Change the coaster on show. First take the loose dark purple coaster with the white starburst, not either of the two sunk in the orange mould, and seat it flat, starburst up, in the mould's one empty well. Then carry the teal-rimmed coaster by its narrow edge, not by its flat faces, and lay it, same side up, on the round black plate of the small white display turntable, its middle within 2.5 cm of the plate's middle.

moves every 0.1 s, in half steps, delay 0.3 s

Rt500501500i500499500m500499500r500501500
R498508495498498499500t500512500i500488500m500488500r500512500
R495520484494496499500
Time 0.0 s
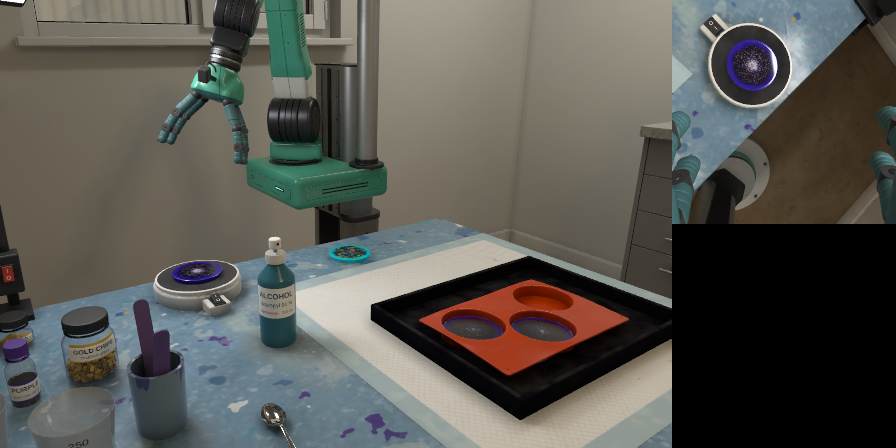C518 R437546502473594479404476515126t518426647i518574647m482574647r482426647e467451581

R490540468488494498500t500506501i500495501m500495501r500505501
R487560452481490497500t500513502i500479503m500479503r500521503
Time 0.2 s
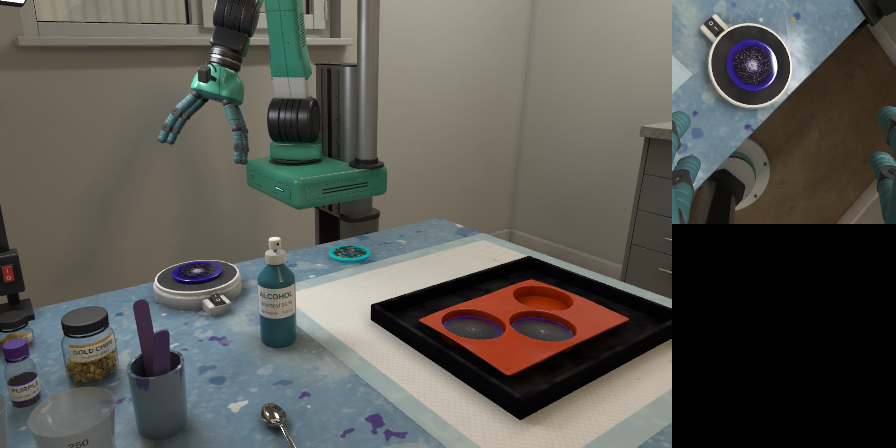C518 R437546502473594479404476515126t518427647i518573647m482573647r482427647e467451581

R485578442475486496500t500499499i500499499m500499499r500501499
R484590437469484495500
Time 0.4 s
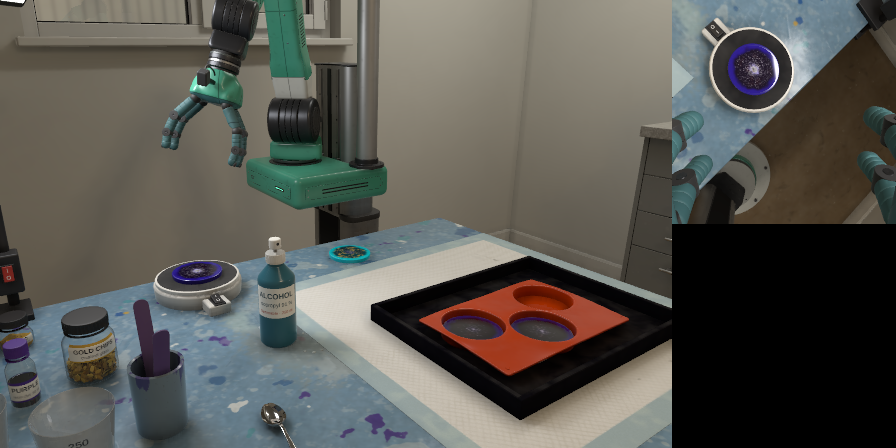C518 R436548500474594476404477514110t518437647i518563647m482563647r482437647e466451580

R487594439465484493500t500498499i500501499m500501499r500499499
R491590445462484491500t500516501i500478500m500478500r500522500
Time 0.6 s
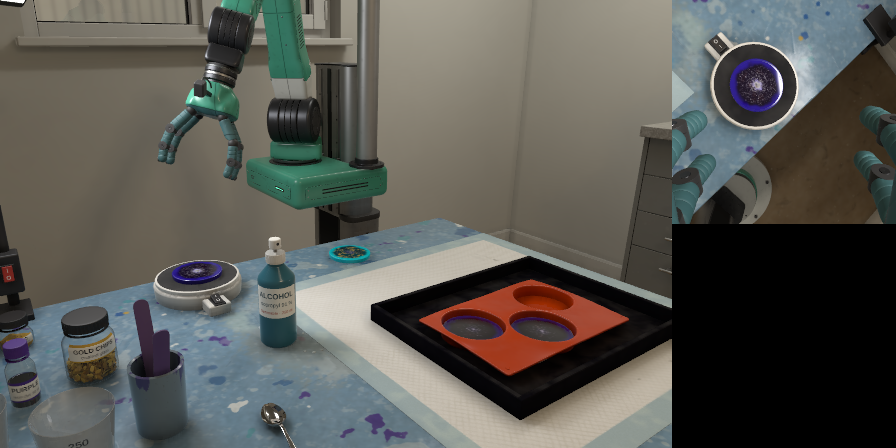C518 R435554495476592469403479512099t518441649i518556649m482556649r482444649e465452576

R496580457460486490500t500501500i500502500m500502500r500498500
R499570468458486489500
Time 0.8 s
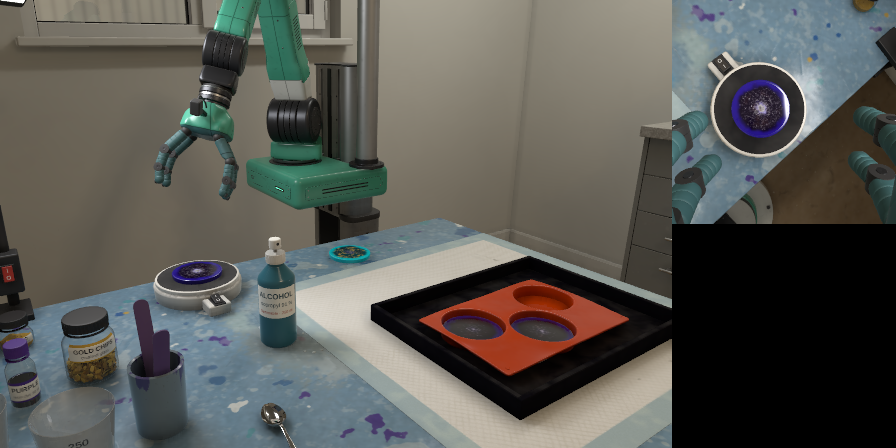C518 R434563489480589459402482509105t518438647i518559647m482559647r482441647e462455569

R501558478458490489500i500515498m500515498r500485498
R503548486458492489500
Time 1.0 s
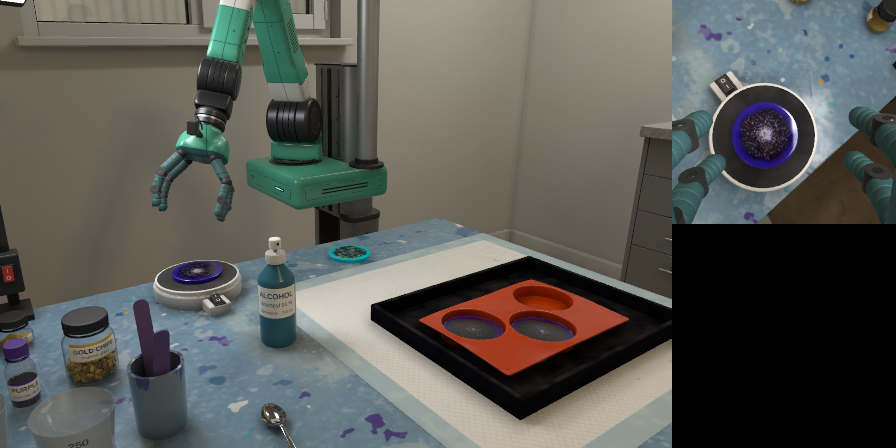C518 R433571483485584448401486506086t518447648i518548648m482548648r482452648e458458562

R503536495460496490500
R502524501463498489500
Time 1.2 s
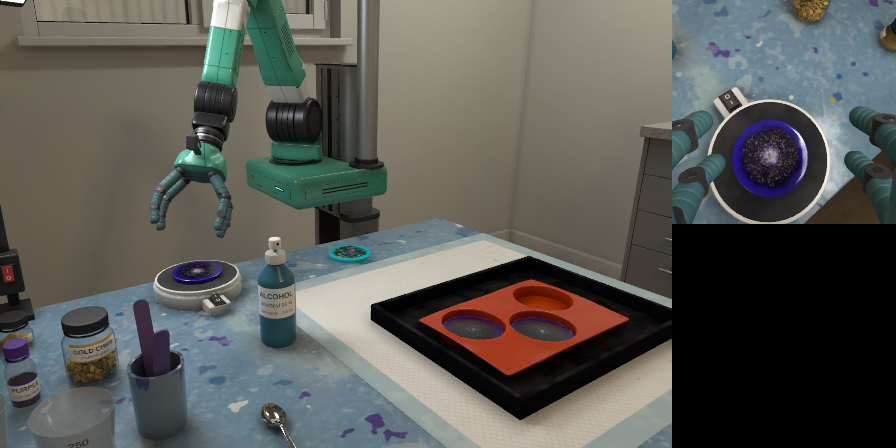C518 R433577480490577436401490504101t518441647i518557648m482557648r482443648e454462556

R500514504469500490500
R500506504476500494500
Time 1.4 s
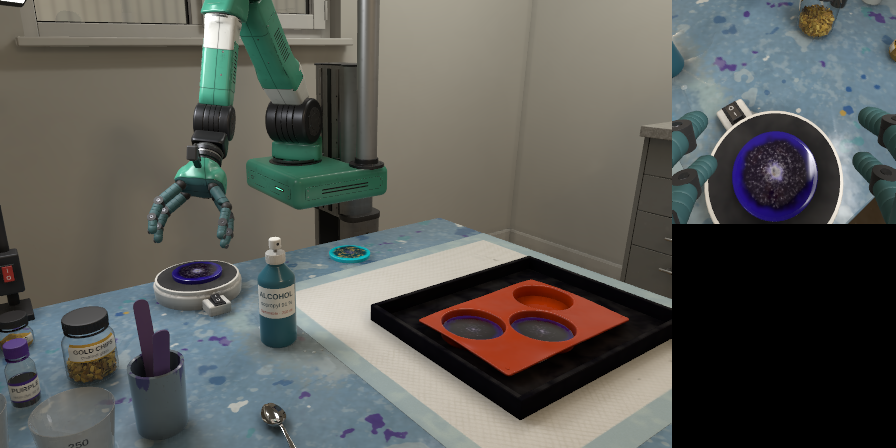C518 R434581478494568427400494503106t518439647i518561647m482561647r482439647e449467550

R502502505486500497500
R501500503
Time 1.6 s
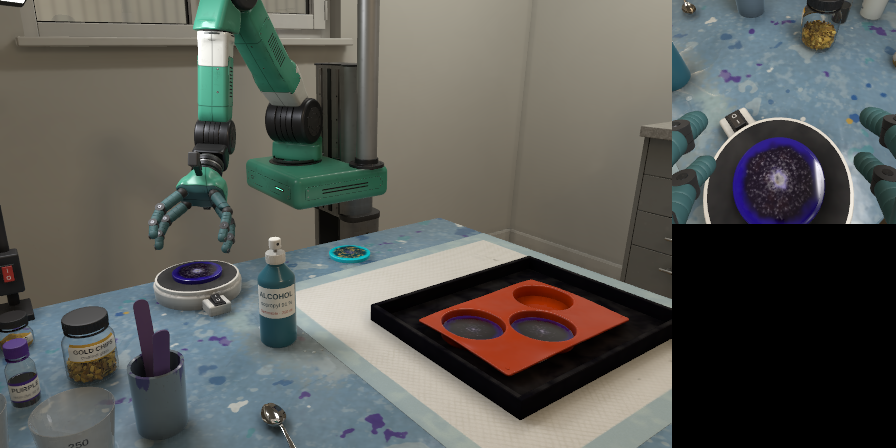C518 R434583478496559419400497503106t518439647i518561646m482561646r482439646e444472545

hold
hold
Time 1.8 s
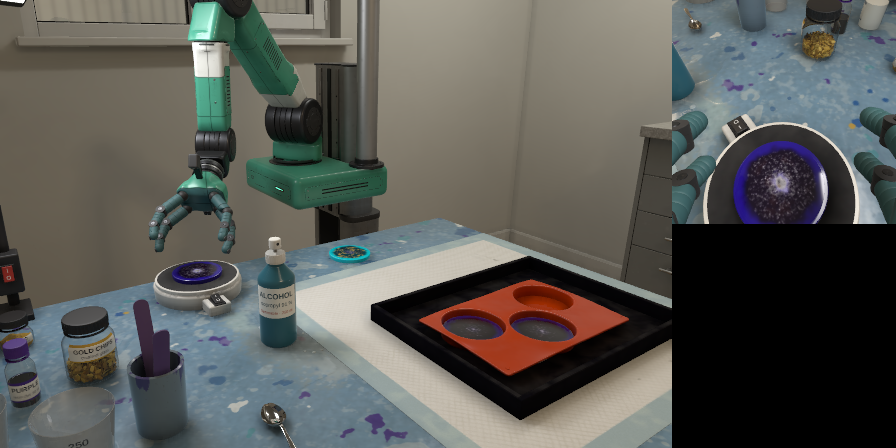C518 R434584479497553415400499503106t518439647i518561646m482561646r482439646e441475542

R502512501
R504526502
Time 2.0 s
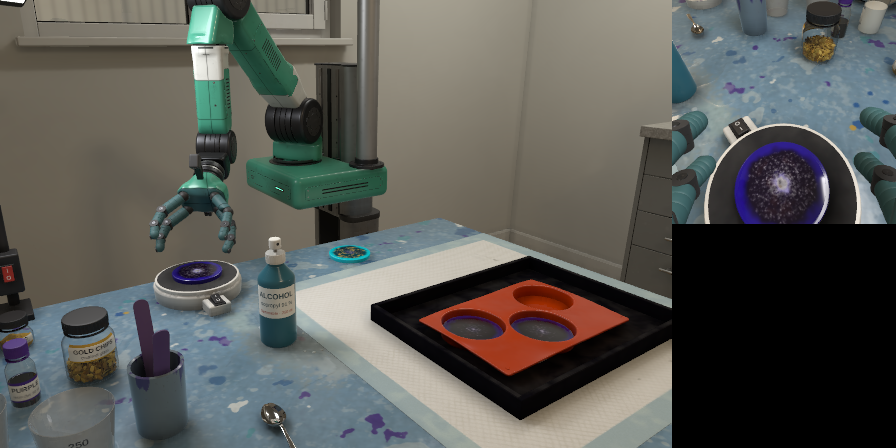C518 R434583479497552414400500503106t518439647i518561646m482561646r482439646e440476542

R505540503
R505546503
R504542502
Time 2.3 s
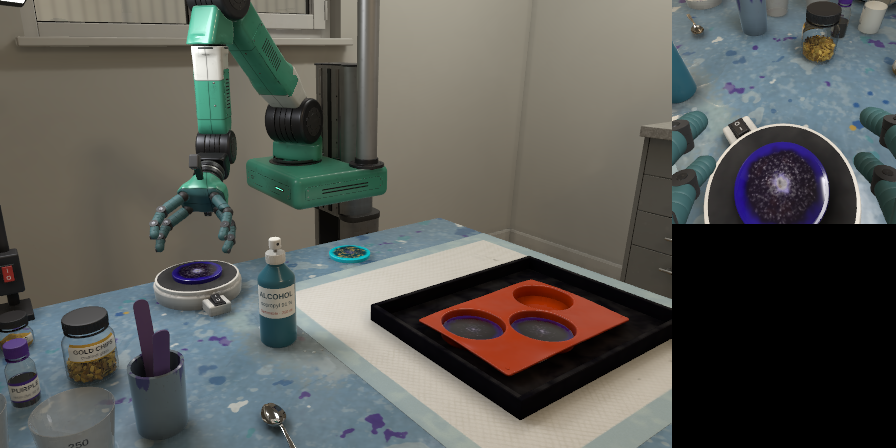C518 R434584479497552414400500503106t518439647i518561646m482561646r482439646e440477541

R502534501t500507500i500494500m500494500r500506500
R500522500t500513500i500488500m500488500r500512500
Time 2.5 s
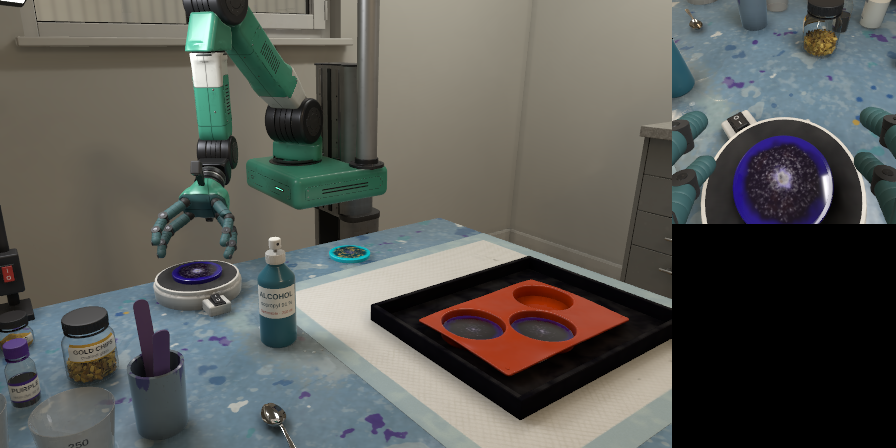C518 R435588479497552414400500503106t518439647i518561646m482561646r482439646e439480538

R500516500t500506500i500498500m500498500r500502500
Rt500508500i500487501m500487501r500513501
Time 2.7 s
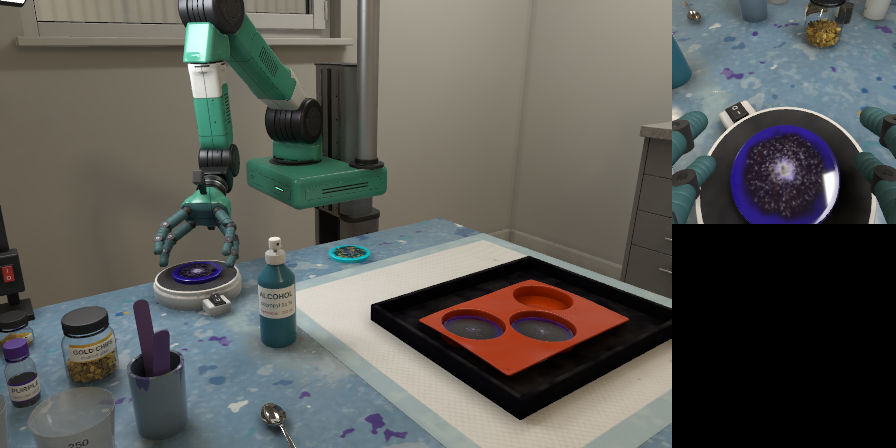C518 R435592480497552414400500503106t518439647i518561646m482561646r482439646e437484535

R500506500500500500500t500519499i500470498m500470498r500531498
Rt500532495i500451491m500451491r500550491
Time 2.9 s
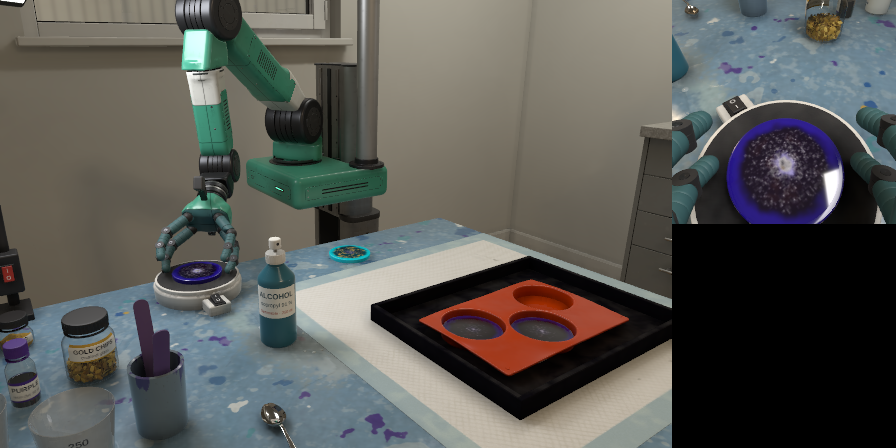C518 R435594480497552414400500503096t518445647i518556646m482556646r482444646e437486533

Rt500530495i500456489m500450489r500551489
Rt500486501i500520501m500499500r500502500
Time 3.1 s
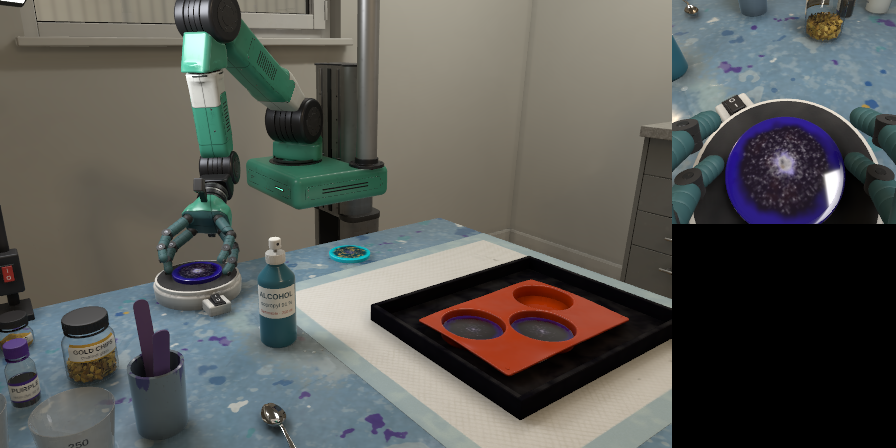C518 R435595480497551414400500503090t518448647i518554647m482554647r482445646e436487533

R499504502m500499500r500503500
R499494502
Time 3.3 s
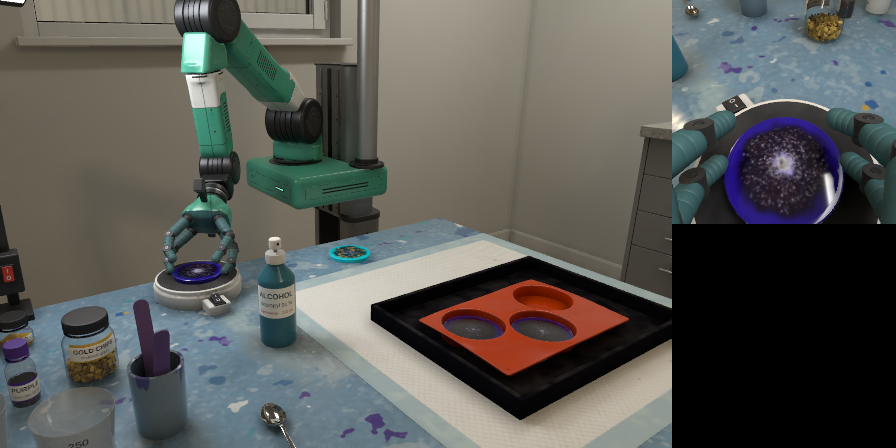C518 R435595479497551414400500503047t518465646i518529645m482550647r482449647e436487533

R500478500m500496500r500504500
R500452500m500495500r500505500
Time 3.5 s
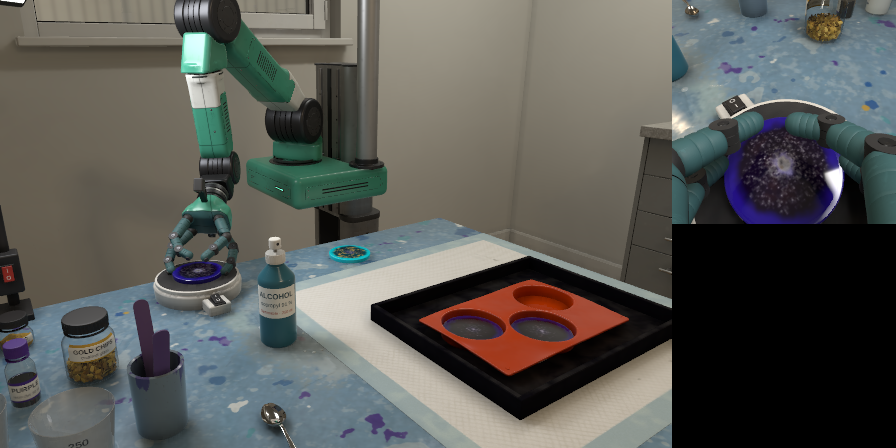C518 R435595479497551414400500503019t518476644i518511641m482550647r482449647e436487533

R500434500
R500434500m500494500r500506500
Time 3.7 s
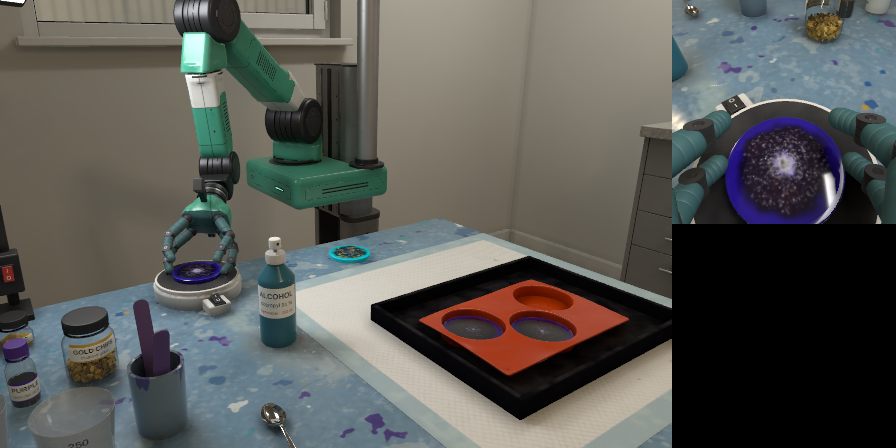C518 R435595480497551414400500503074t518454647i518543647m482552647r482449646e436487533

R500444500m500493500
R500466500r500507500
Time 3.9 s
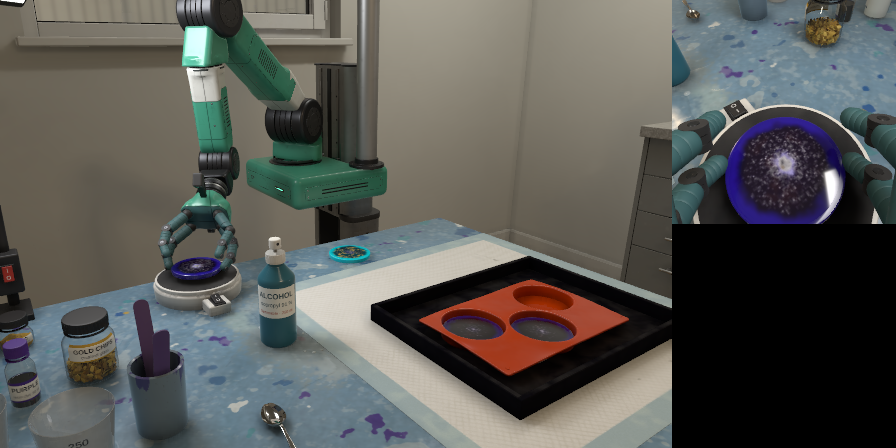C518 R435591480497551414400500503080t518452647i518548646m482552647r482449646e438483536

R500484500m500492500
Rm500492500r500508500
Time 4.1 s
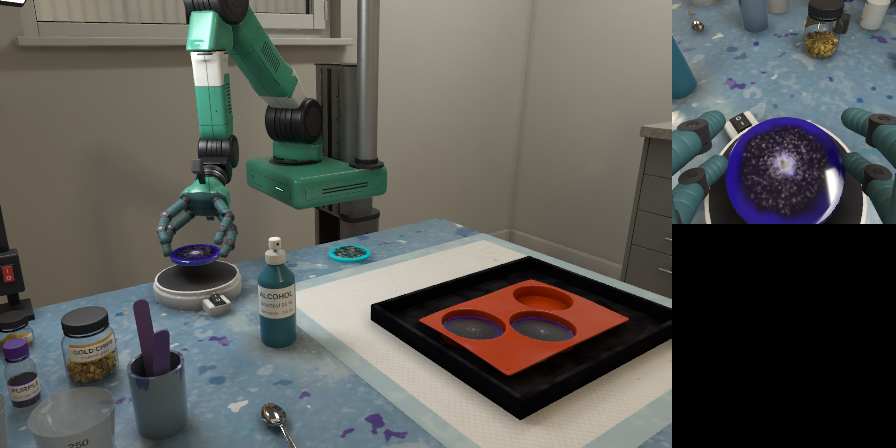C518 R435584480497551414400500503081t518452647i518548646m482552646r482449646e440477541

Rm500491500r500509500
hold
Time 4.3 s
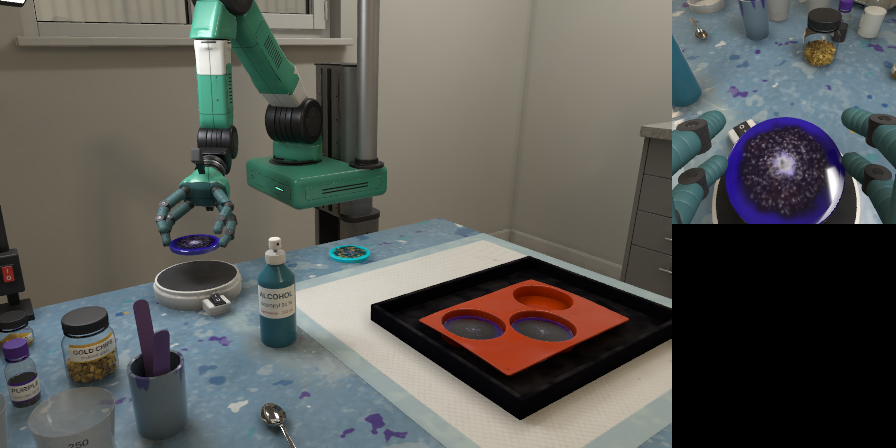C518 R435580480497551414400500503081t518452647i518548646m482551646r482449646e442473544

R509496500500498500500m500490500r500510500
R521492500500494500500
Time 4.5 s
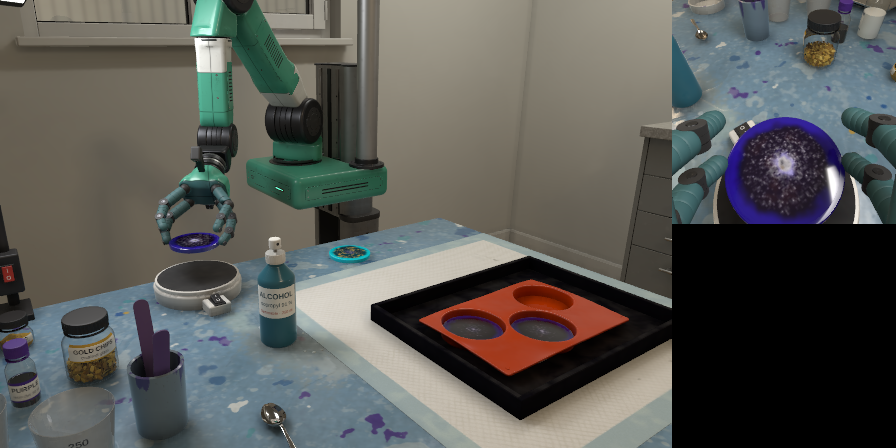C518 R435580480497551414400500503081t518452647i518548646m482551646r482449646e442473544

R544484498500490500500r500511500
R567480497500486500500m500489500
R590482498500482500500r500512500
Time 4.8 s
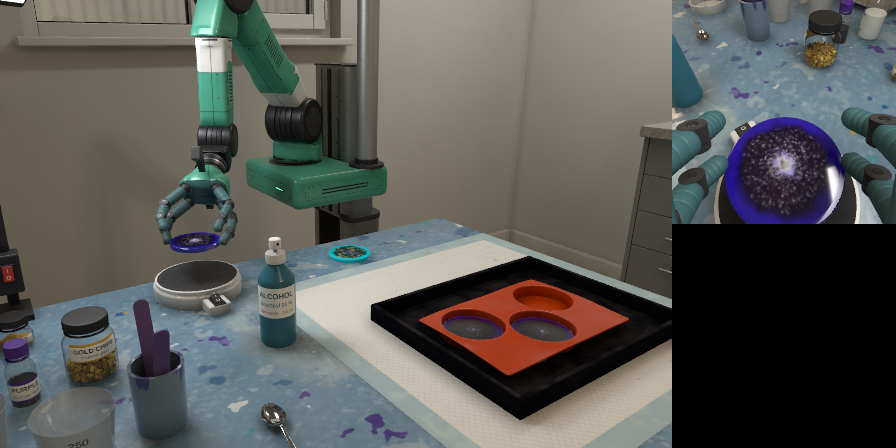C518 R436580480498551414400500502081t518452647i518548646m482551646r482449646e442473544

R607486498500480500500m500488500
R616492498498478499500
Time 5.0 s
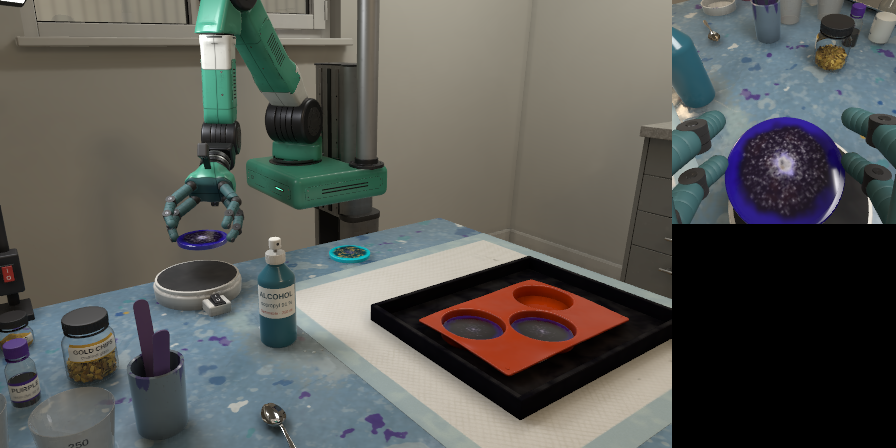C518 R440578479501551414400500499081t518452647i518548646m482551646r482449646e444472545

R619496498498478499500m500487500r500513500
R617500497498480499500
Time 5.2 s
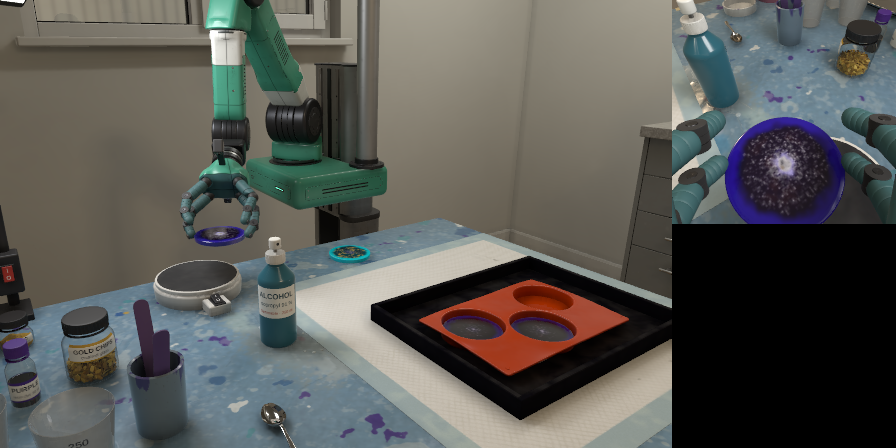C518 R449576479506551414400500493081t518452647i518548646m482551646r482449646e449470545

R617502497500480500500m500486500r500514500
R619502498500480500500
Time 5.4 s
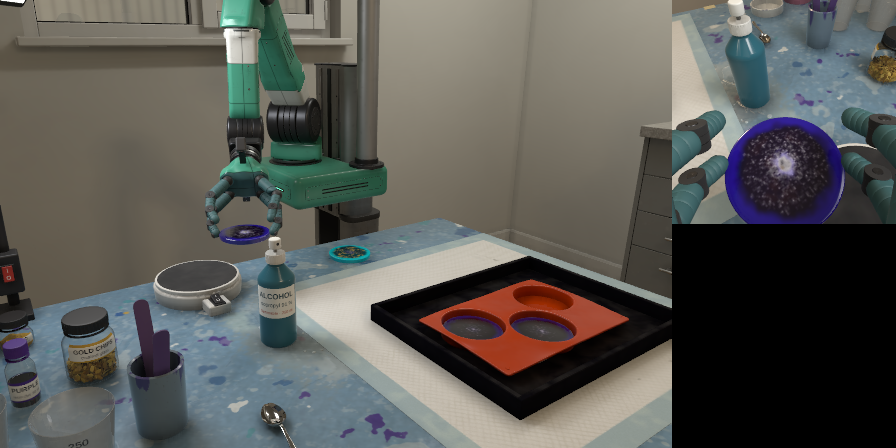C518 R461576479512551415401500486081t518452647i518548646m482551646r482449646e455469545

R617502497500480500500m500485500r500515500
R617502497498480499500
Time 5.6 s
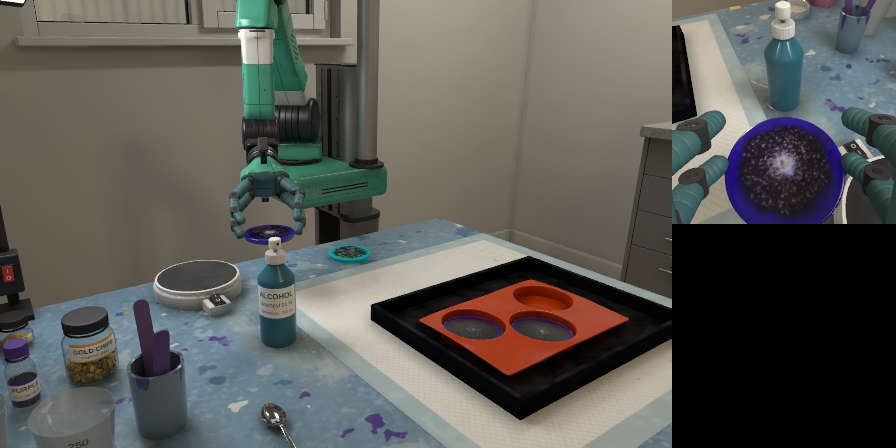C518 R473576478518551416402500479081t518452647i518548646m482551646r482449646e461469543

R618502495498482499500r500516500
R619502498500482500500m500484500
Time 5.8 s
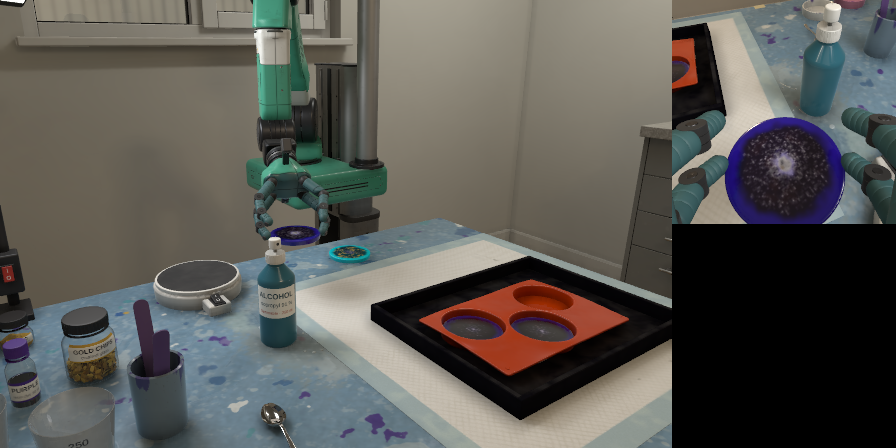C518 R484576478523551417404500473081t518452647i518548646m482551646r482449646e468469542

R619502498500484500500
R619504498500484500500m500483500r500517500
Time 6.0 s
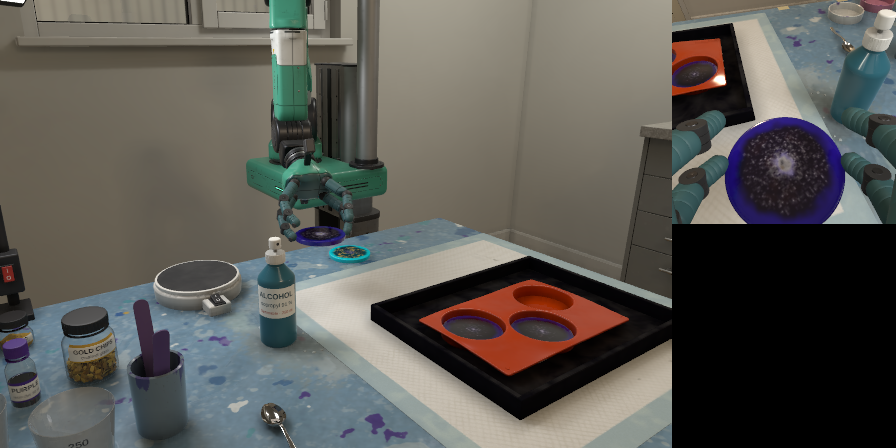C518 R495576477528550418406500467081t518451647i518548646m482551646r482449646e475470542

R617502497498484499500
R619502498498484499500m500482500r500518500
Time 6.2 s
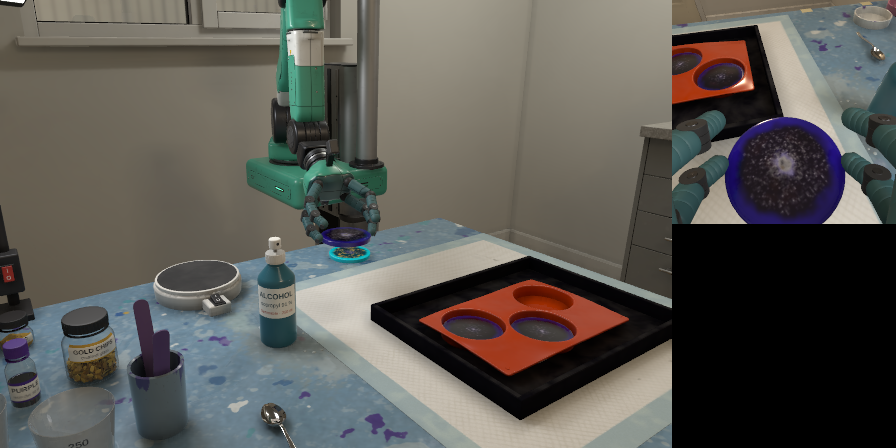C518 R507576477533550420408499462081t518451647i518548646m482551646r482449646e482470542

R619502498501486498500
R620504496501486498500
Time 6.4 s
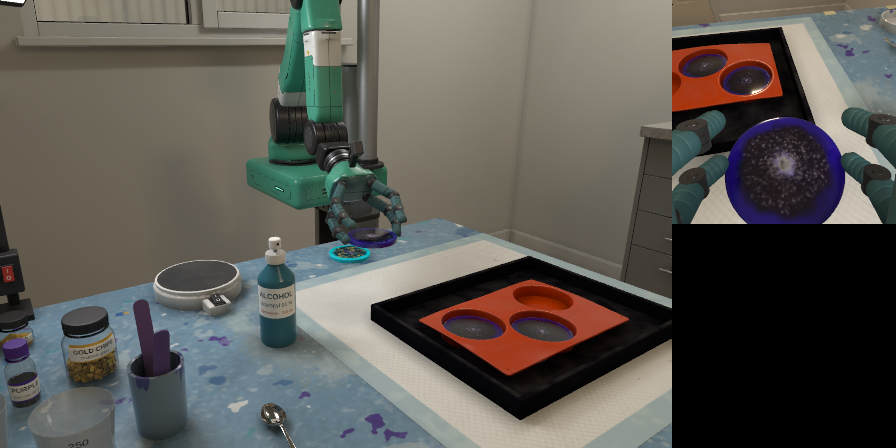C518 R519577477537550422410499457081t518451647i518548646m482551646r482449646e489471542

R620504496500486500500m500481500r500519500
R617510497498486499500
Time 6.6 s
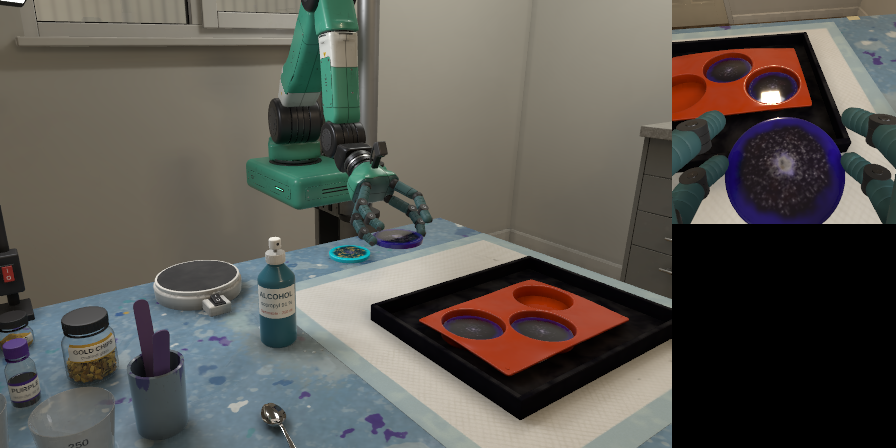C518 R530577476541550423412499453081t518451647i518548646m482551646r482449646e495472543

R619516498498484499500
R610524497500486500500m500480499r500520499
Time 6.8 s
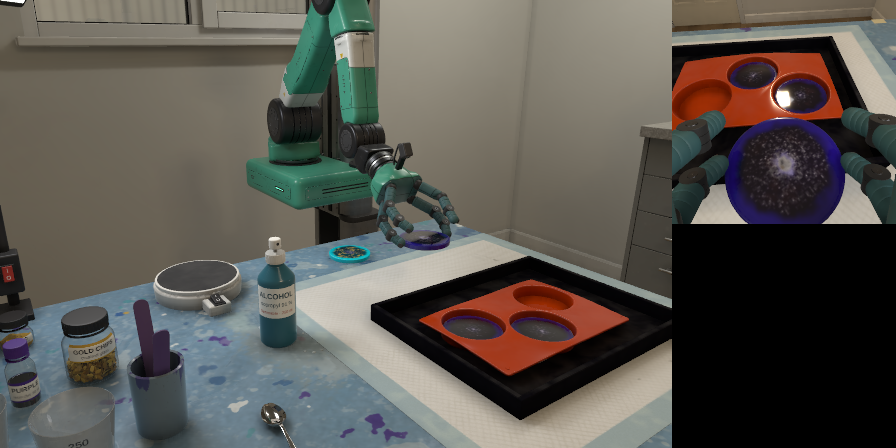C518 R542577476544550425414500449081t518451647i518548646m482551646r482449646e501474544

R598528498500486500500
R580528499500488500500r500521499
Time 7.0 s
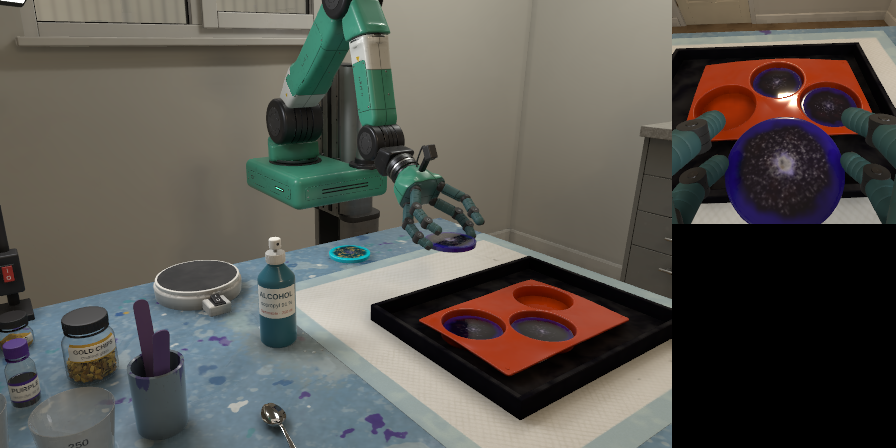C518 R553578475548549427416500445081t518451647i518548646m482551647r482449647e507476544

R559526500m500479499
R537518499501494498500
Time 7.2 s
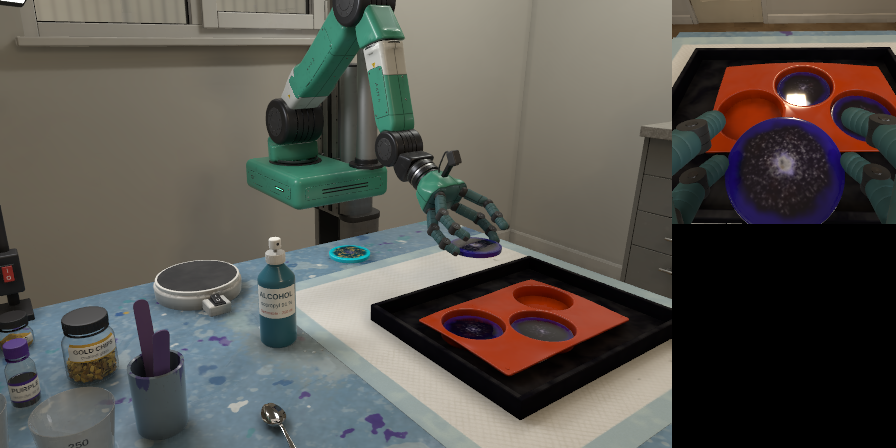C518 R564581475551550430419500441081t518451647i518548646m482550647r482449647e513480544

Rr500522499
Rm500478499
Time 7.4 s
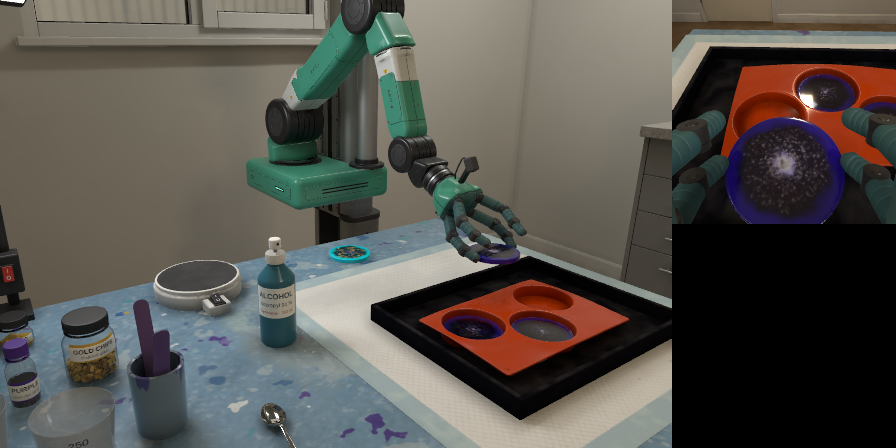C518 R572584475554550432421499438081t518451647i518548646m482550647r482449647e517483543

hold
Rr500523498
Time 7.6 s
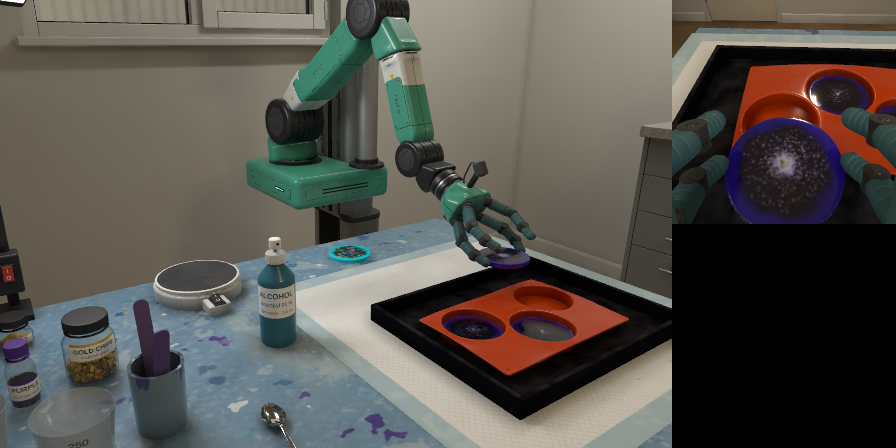C518 R575585475555550433422500437081t518451647i518548646m482550647r482449647e519486543

R501500498m500477498
R510500490
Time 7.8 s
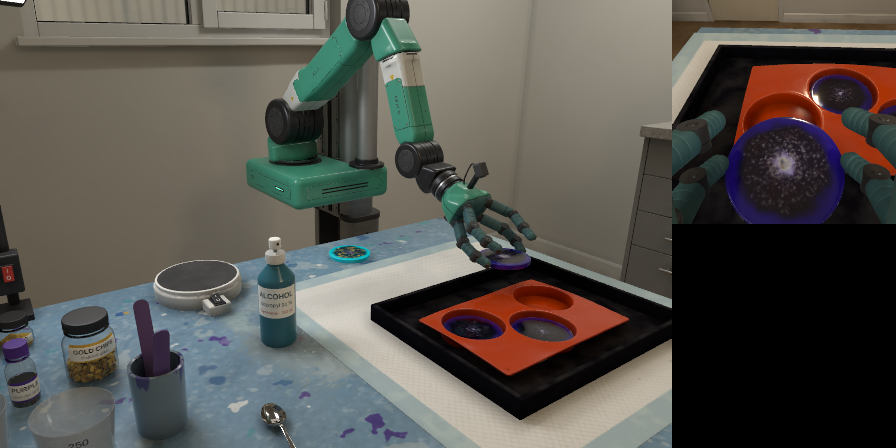C518 R575585475555549433423500437081t518451647i518548646m482550647r482449647e519486542

R521502477503500504500r500524498
R533504463509500509500m500476498
R539504457516500513500
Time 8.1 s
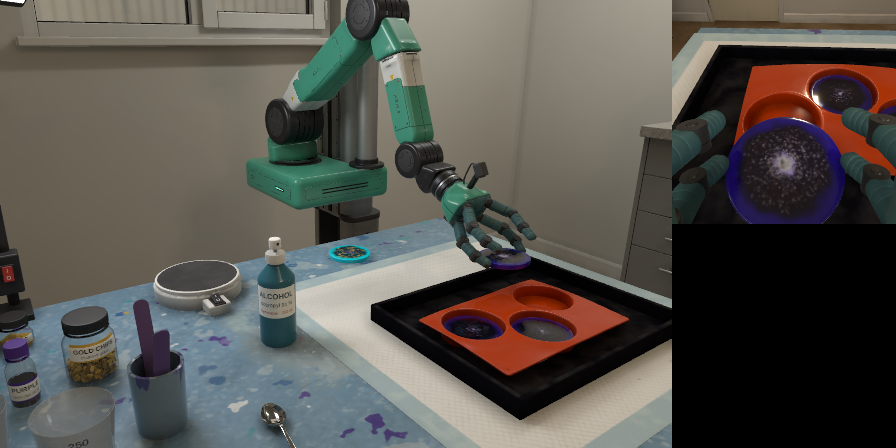C518 R575585475555549433423500437081t518451647i518548646m482551647r482450647e519486542

R539502457521500516500r500525498
R536502458522500518500m500475498
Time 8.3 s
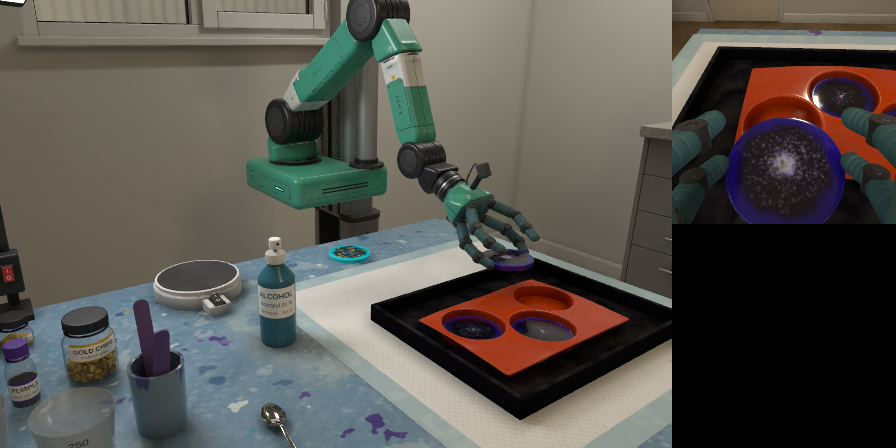C518 R576585473555550433423500437081t518451647i518548646m482550647r482450647e520487542

R536504458522500518500
R535512460522500518500
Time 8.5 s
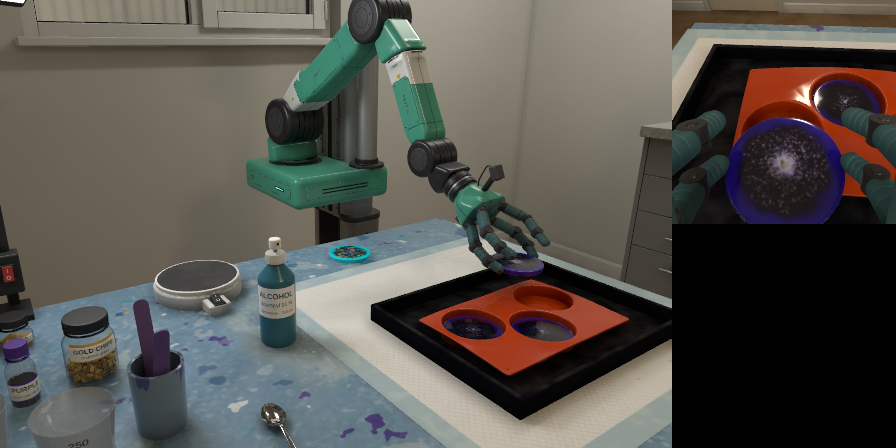C518 R580586469553555435423500437081t518451647i518548646m482550647r482450647e521488541

R529524470518500514500m500474497r500526497
R520534479512500511500
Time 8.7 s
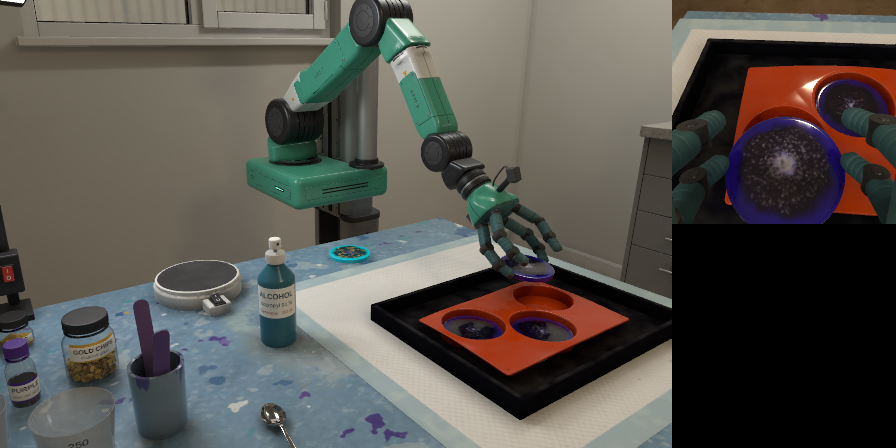C518 R583587465549563440423500437081t518451647i518548646m482550647r482450647e521490541

R510534490506500506500
R503526495m500473497r500527497
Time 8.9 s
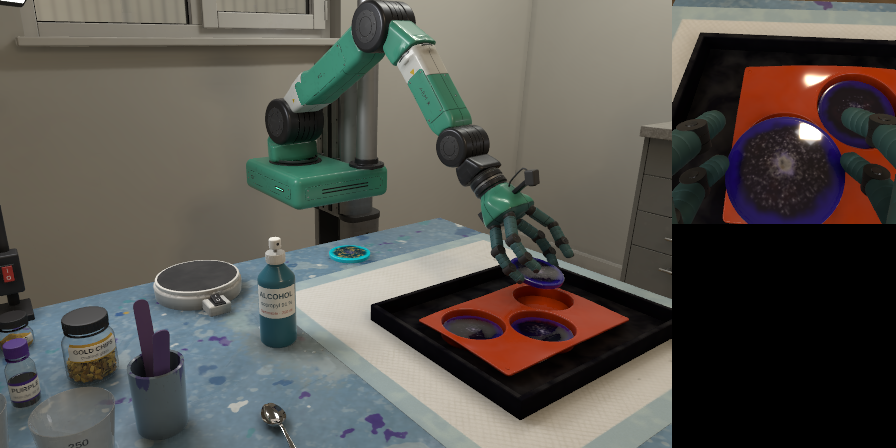C518 R587588461545570445423500437081t518451647i518548646m482550647r482450647e523493539

R500520500
R500514500t500493499i500507500m500479499r500521499
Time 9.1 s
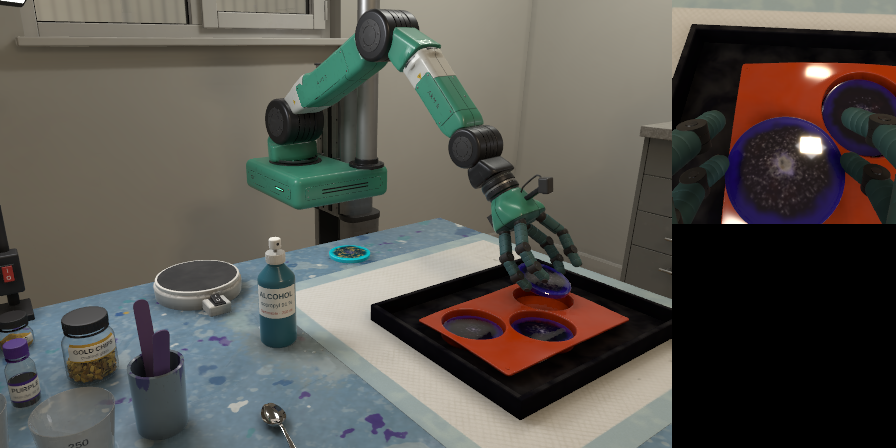C518 R589591459542574448423500437081t518451647i518548646m482550646r482450646e525497537

R500512500t500484500i500517500m500491503r500509503
R500506500m500494504r500506504
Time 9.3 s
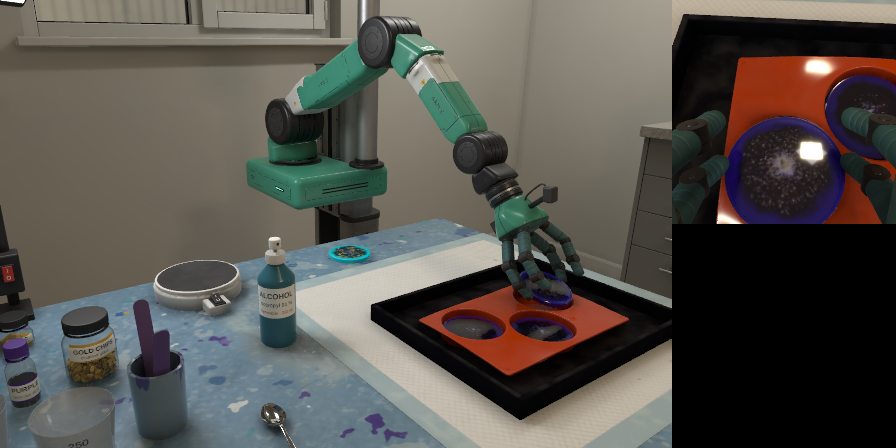C518 R589594458542575449423500437081t518451647i518548646m482550646r482450646e525500536

Rt500489500m500497504r500504504
R500504500t500496500m500499503r500501503
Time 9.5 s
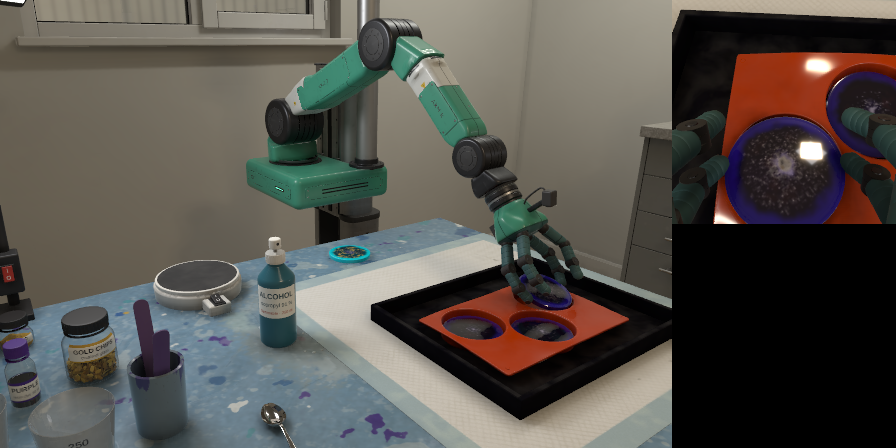C518 R589595458542575449423500437083t518450647i518549646m482550646r482450646e526501535

Rt500499500m500502501r500499501
Rm500505500r500497500
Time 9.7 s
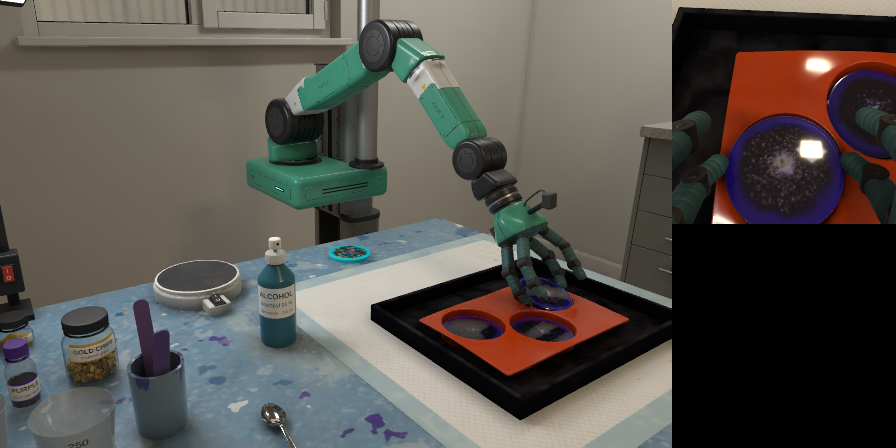C518 R589596458542575449423500437107t518438647i518562647m482551648r482449648e526501535

Rm500508499r500495499
R502506501m500511498r500490497
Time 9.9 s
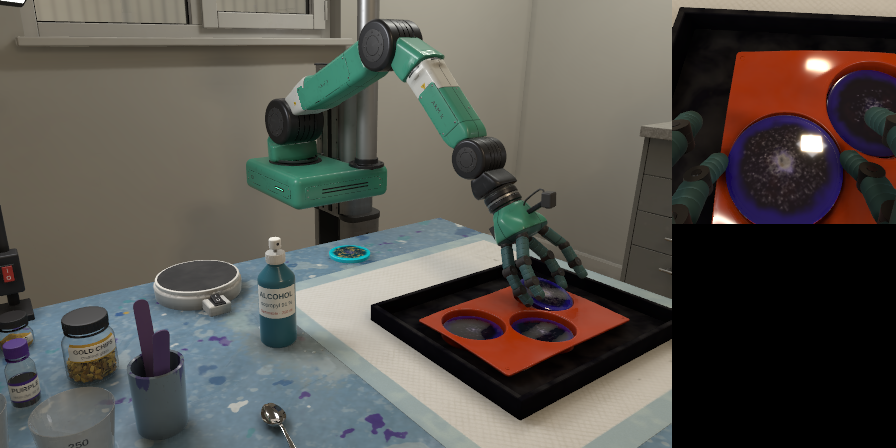C518 R589596458542575449423500437114t518435647i518565647m482551650r482448650e526501535

Rm500514497r500490497
Rm500515496r500492497
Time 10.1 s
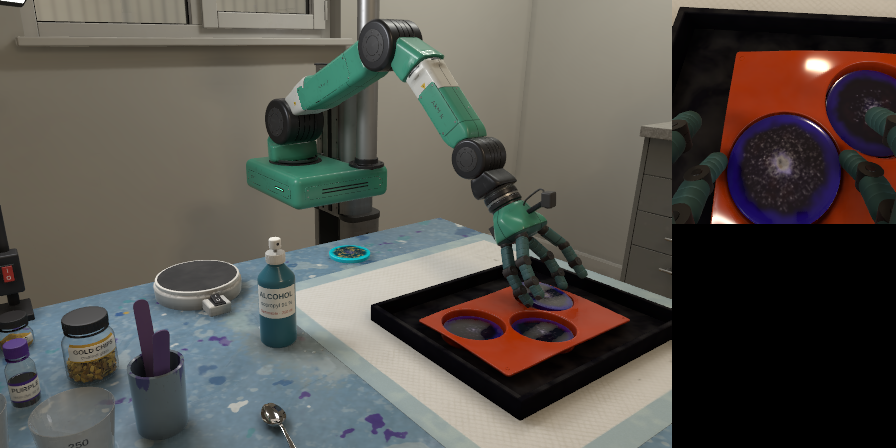C518 R589596458542575449423500437114t518435647i518565647m482551650r482447650e526501535

Rm500513496
R501494503t500506500i500497501m500503499r500500499
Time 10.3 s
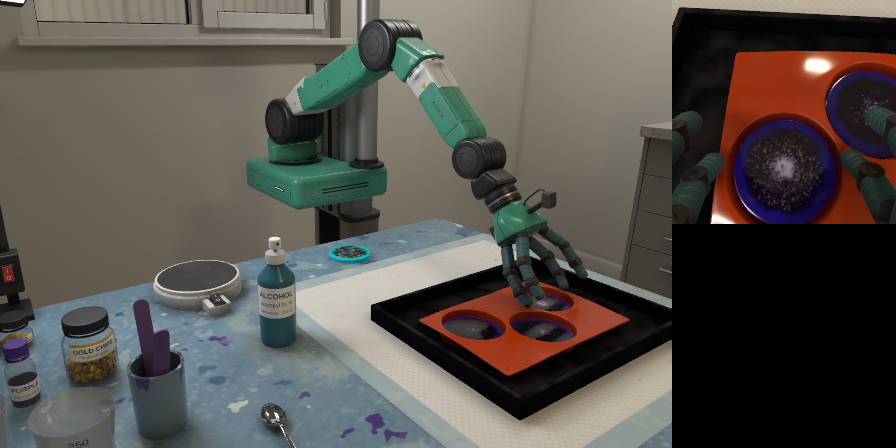C518 R589596458542575449423500437114t518435647i518565647m482553650r482443650e526501535

R501476503t500511501i500489502m500490502r500508502
R494450508t500516501i500480503m500479503r500518503
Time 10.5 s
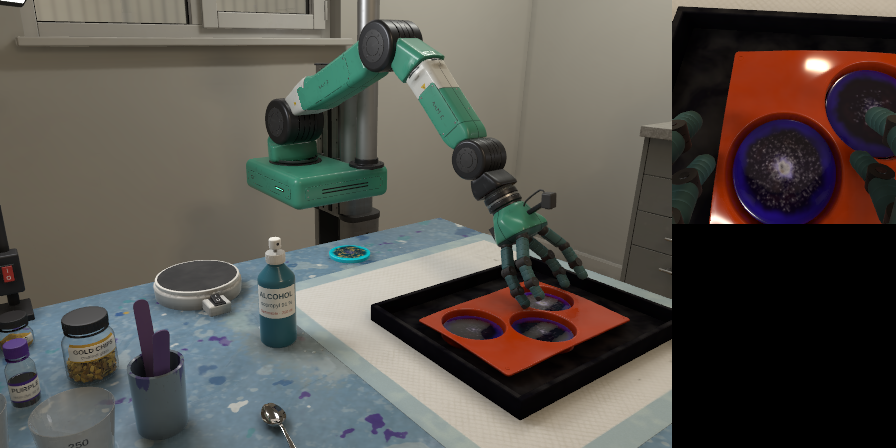C518 R589596458542575449423500437114t518435647i518565647m482561648r482437648e526501535

R483428516498500499500t500499500i500499500m500497500r500501500
R461420531496500495500t500499500i500497500m500497500r500504500
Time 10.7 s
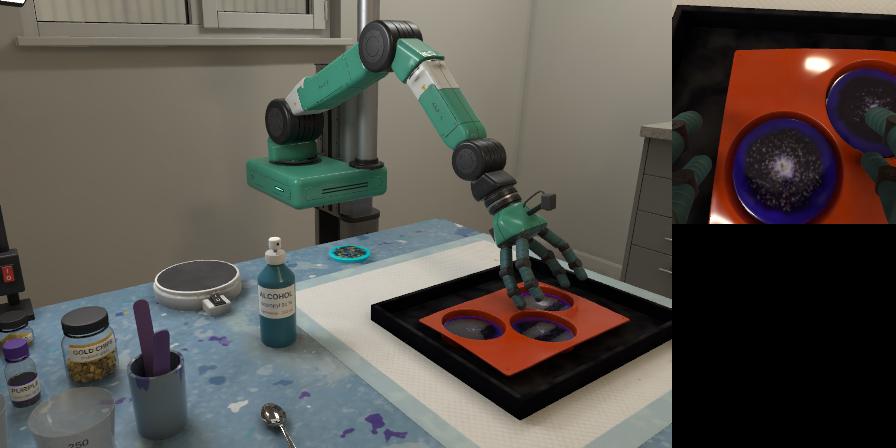C518 R589596458542575449423500437113t518436647i518565647m482567646r482435647e526501535

R437430550492502494500t500491499i500510498m500509498r500492498
R423452559492498494500
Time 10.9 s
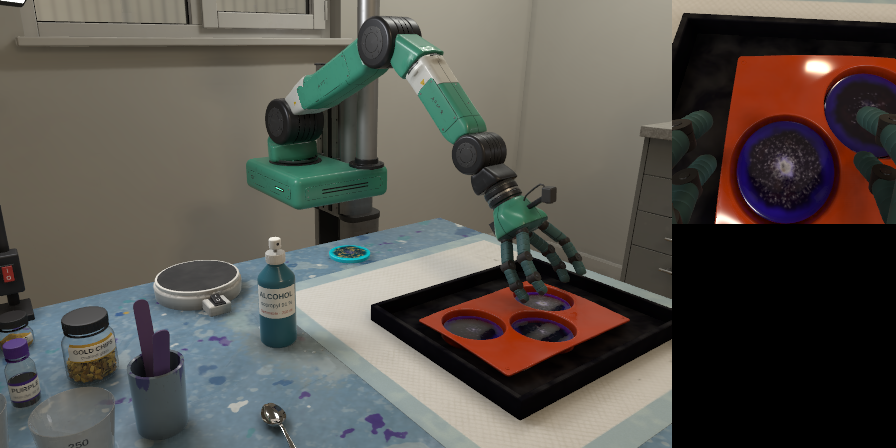C518 R589592458542575449423500437095t518445648i518556648m482558648r482442648e525498536

R426476558492492494500
R432494555494486494500
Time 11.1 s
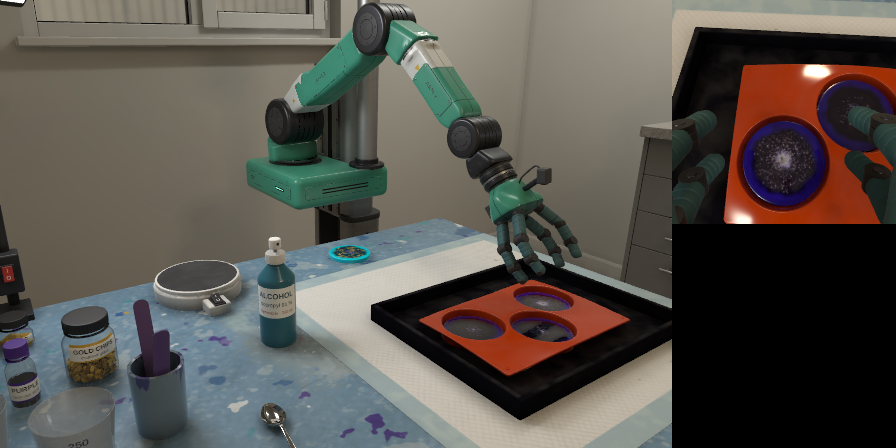C518 R586584461542574448422500437097t518443648i518555648m482556648r482444648e522491540

R429502557493480492500
R417502567491472491500
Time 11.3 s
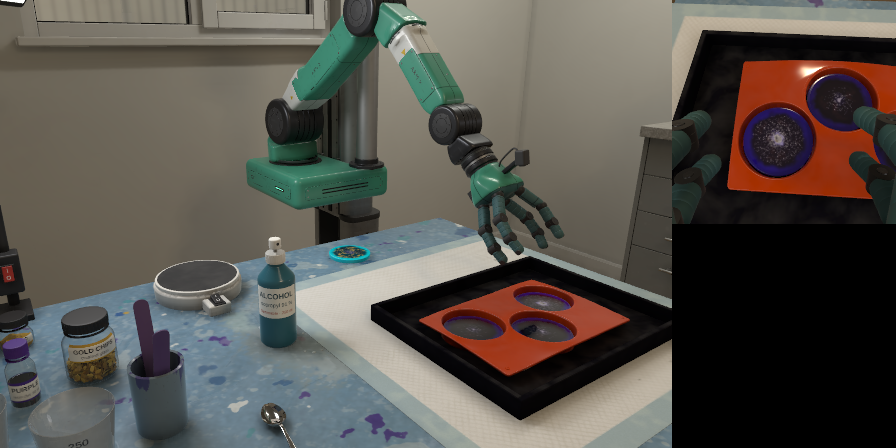C518 R579579467544571445422500437103t518440647i518559648m482559647r482441648e517482544

R406504575490466488500
R405504576490462488500
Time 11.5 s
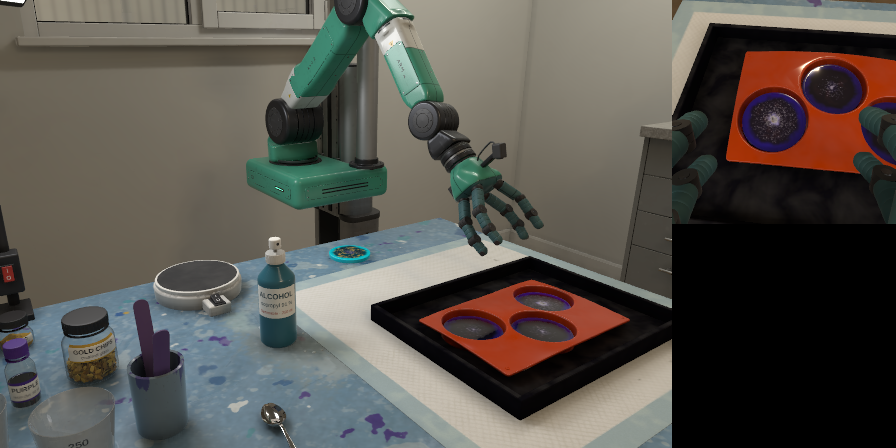C518 R572578472548569446425500434106t518439647i518561647m482561647r482439647e512478546

R406506575493460487500
R405504572495458488500
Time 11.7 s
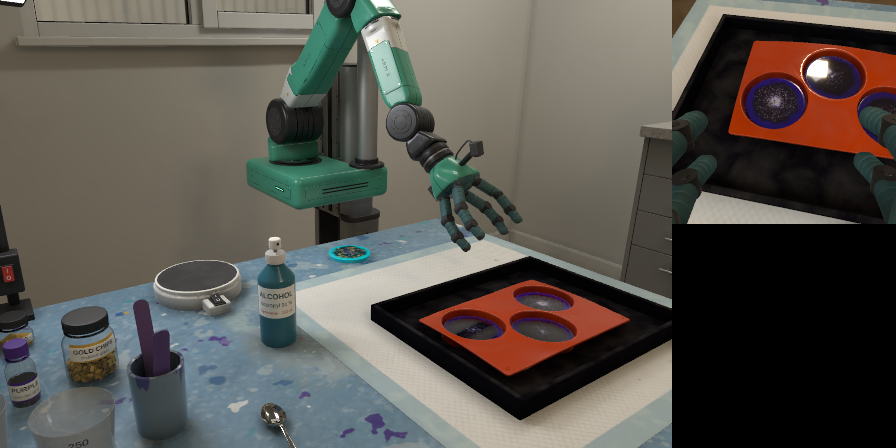C518 R565578478554566448431500428107t518438647i518561647m482561647r482439647e507474547

R405506572495458488500
R405504572496458491500
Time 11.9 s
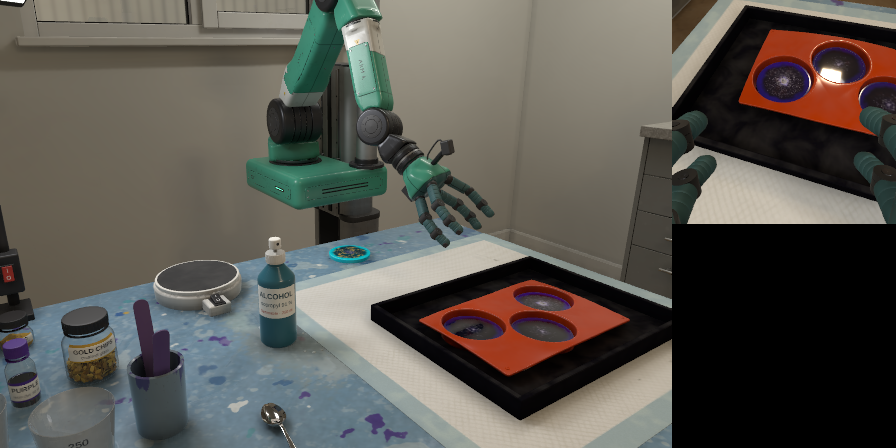C518 R556578486563562453440499420107t518438647i518561647m482561647r482439647e501472546

R404506574498458492500
R403508573498460495500
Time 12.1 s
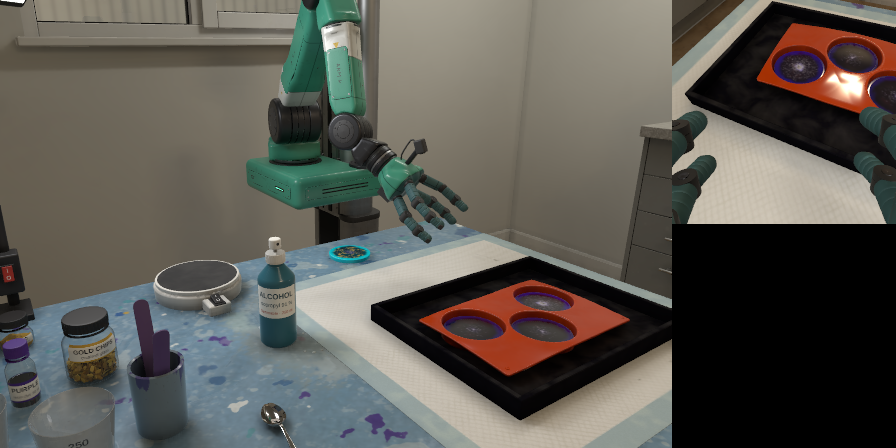C518 R547578494571558460451500413107t518438647i518561647m482561647r482439647e493471544

R403520573499464497500
R406534570500470500500
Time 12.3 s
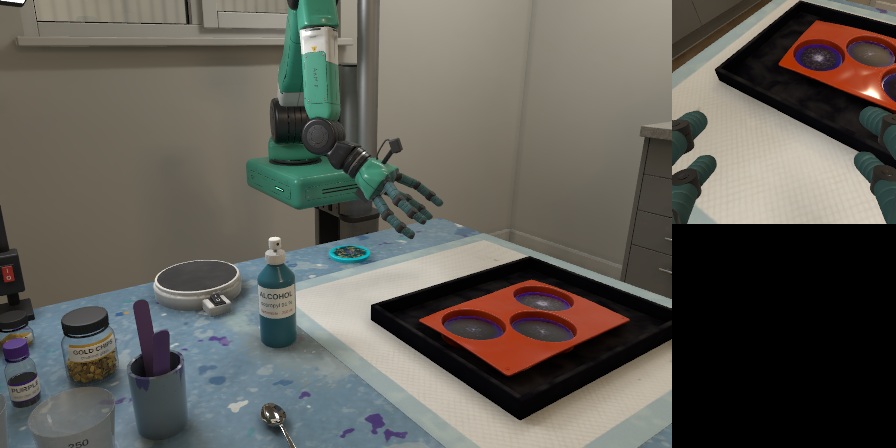C518 R538579501578555469464500407107t518438647i518561647m482561647r482439647e485472541

R417548562502476501500
R429562553501482503500
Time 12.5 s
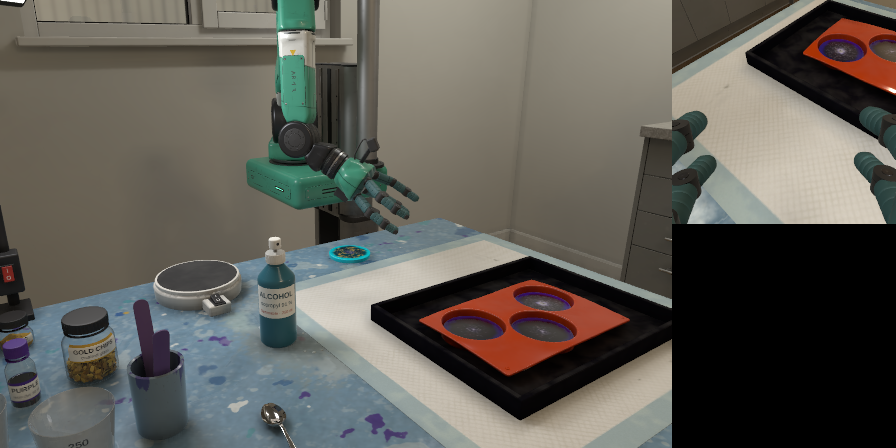C518 R529579509582553480476500403107t518438647i518561647m482561647r482439647e476472539

R445566539
R464558526
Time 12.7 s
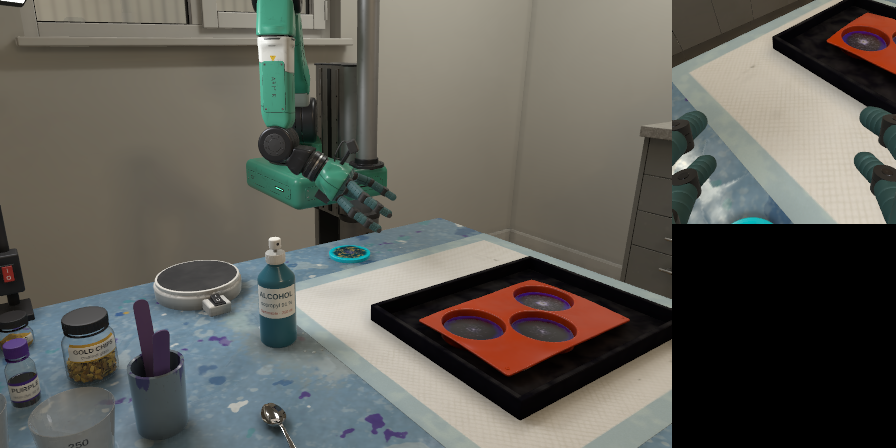C518 R521581516584552488486500401107t518438647i518561647m482561647r482439647e468474537

R479538514
R490518506
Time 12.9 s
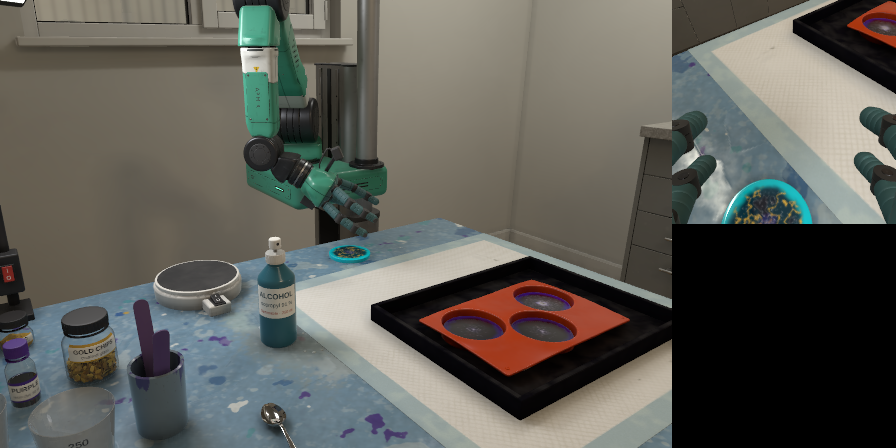C518 R514586522585552494492500400107t518438647i518561647m482561647r482439647e461478533

R497506501
R500502500500502500500
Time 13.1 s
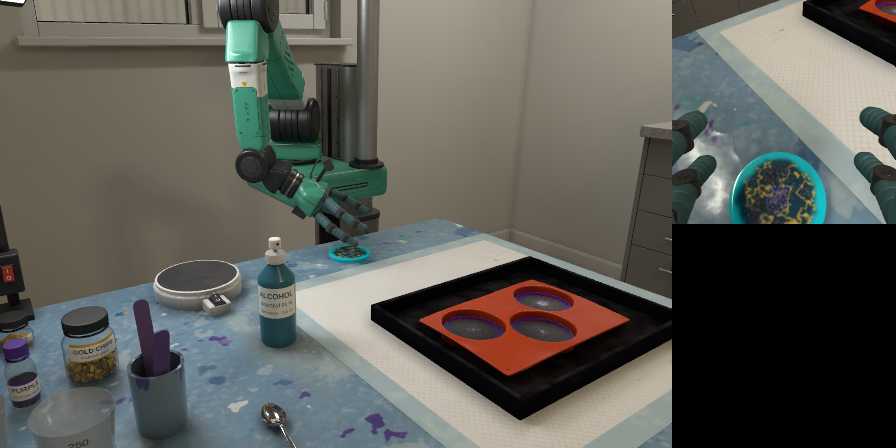C518 R510592525585553495494500400107t518438647i518561647m482561647r482439647e456484529

hold
hold
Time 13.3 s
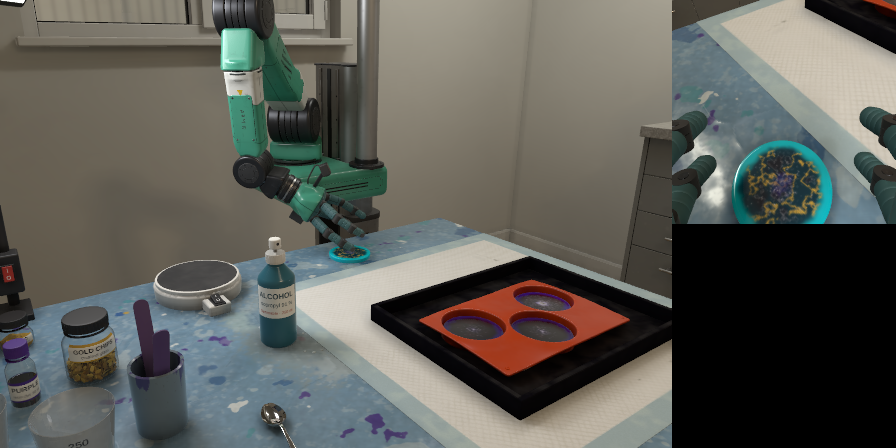C518 R508595526585553495494500400107t518438647i518561647m482561647r482439647e455486527

R497508501
R495520504
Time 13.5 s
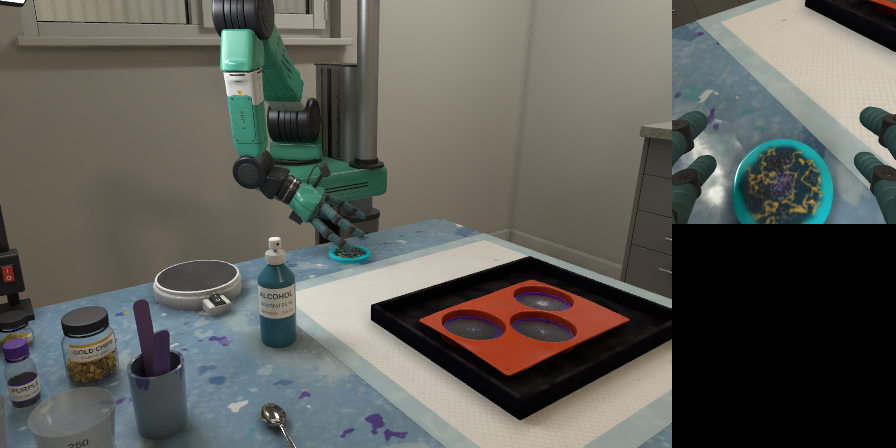C518 R508595526585553494493500400107t518438647i518561647m482561647r482439647e455486527

R493530505
R495536504
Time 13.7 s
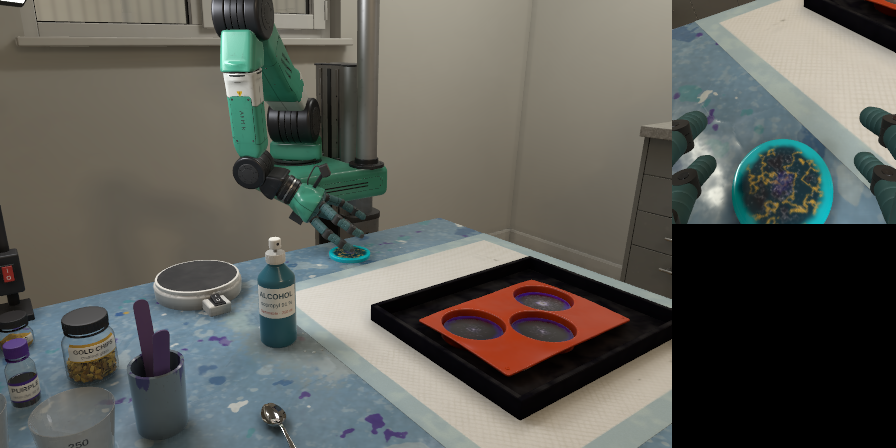C518 R508595526585553494493500400107t518438647i518561647m482561647r482439647e455486527

R496532503
R499528502t500508500i500495500m500495500r500505500
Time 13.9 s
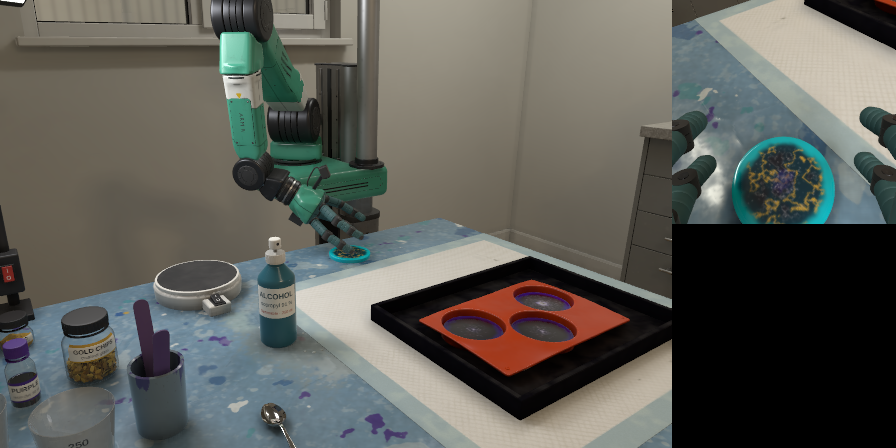C518 R508596526585553494493500400107t518438647i518561647m482561647r482439647e454488526

R500520500t500513500i500489500m500489500r500511500
R500514500i500489500m500488500
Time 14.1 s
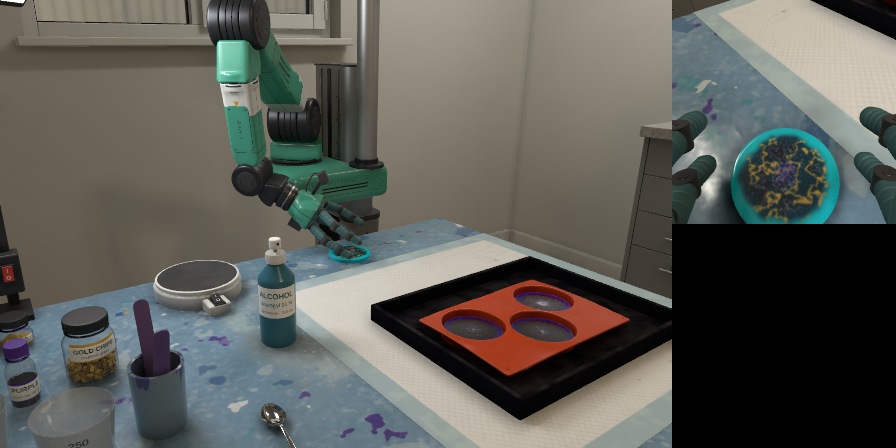C518 R507600527585553494493500400107t518438647i518561647m482561647r482439647e453491524

Rt500499500i500497500m500496500r500504500
Rt500509500i500482500m500479500r500522500
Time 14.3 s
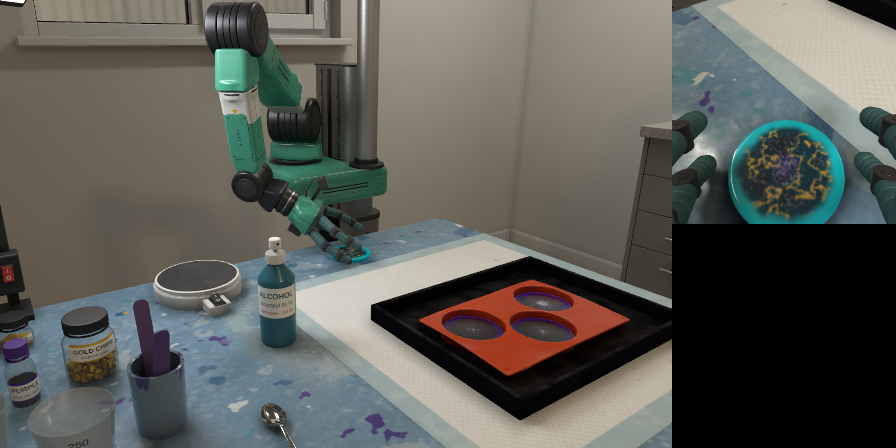C518 R507602527585553494493500400105t518440647i518561647m482561647r482440647e452494522

Rt500523498i500464496m500460496r500541496
Rt500536494i500450488m500446489r500556489
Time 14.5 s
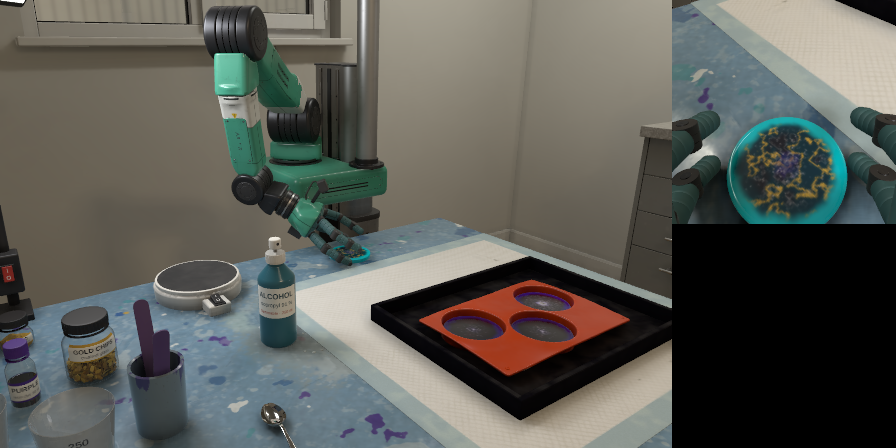C518 R507603527585553494493500400087t518449647i518553647m482556646r482443647e452495521

R501508498t500526494i500464489m500452489r500550489
R501506498t500481501i500527502m500499500r500503500
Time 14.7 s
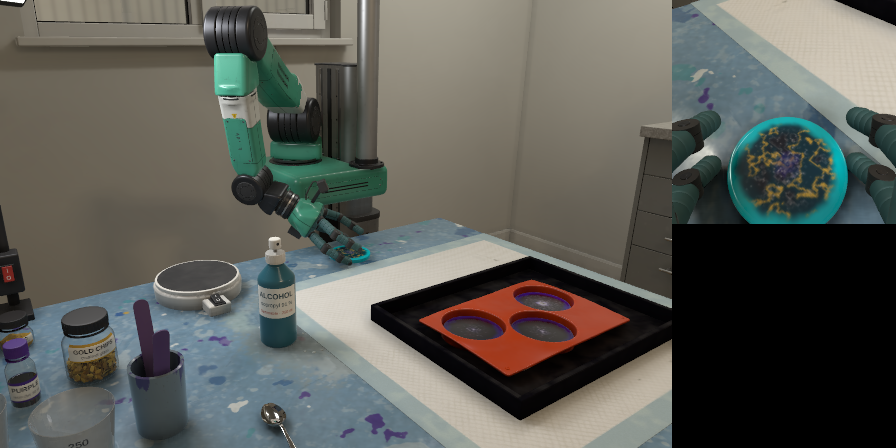C518 R507603527585552494493500400086t518448647i518550647m482555646r482444646e452495521

R501496498r500503500
R501480498r500504500
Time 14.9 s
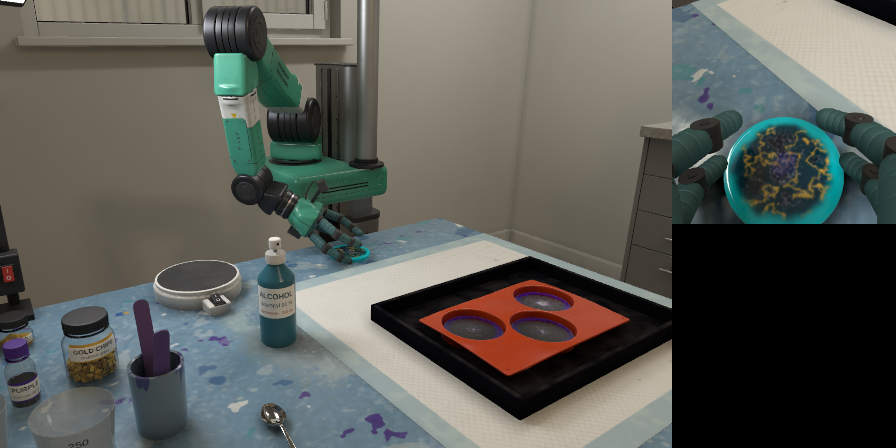C518 R507603527585552494493500400036t518470645i518522644m482549647r482449647e452495521

R502454501t500491500m500497500r500505500
R500434500m500496500r500506500
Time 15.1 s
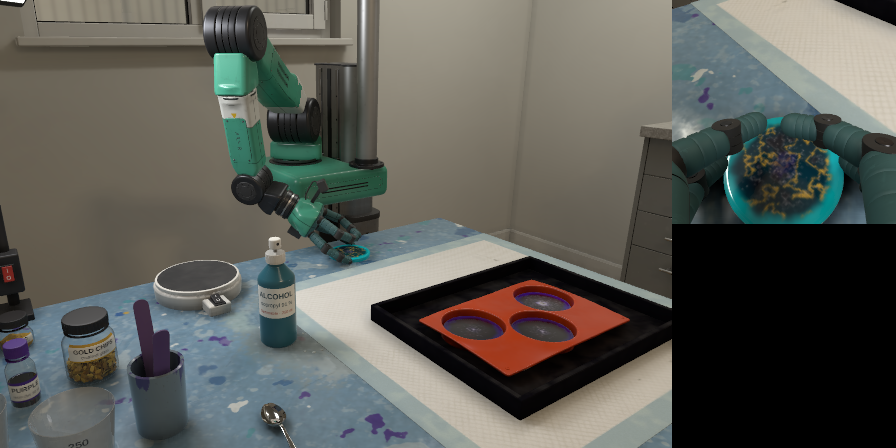C518 R507603527585553494493500400016t518478643i518510640m482549647r482449647e452495521

R500434500m500495500r500507500
R500446500m500494500
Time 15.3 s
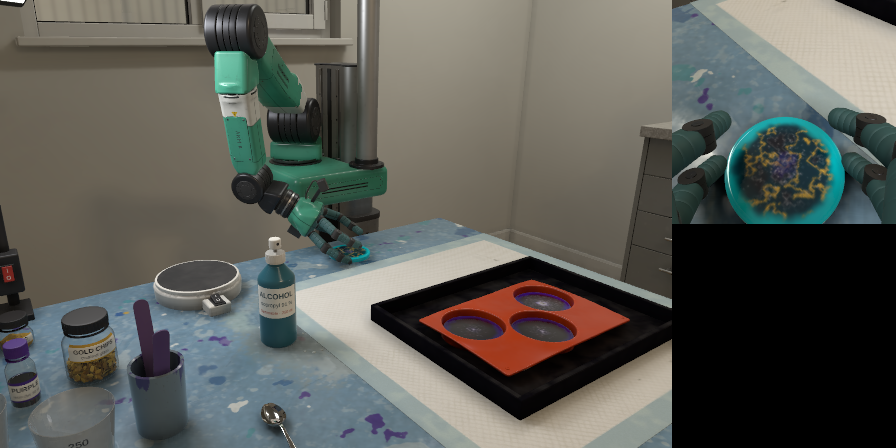C518 R507602527585553494493500400074t518453647i518543647m482552646r482448646e452494522

R500468500m500493500r500507500
Rr500507500
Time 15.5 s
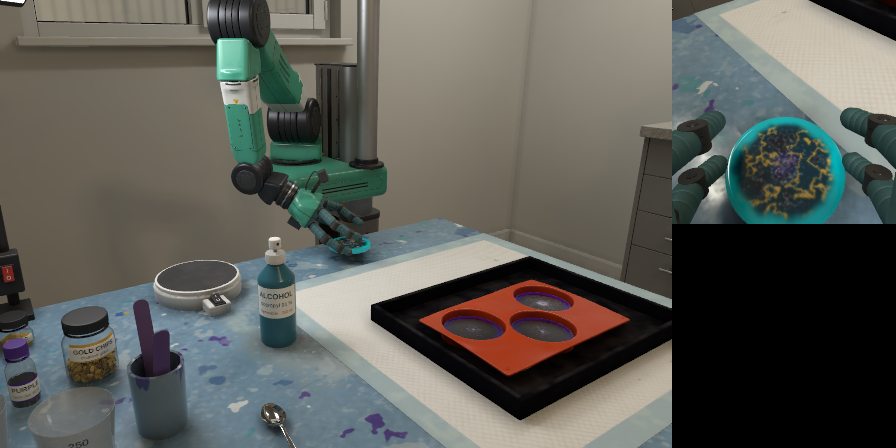C518 R507596527585553494493500400080t518452646i518548646m482552646r482449646e453487526

R500498500m500492500r500508500
Rm500491500
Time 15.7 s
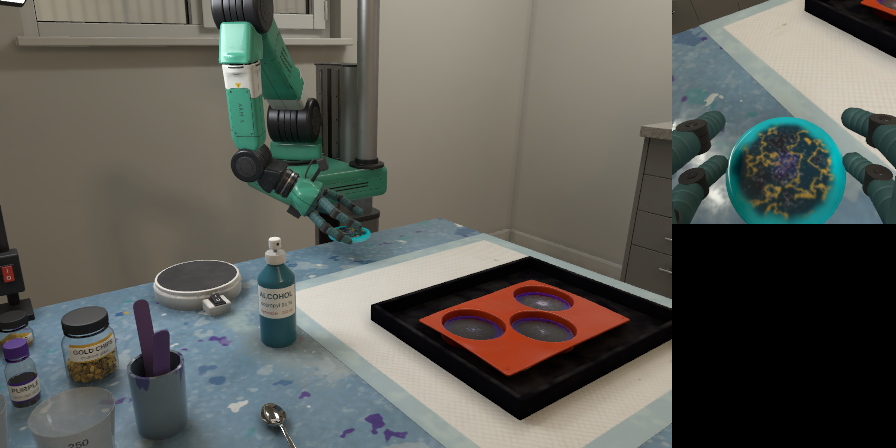C518 R507591527584553494493500400081t518451646i518548646m482552646r482449646e454482531

Rr500509500
R493498496500502500500m500490500
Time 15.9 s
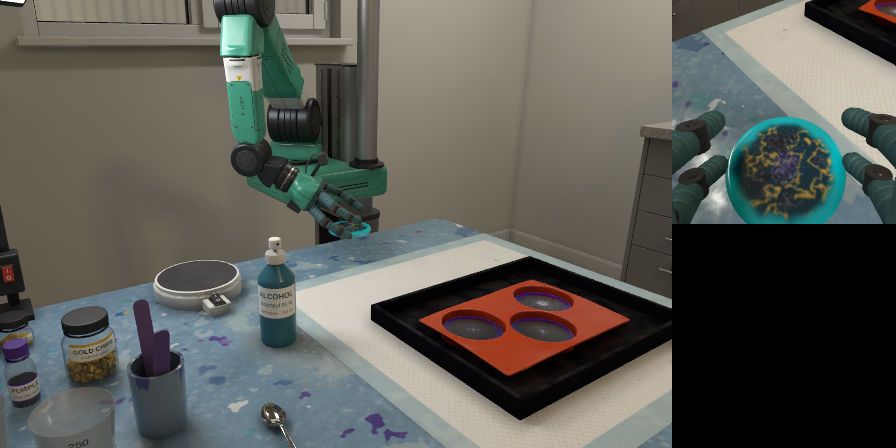C518 R507589527584553494493500400081t518451646i518548646m482552646r482449646e455480532

R482494488500506500500r500510500
R465490477500516500500m500489500
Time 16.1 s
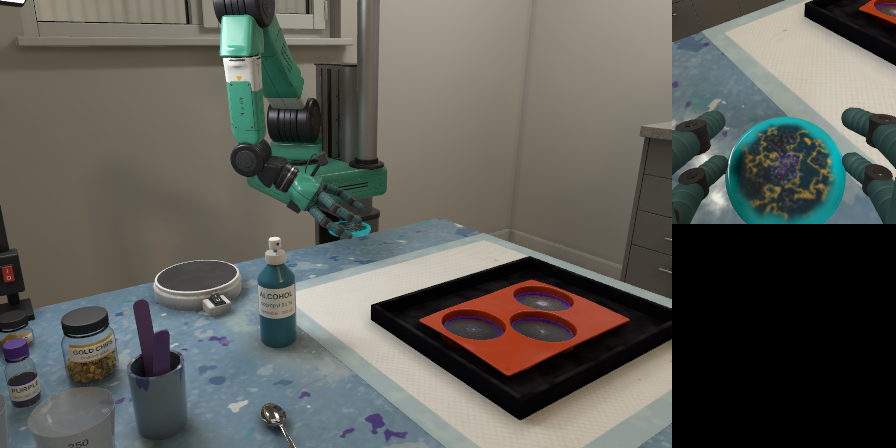C518 R507589527585553494493500400081t518451646i518548646m482552646r482449646e455480532

R452486468500524500500r500511500
R441486462500532500500
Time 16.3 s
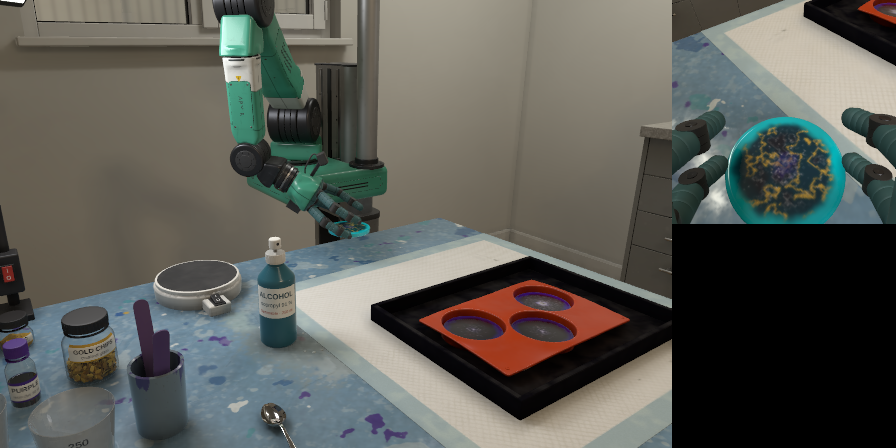C518 R507589526585553493492500400081t518451646i518548646m482551646r482449646e454480532

R434488458500538500500m500488500r500512500
R430490456500540500500m500487500
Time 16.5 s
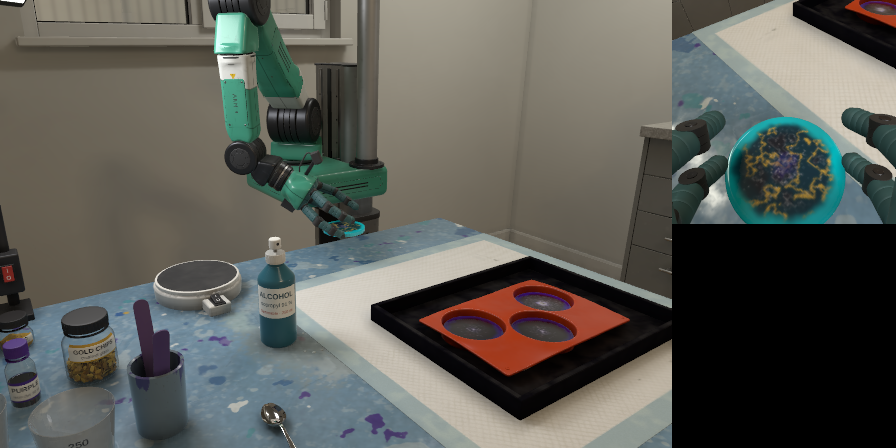C518 R503588524584553488486500401081t518451646i518548646m482551646r482449646e452479534

R430494456498542499500m500487501r500513501
R430496456498542499500m500486501
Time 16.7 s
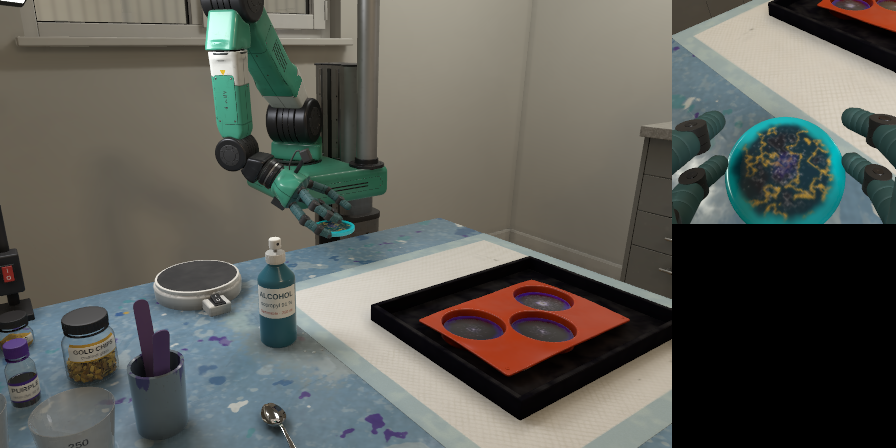C518 R497586520582553479476500403081t518451646i518548646m482551646r482449646e448478536

R430500456500542500500r500514500
R432500457500540500500r500514500
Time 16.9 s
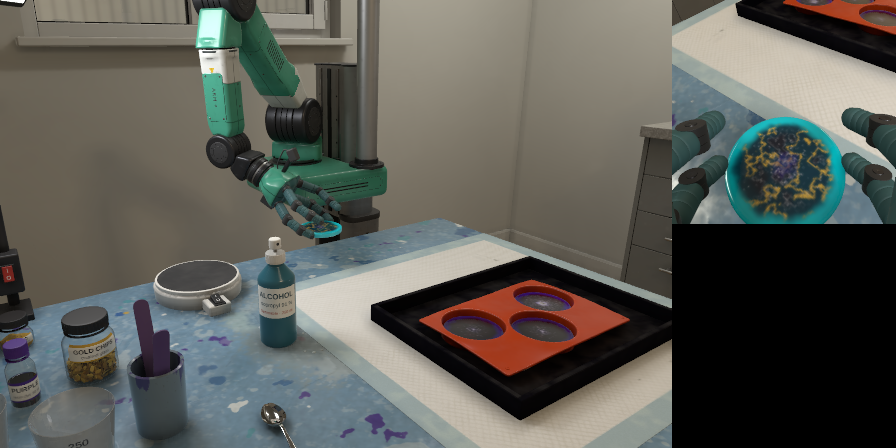C518 R490585515579553469463500407081t518451646i518548646m482551646r482449646e444477539

R433500455500542500500m500485500r500515500
R430502456498542499500r500515500
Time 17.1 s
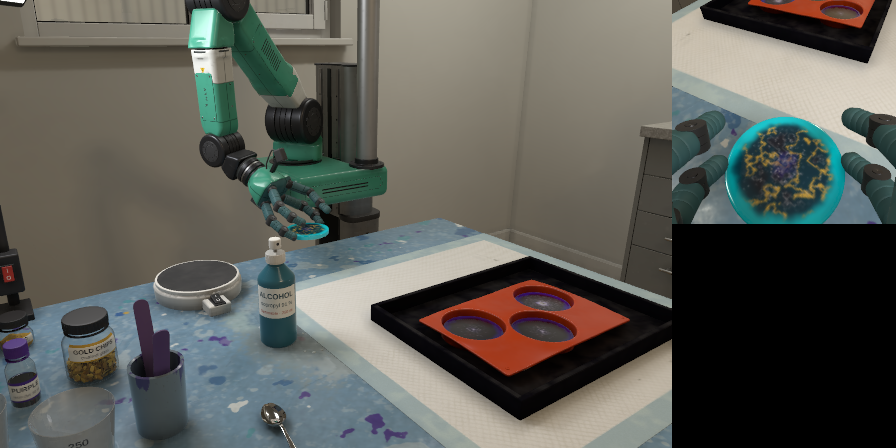C518 R483585511574552457450500413081t518451646i518548646m482551647r482449647e440477541

R428502453498542499500r500516500
R426502452498542499500m500484499
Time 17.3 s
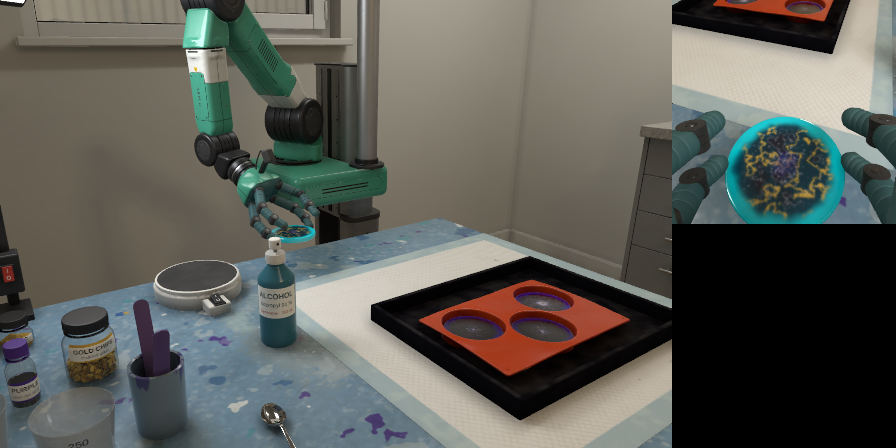C518 R477585506568552448439500421081t518451646i518548646m482551647r482449647e437477543

R422500450500542500500
R419502448500542500500m500483499r500517499
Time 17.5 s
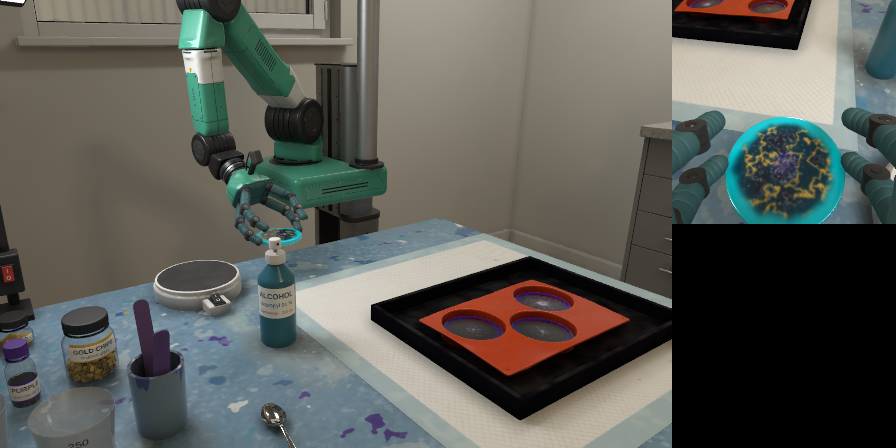C518 R470585502560552439429500430081t518451646i518548646m482551647r482449647e435477544

R413502442499542502500
R411506441500538500500r500518499
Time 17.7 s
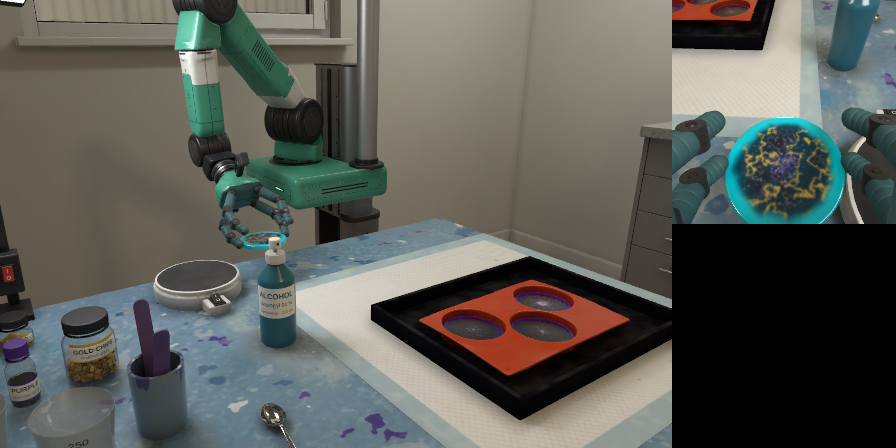C518 R462585497551551431420500440081t518451646i518548646m482551647r482449647e433478544

R411510441500534500500m500482499
R424520451500524500500r500519499
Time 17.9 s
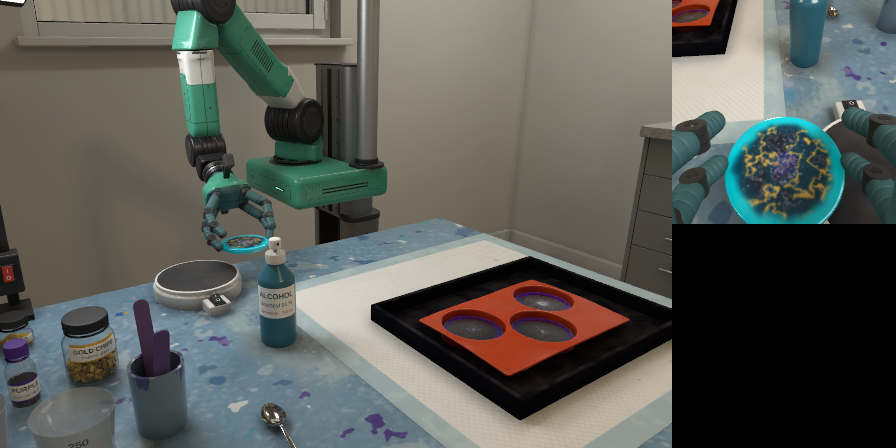C518 R454586492542551425412500452081t518451646i518548646m482550646r482449647e432478544

R446530465499516502500
R472534481m500481499
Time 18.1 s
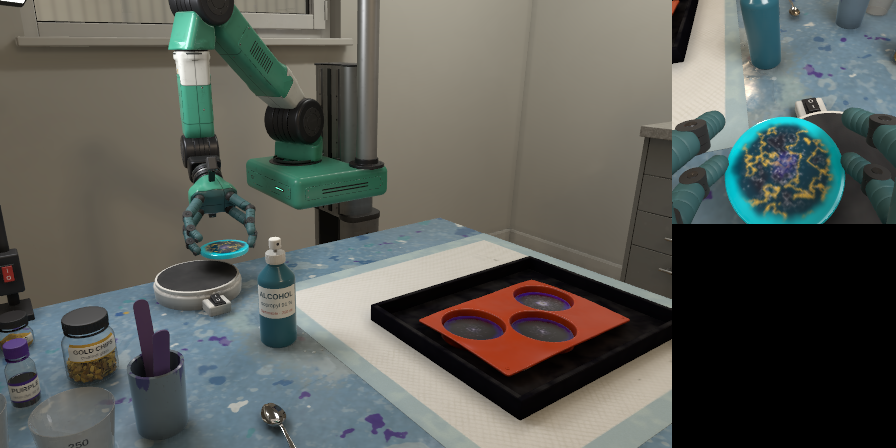C518 R445586486532551420407500463081t518451646i518548646m482551646r482449647e431479544

R489528492
R498520499m500480499r500520498
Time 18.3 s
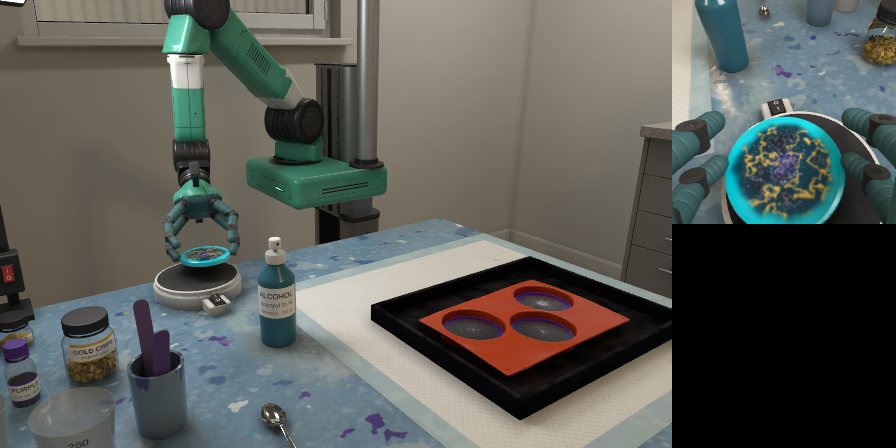C518 R438588481526551418405500470081t518451646i518548646m482551646r482449647e429481543

R500514500
R500510500t500487500i500513500m500493502r500507502
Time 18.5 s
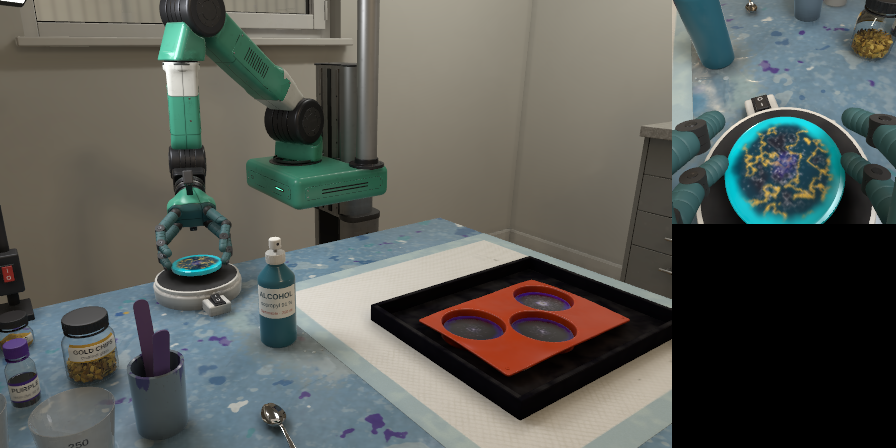C518 R435592480524551418404500472081t518451646i518548646m482551646r482449647e427484541

R500506500t500485500i500517500m500500503r500500503
Rt500485500i500515500m500503503r500497503
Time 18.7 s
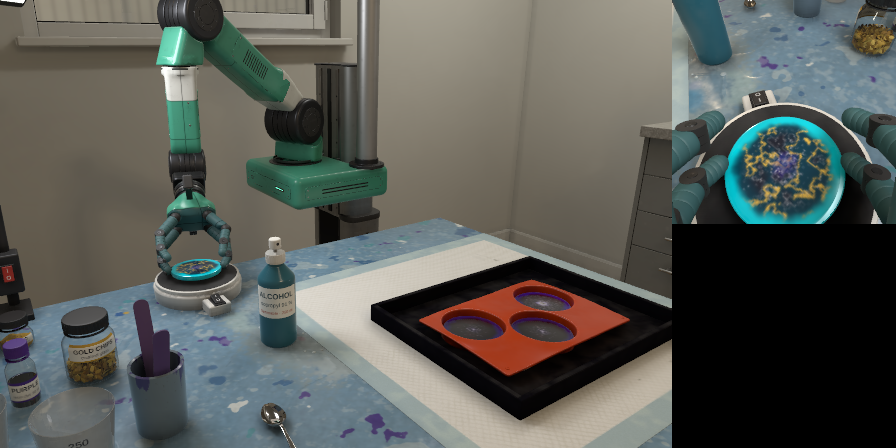C518 R435593480524551418404500472081t518451646i518548646m482551646r482449646e426486540

R500502500m500505502r500496502
Rm500507501r500493501
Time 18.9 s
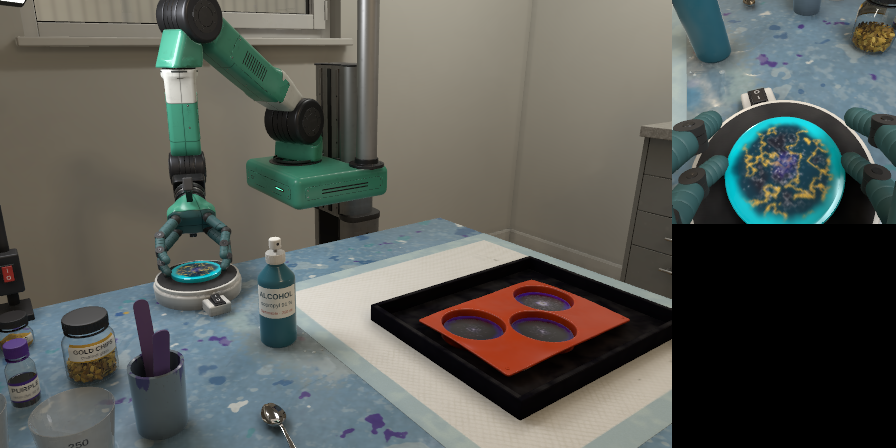C518 R435594479524551418404500472093t518445647i518554647m482551647r482449647e425487539

Rm500509498r500491500
Rm500508497r500490499
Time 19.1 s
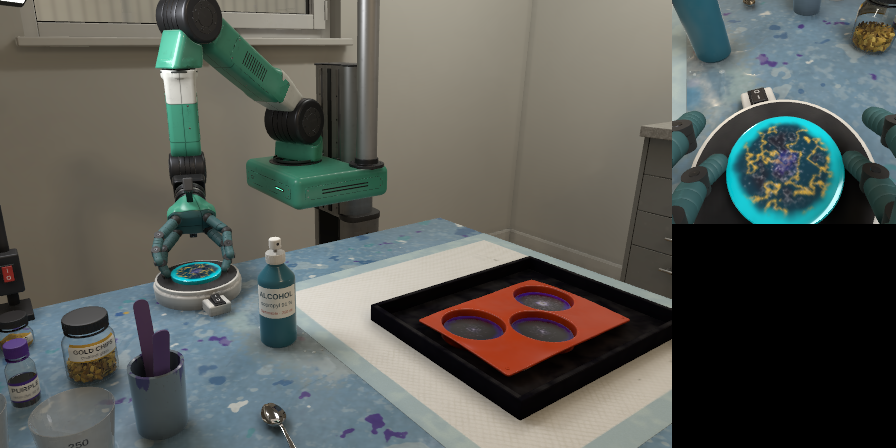C518 R435594480524551417404500472112t518436647i518564647m482553649r482447649e425487539

Rm500506497r500490498
Rr500492497
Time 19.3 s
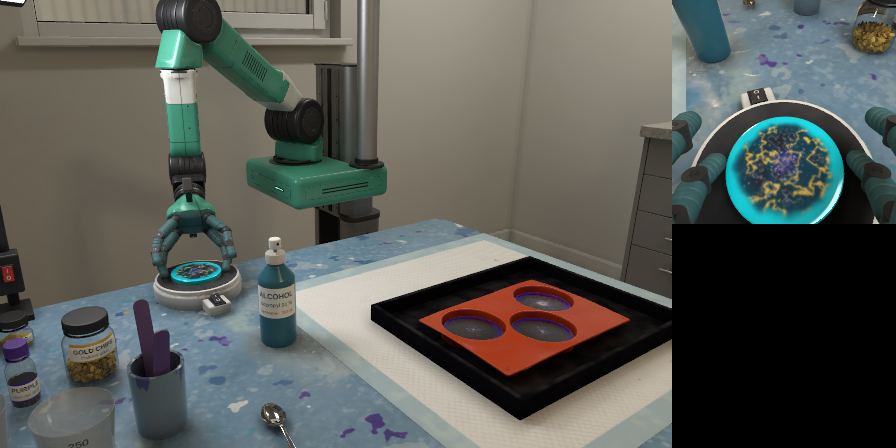C518 R435594479524551417404500472115t518434647i518565647m482558650r482445650e425487539

Rr500493497
Rm500501500
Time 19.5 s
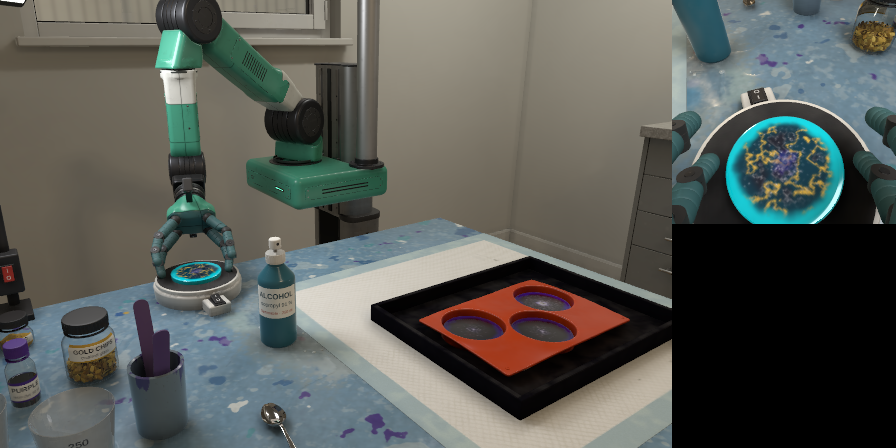C518 R435594479524551418404500472115t518434647i518565647m482562648r482440649e425487539

hold
R500492500r500501500
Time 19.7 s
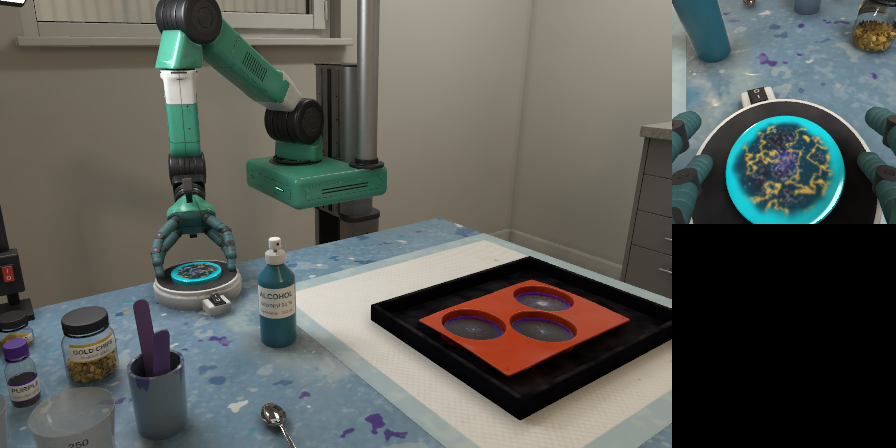C518 R435595480524551418404500472115t518434647i518565647m482565647r482435648e425487539

R500482500r500503500
R500464500
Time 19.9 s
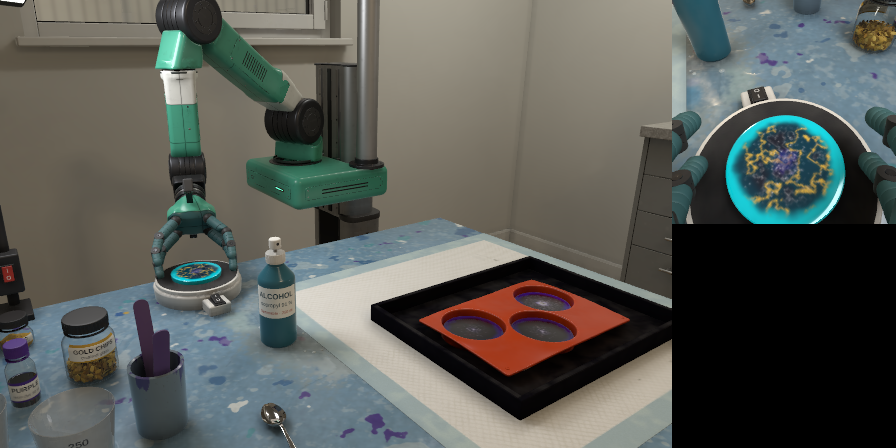C518 R435595480524551418404500472115t518434647i518565647m482565647r482432646e425488539

R499448502
R498428508500502500500
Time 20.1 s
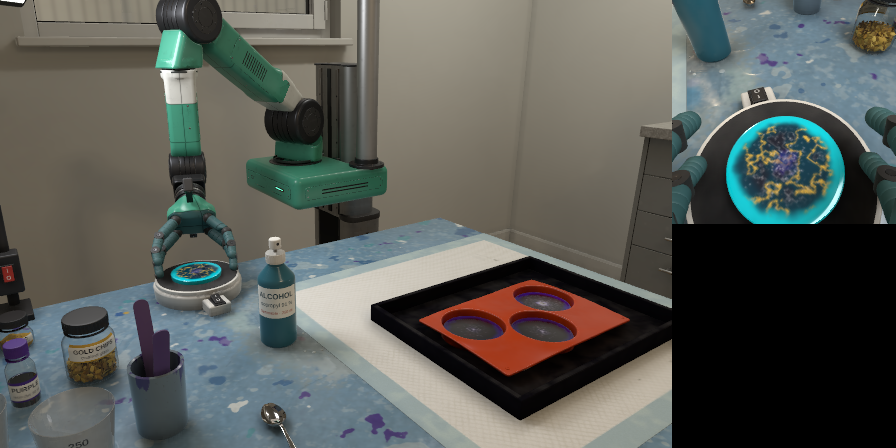C518 R435594479524551418404500472115t518434647i518565647m482565647r482432646e425487539

R496414516
R494414524500504500500
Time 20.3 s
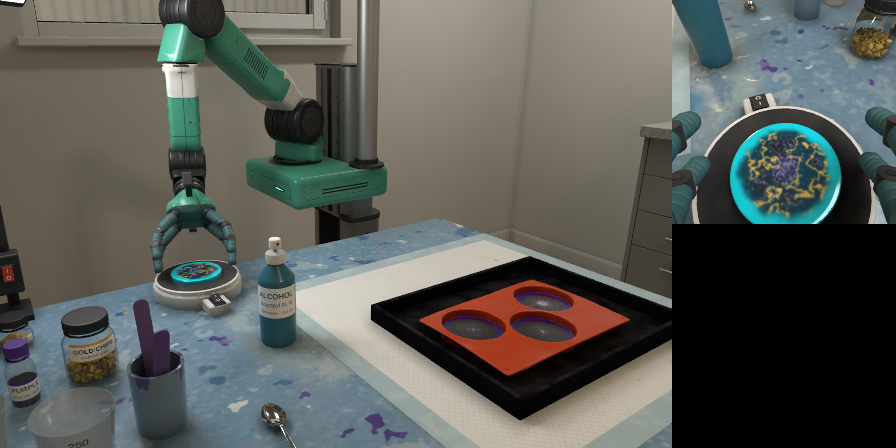C518 R435590479524551418404500472115t518434647i518565647m482565647r482435646e427485541

R491422529
R492442528500504500500
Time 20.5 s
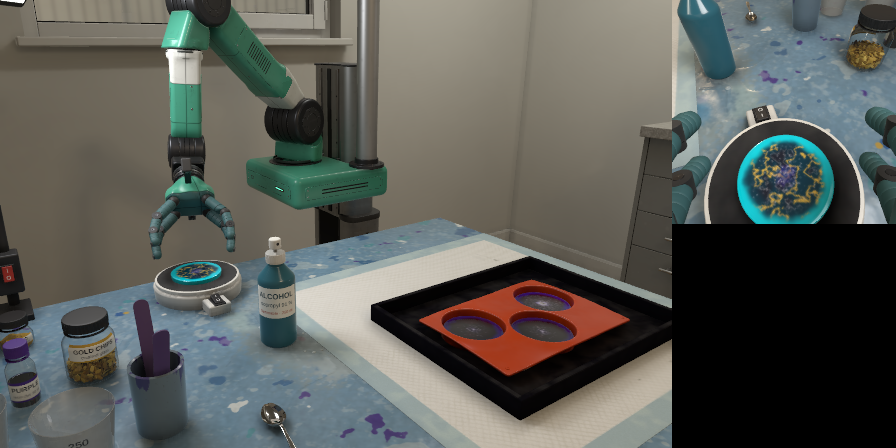C518 R435585480524551417404500472115t518434647i518565647m482565647r482435646e429479545

R493458521
R495476513
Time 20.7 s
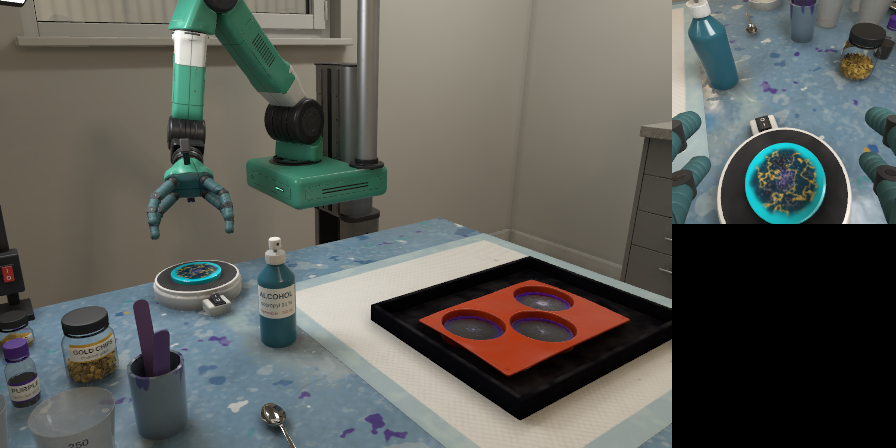C518 R434575483522551417403500474115t518434647i518565647m482565647r482435646e433472551

R499488506
hold
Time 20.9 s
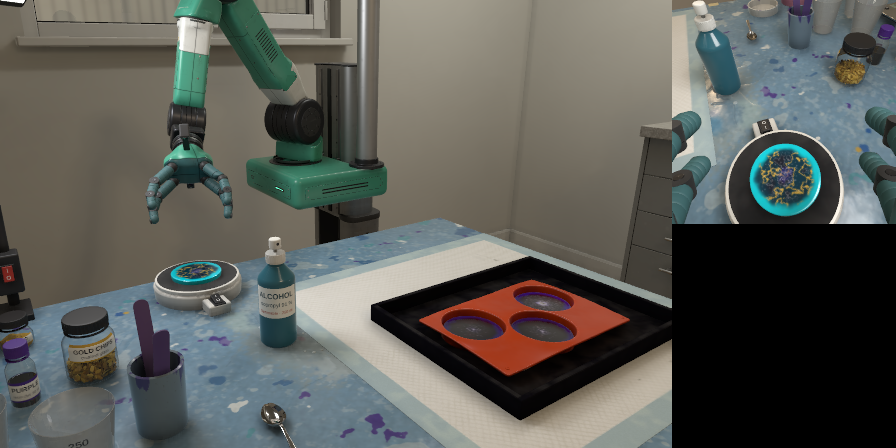C518 R433569486521551417403499475115t518434647i518565647m482565647r482435646e435467557

hold
hold
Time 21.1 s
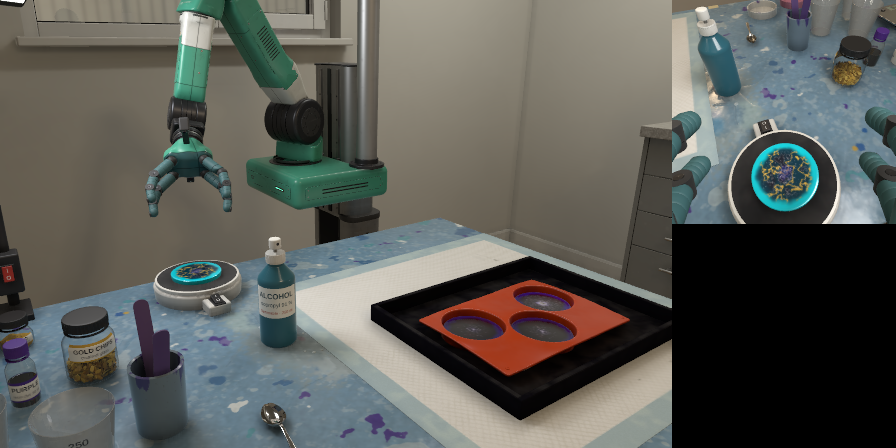C518 R433567487521551417403499475115t518434647i518565647m482565647r482435646e437465560

hold
hold
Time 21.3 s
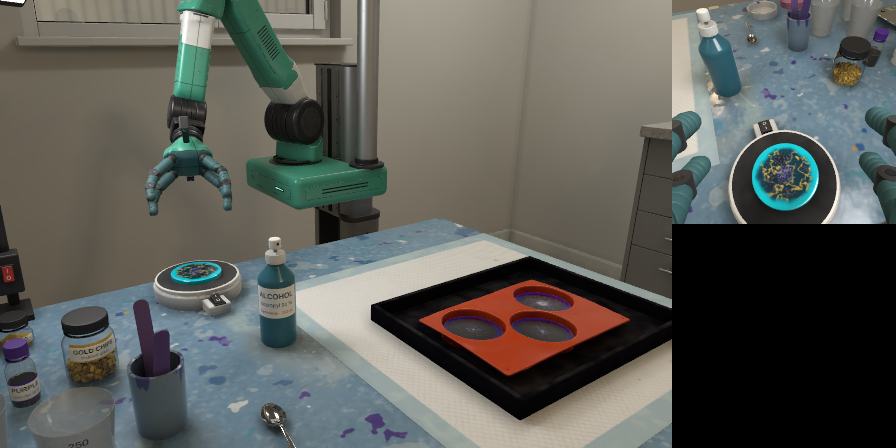C518 R433567487521551417403500475115t518434647i518565647m482565647r482435646e437465561

hold
hold
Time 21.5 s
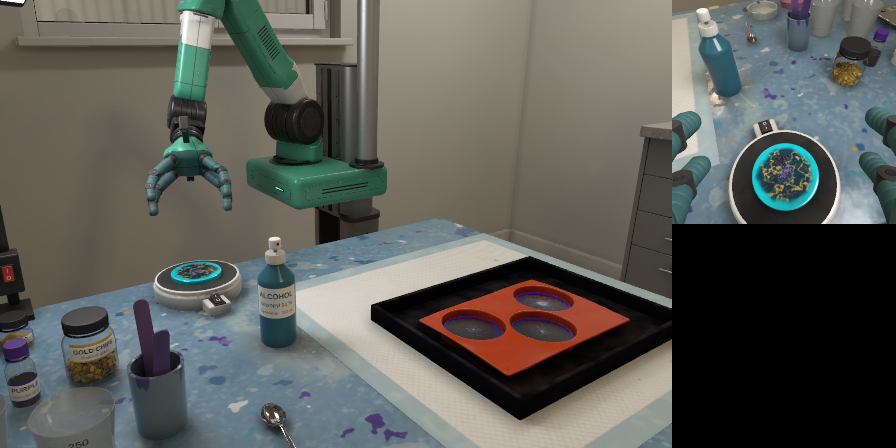C518 R433567487521551417403500475115t518434647i518565647m482565647r482435646e437465561

hold
hold
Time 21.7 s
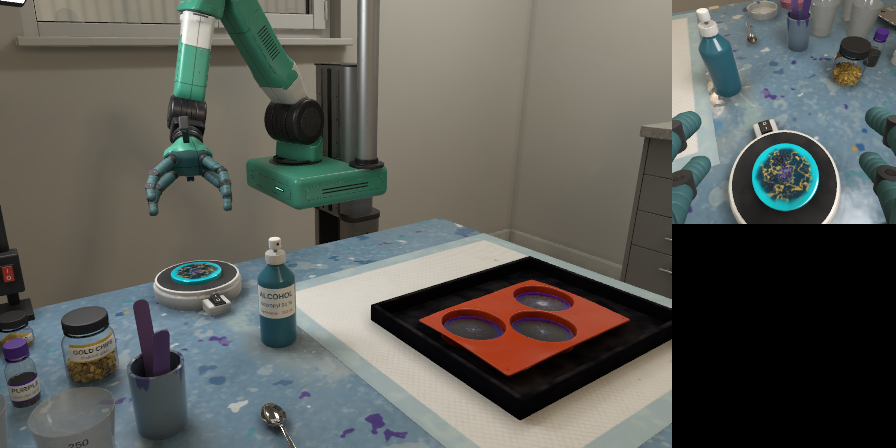C518 R433567487521551417403500475115t518434647i518565647m482565647r482435646e437465561

hold
hold
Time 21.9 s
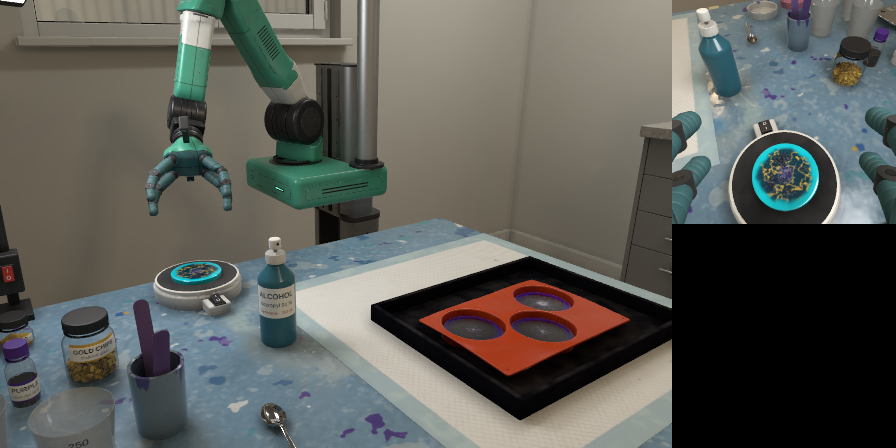C518 R433567487521551417403500475115t518434647i518565647m482565647r482435646e437465561

done
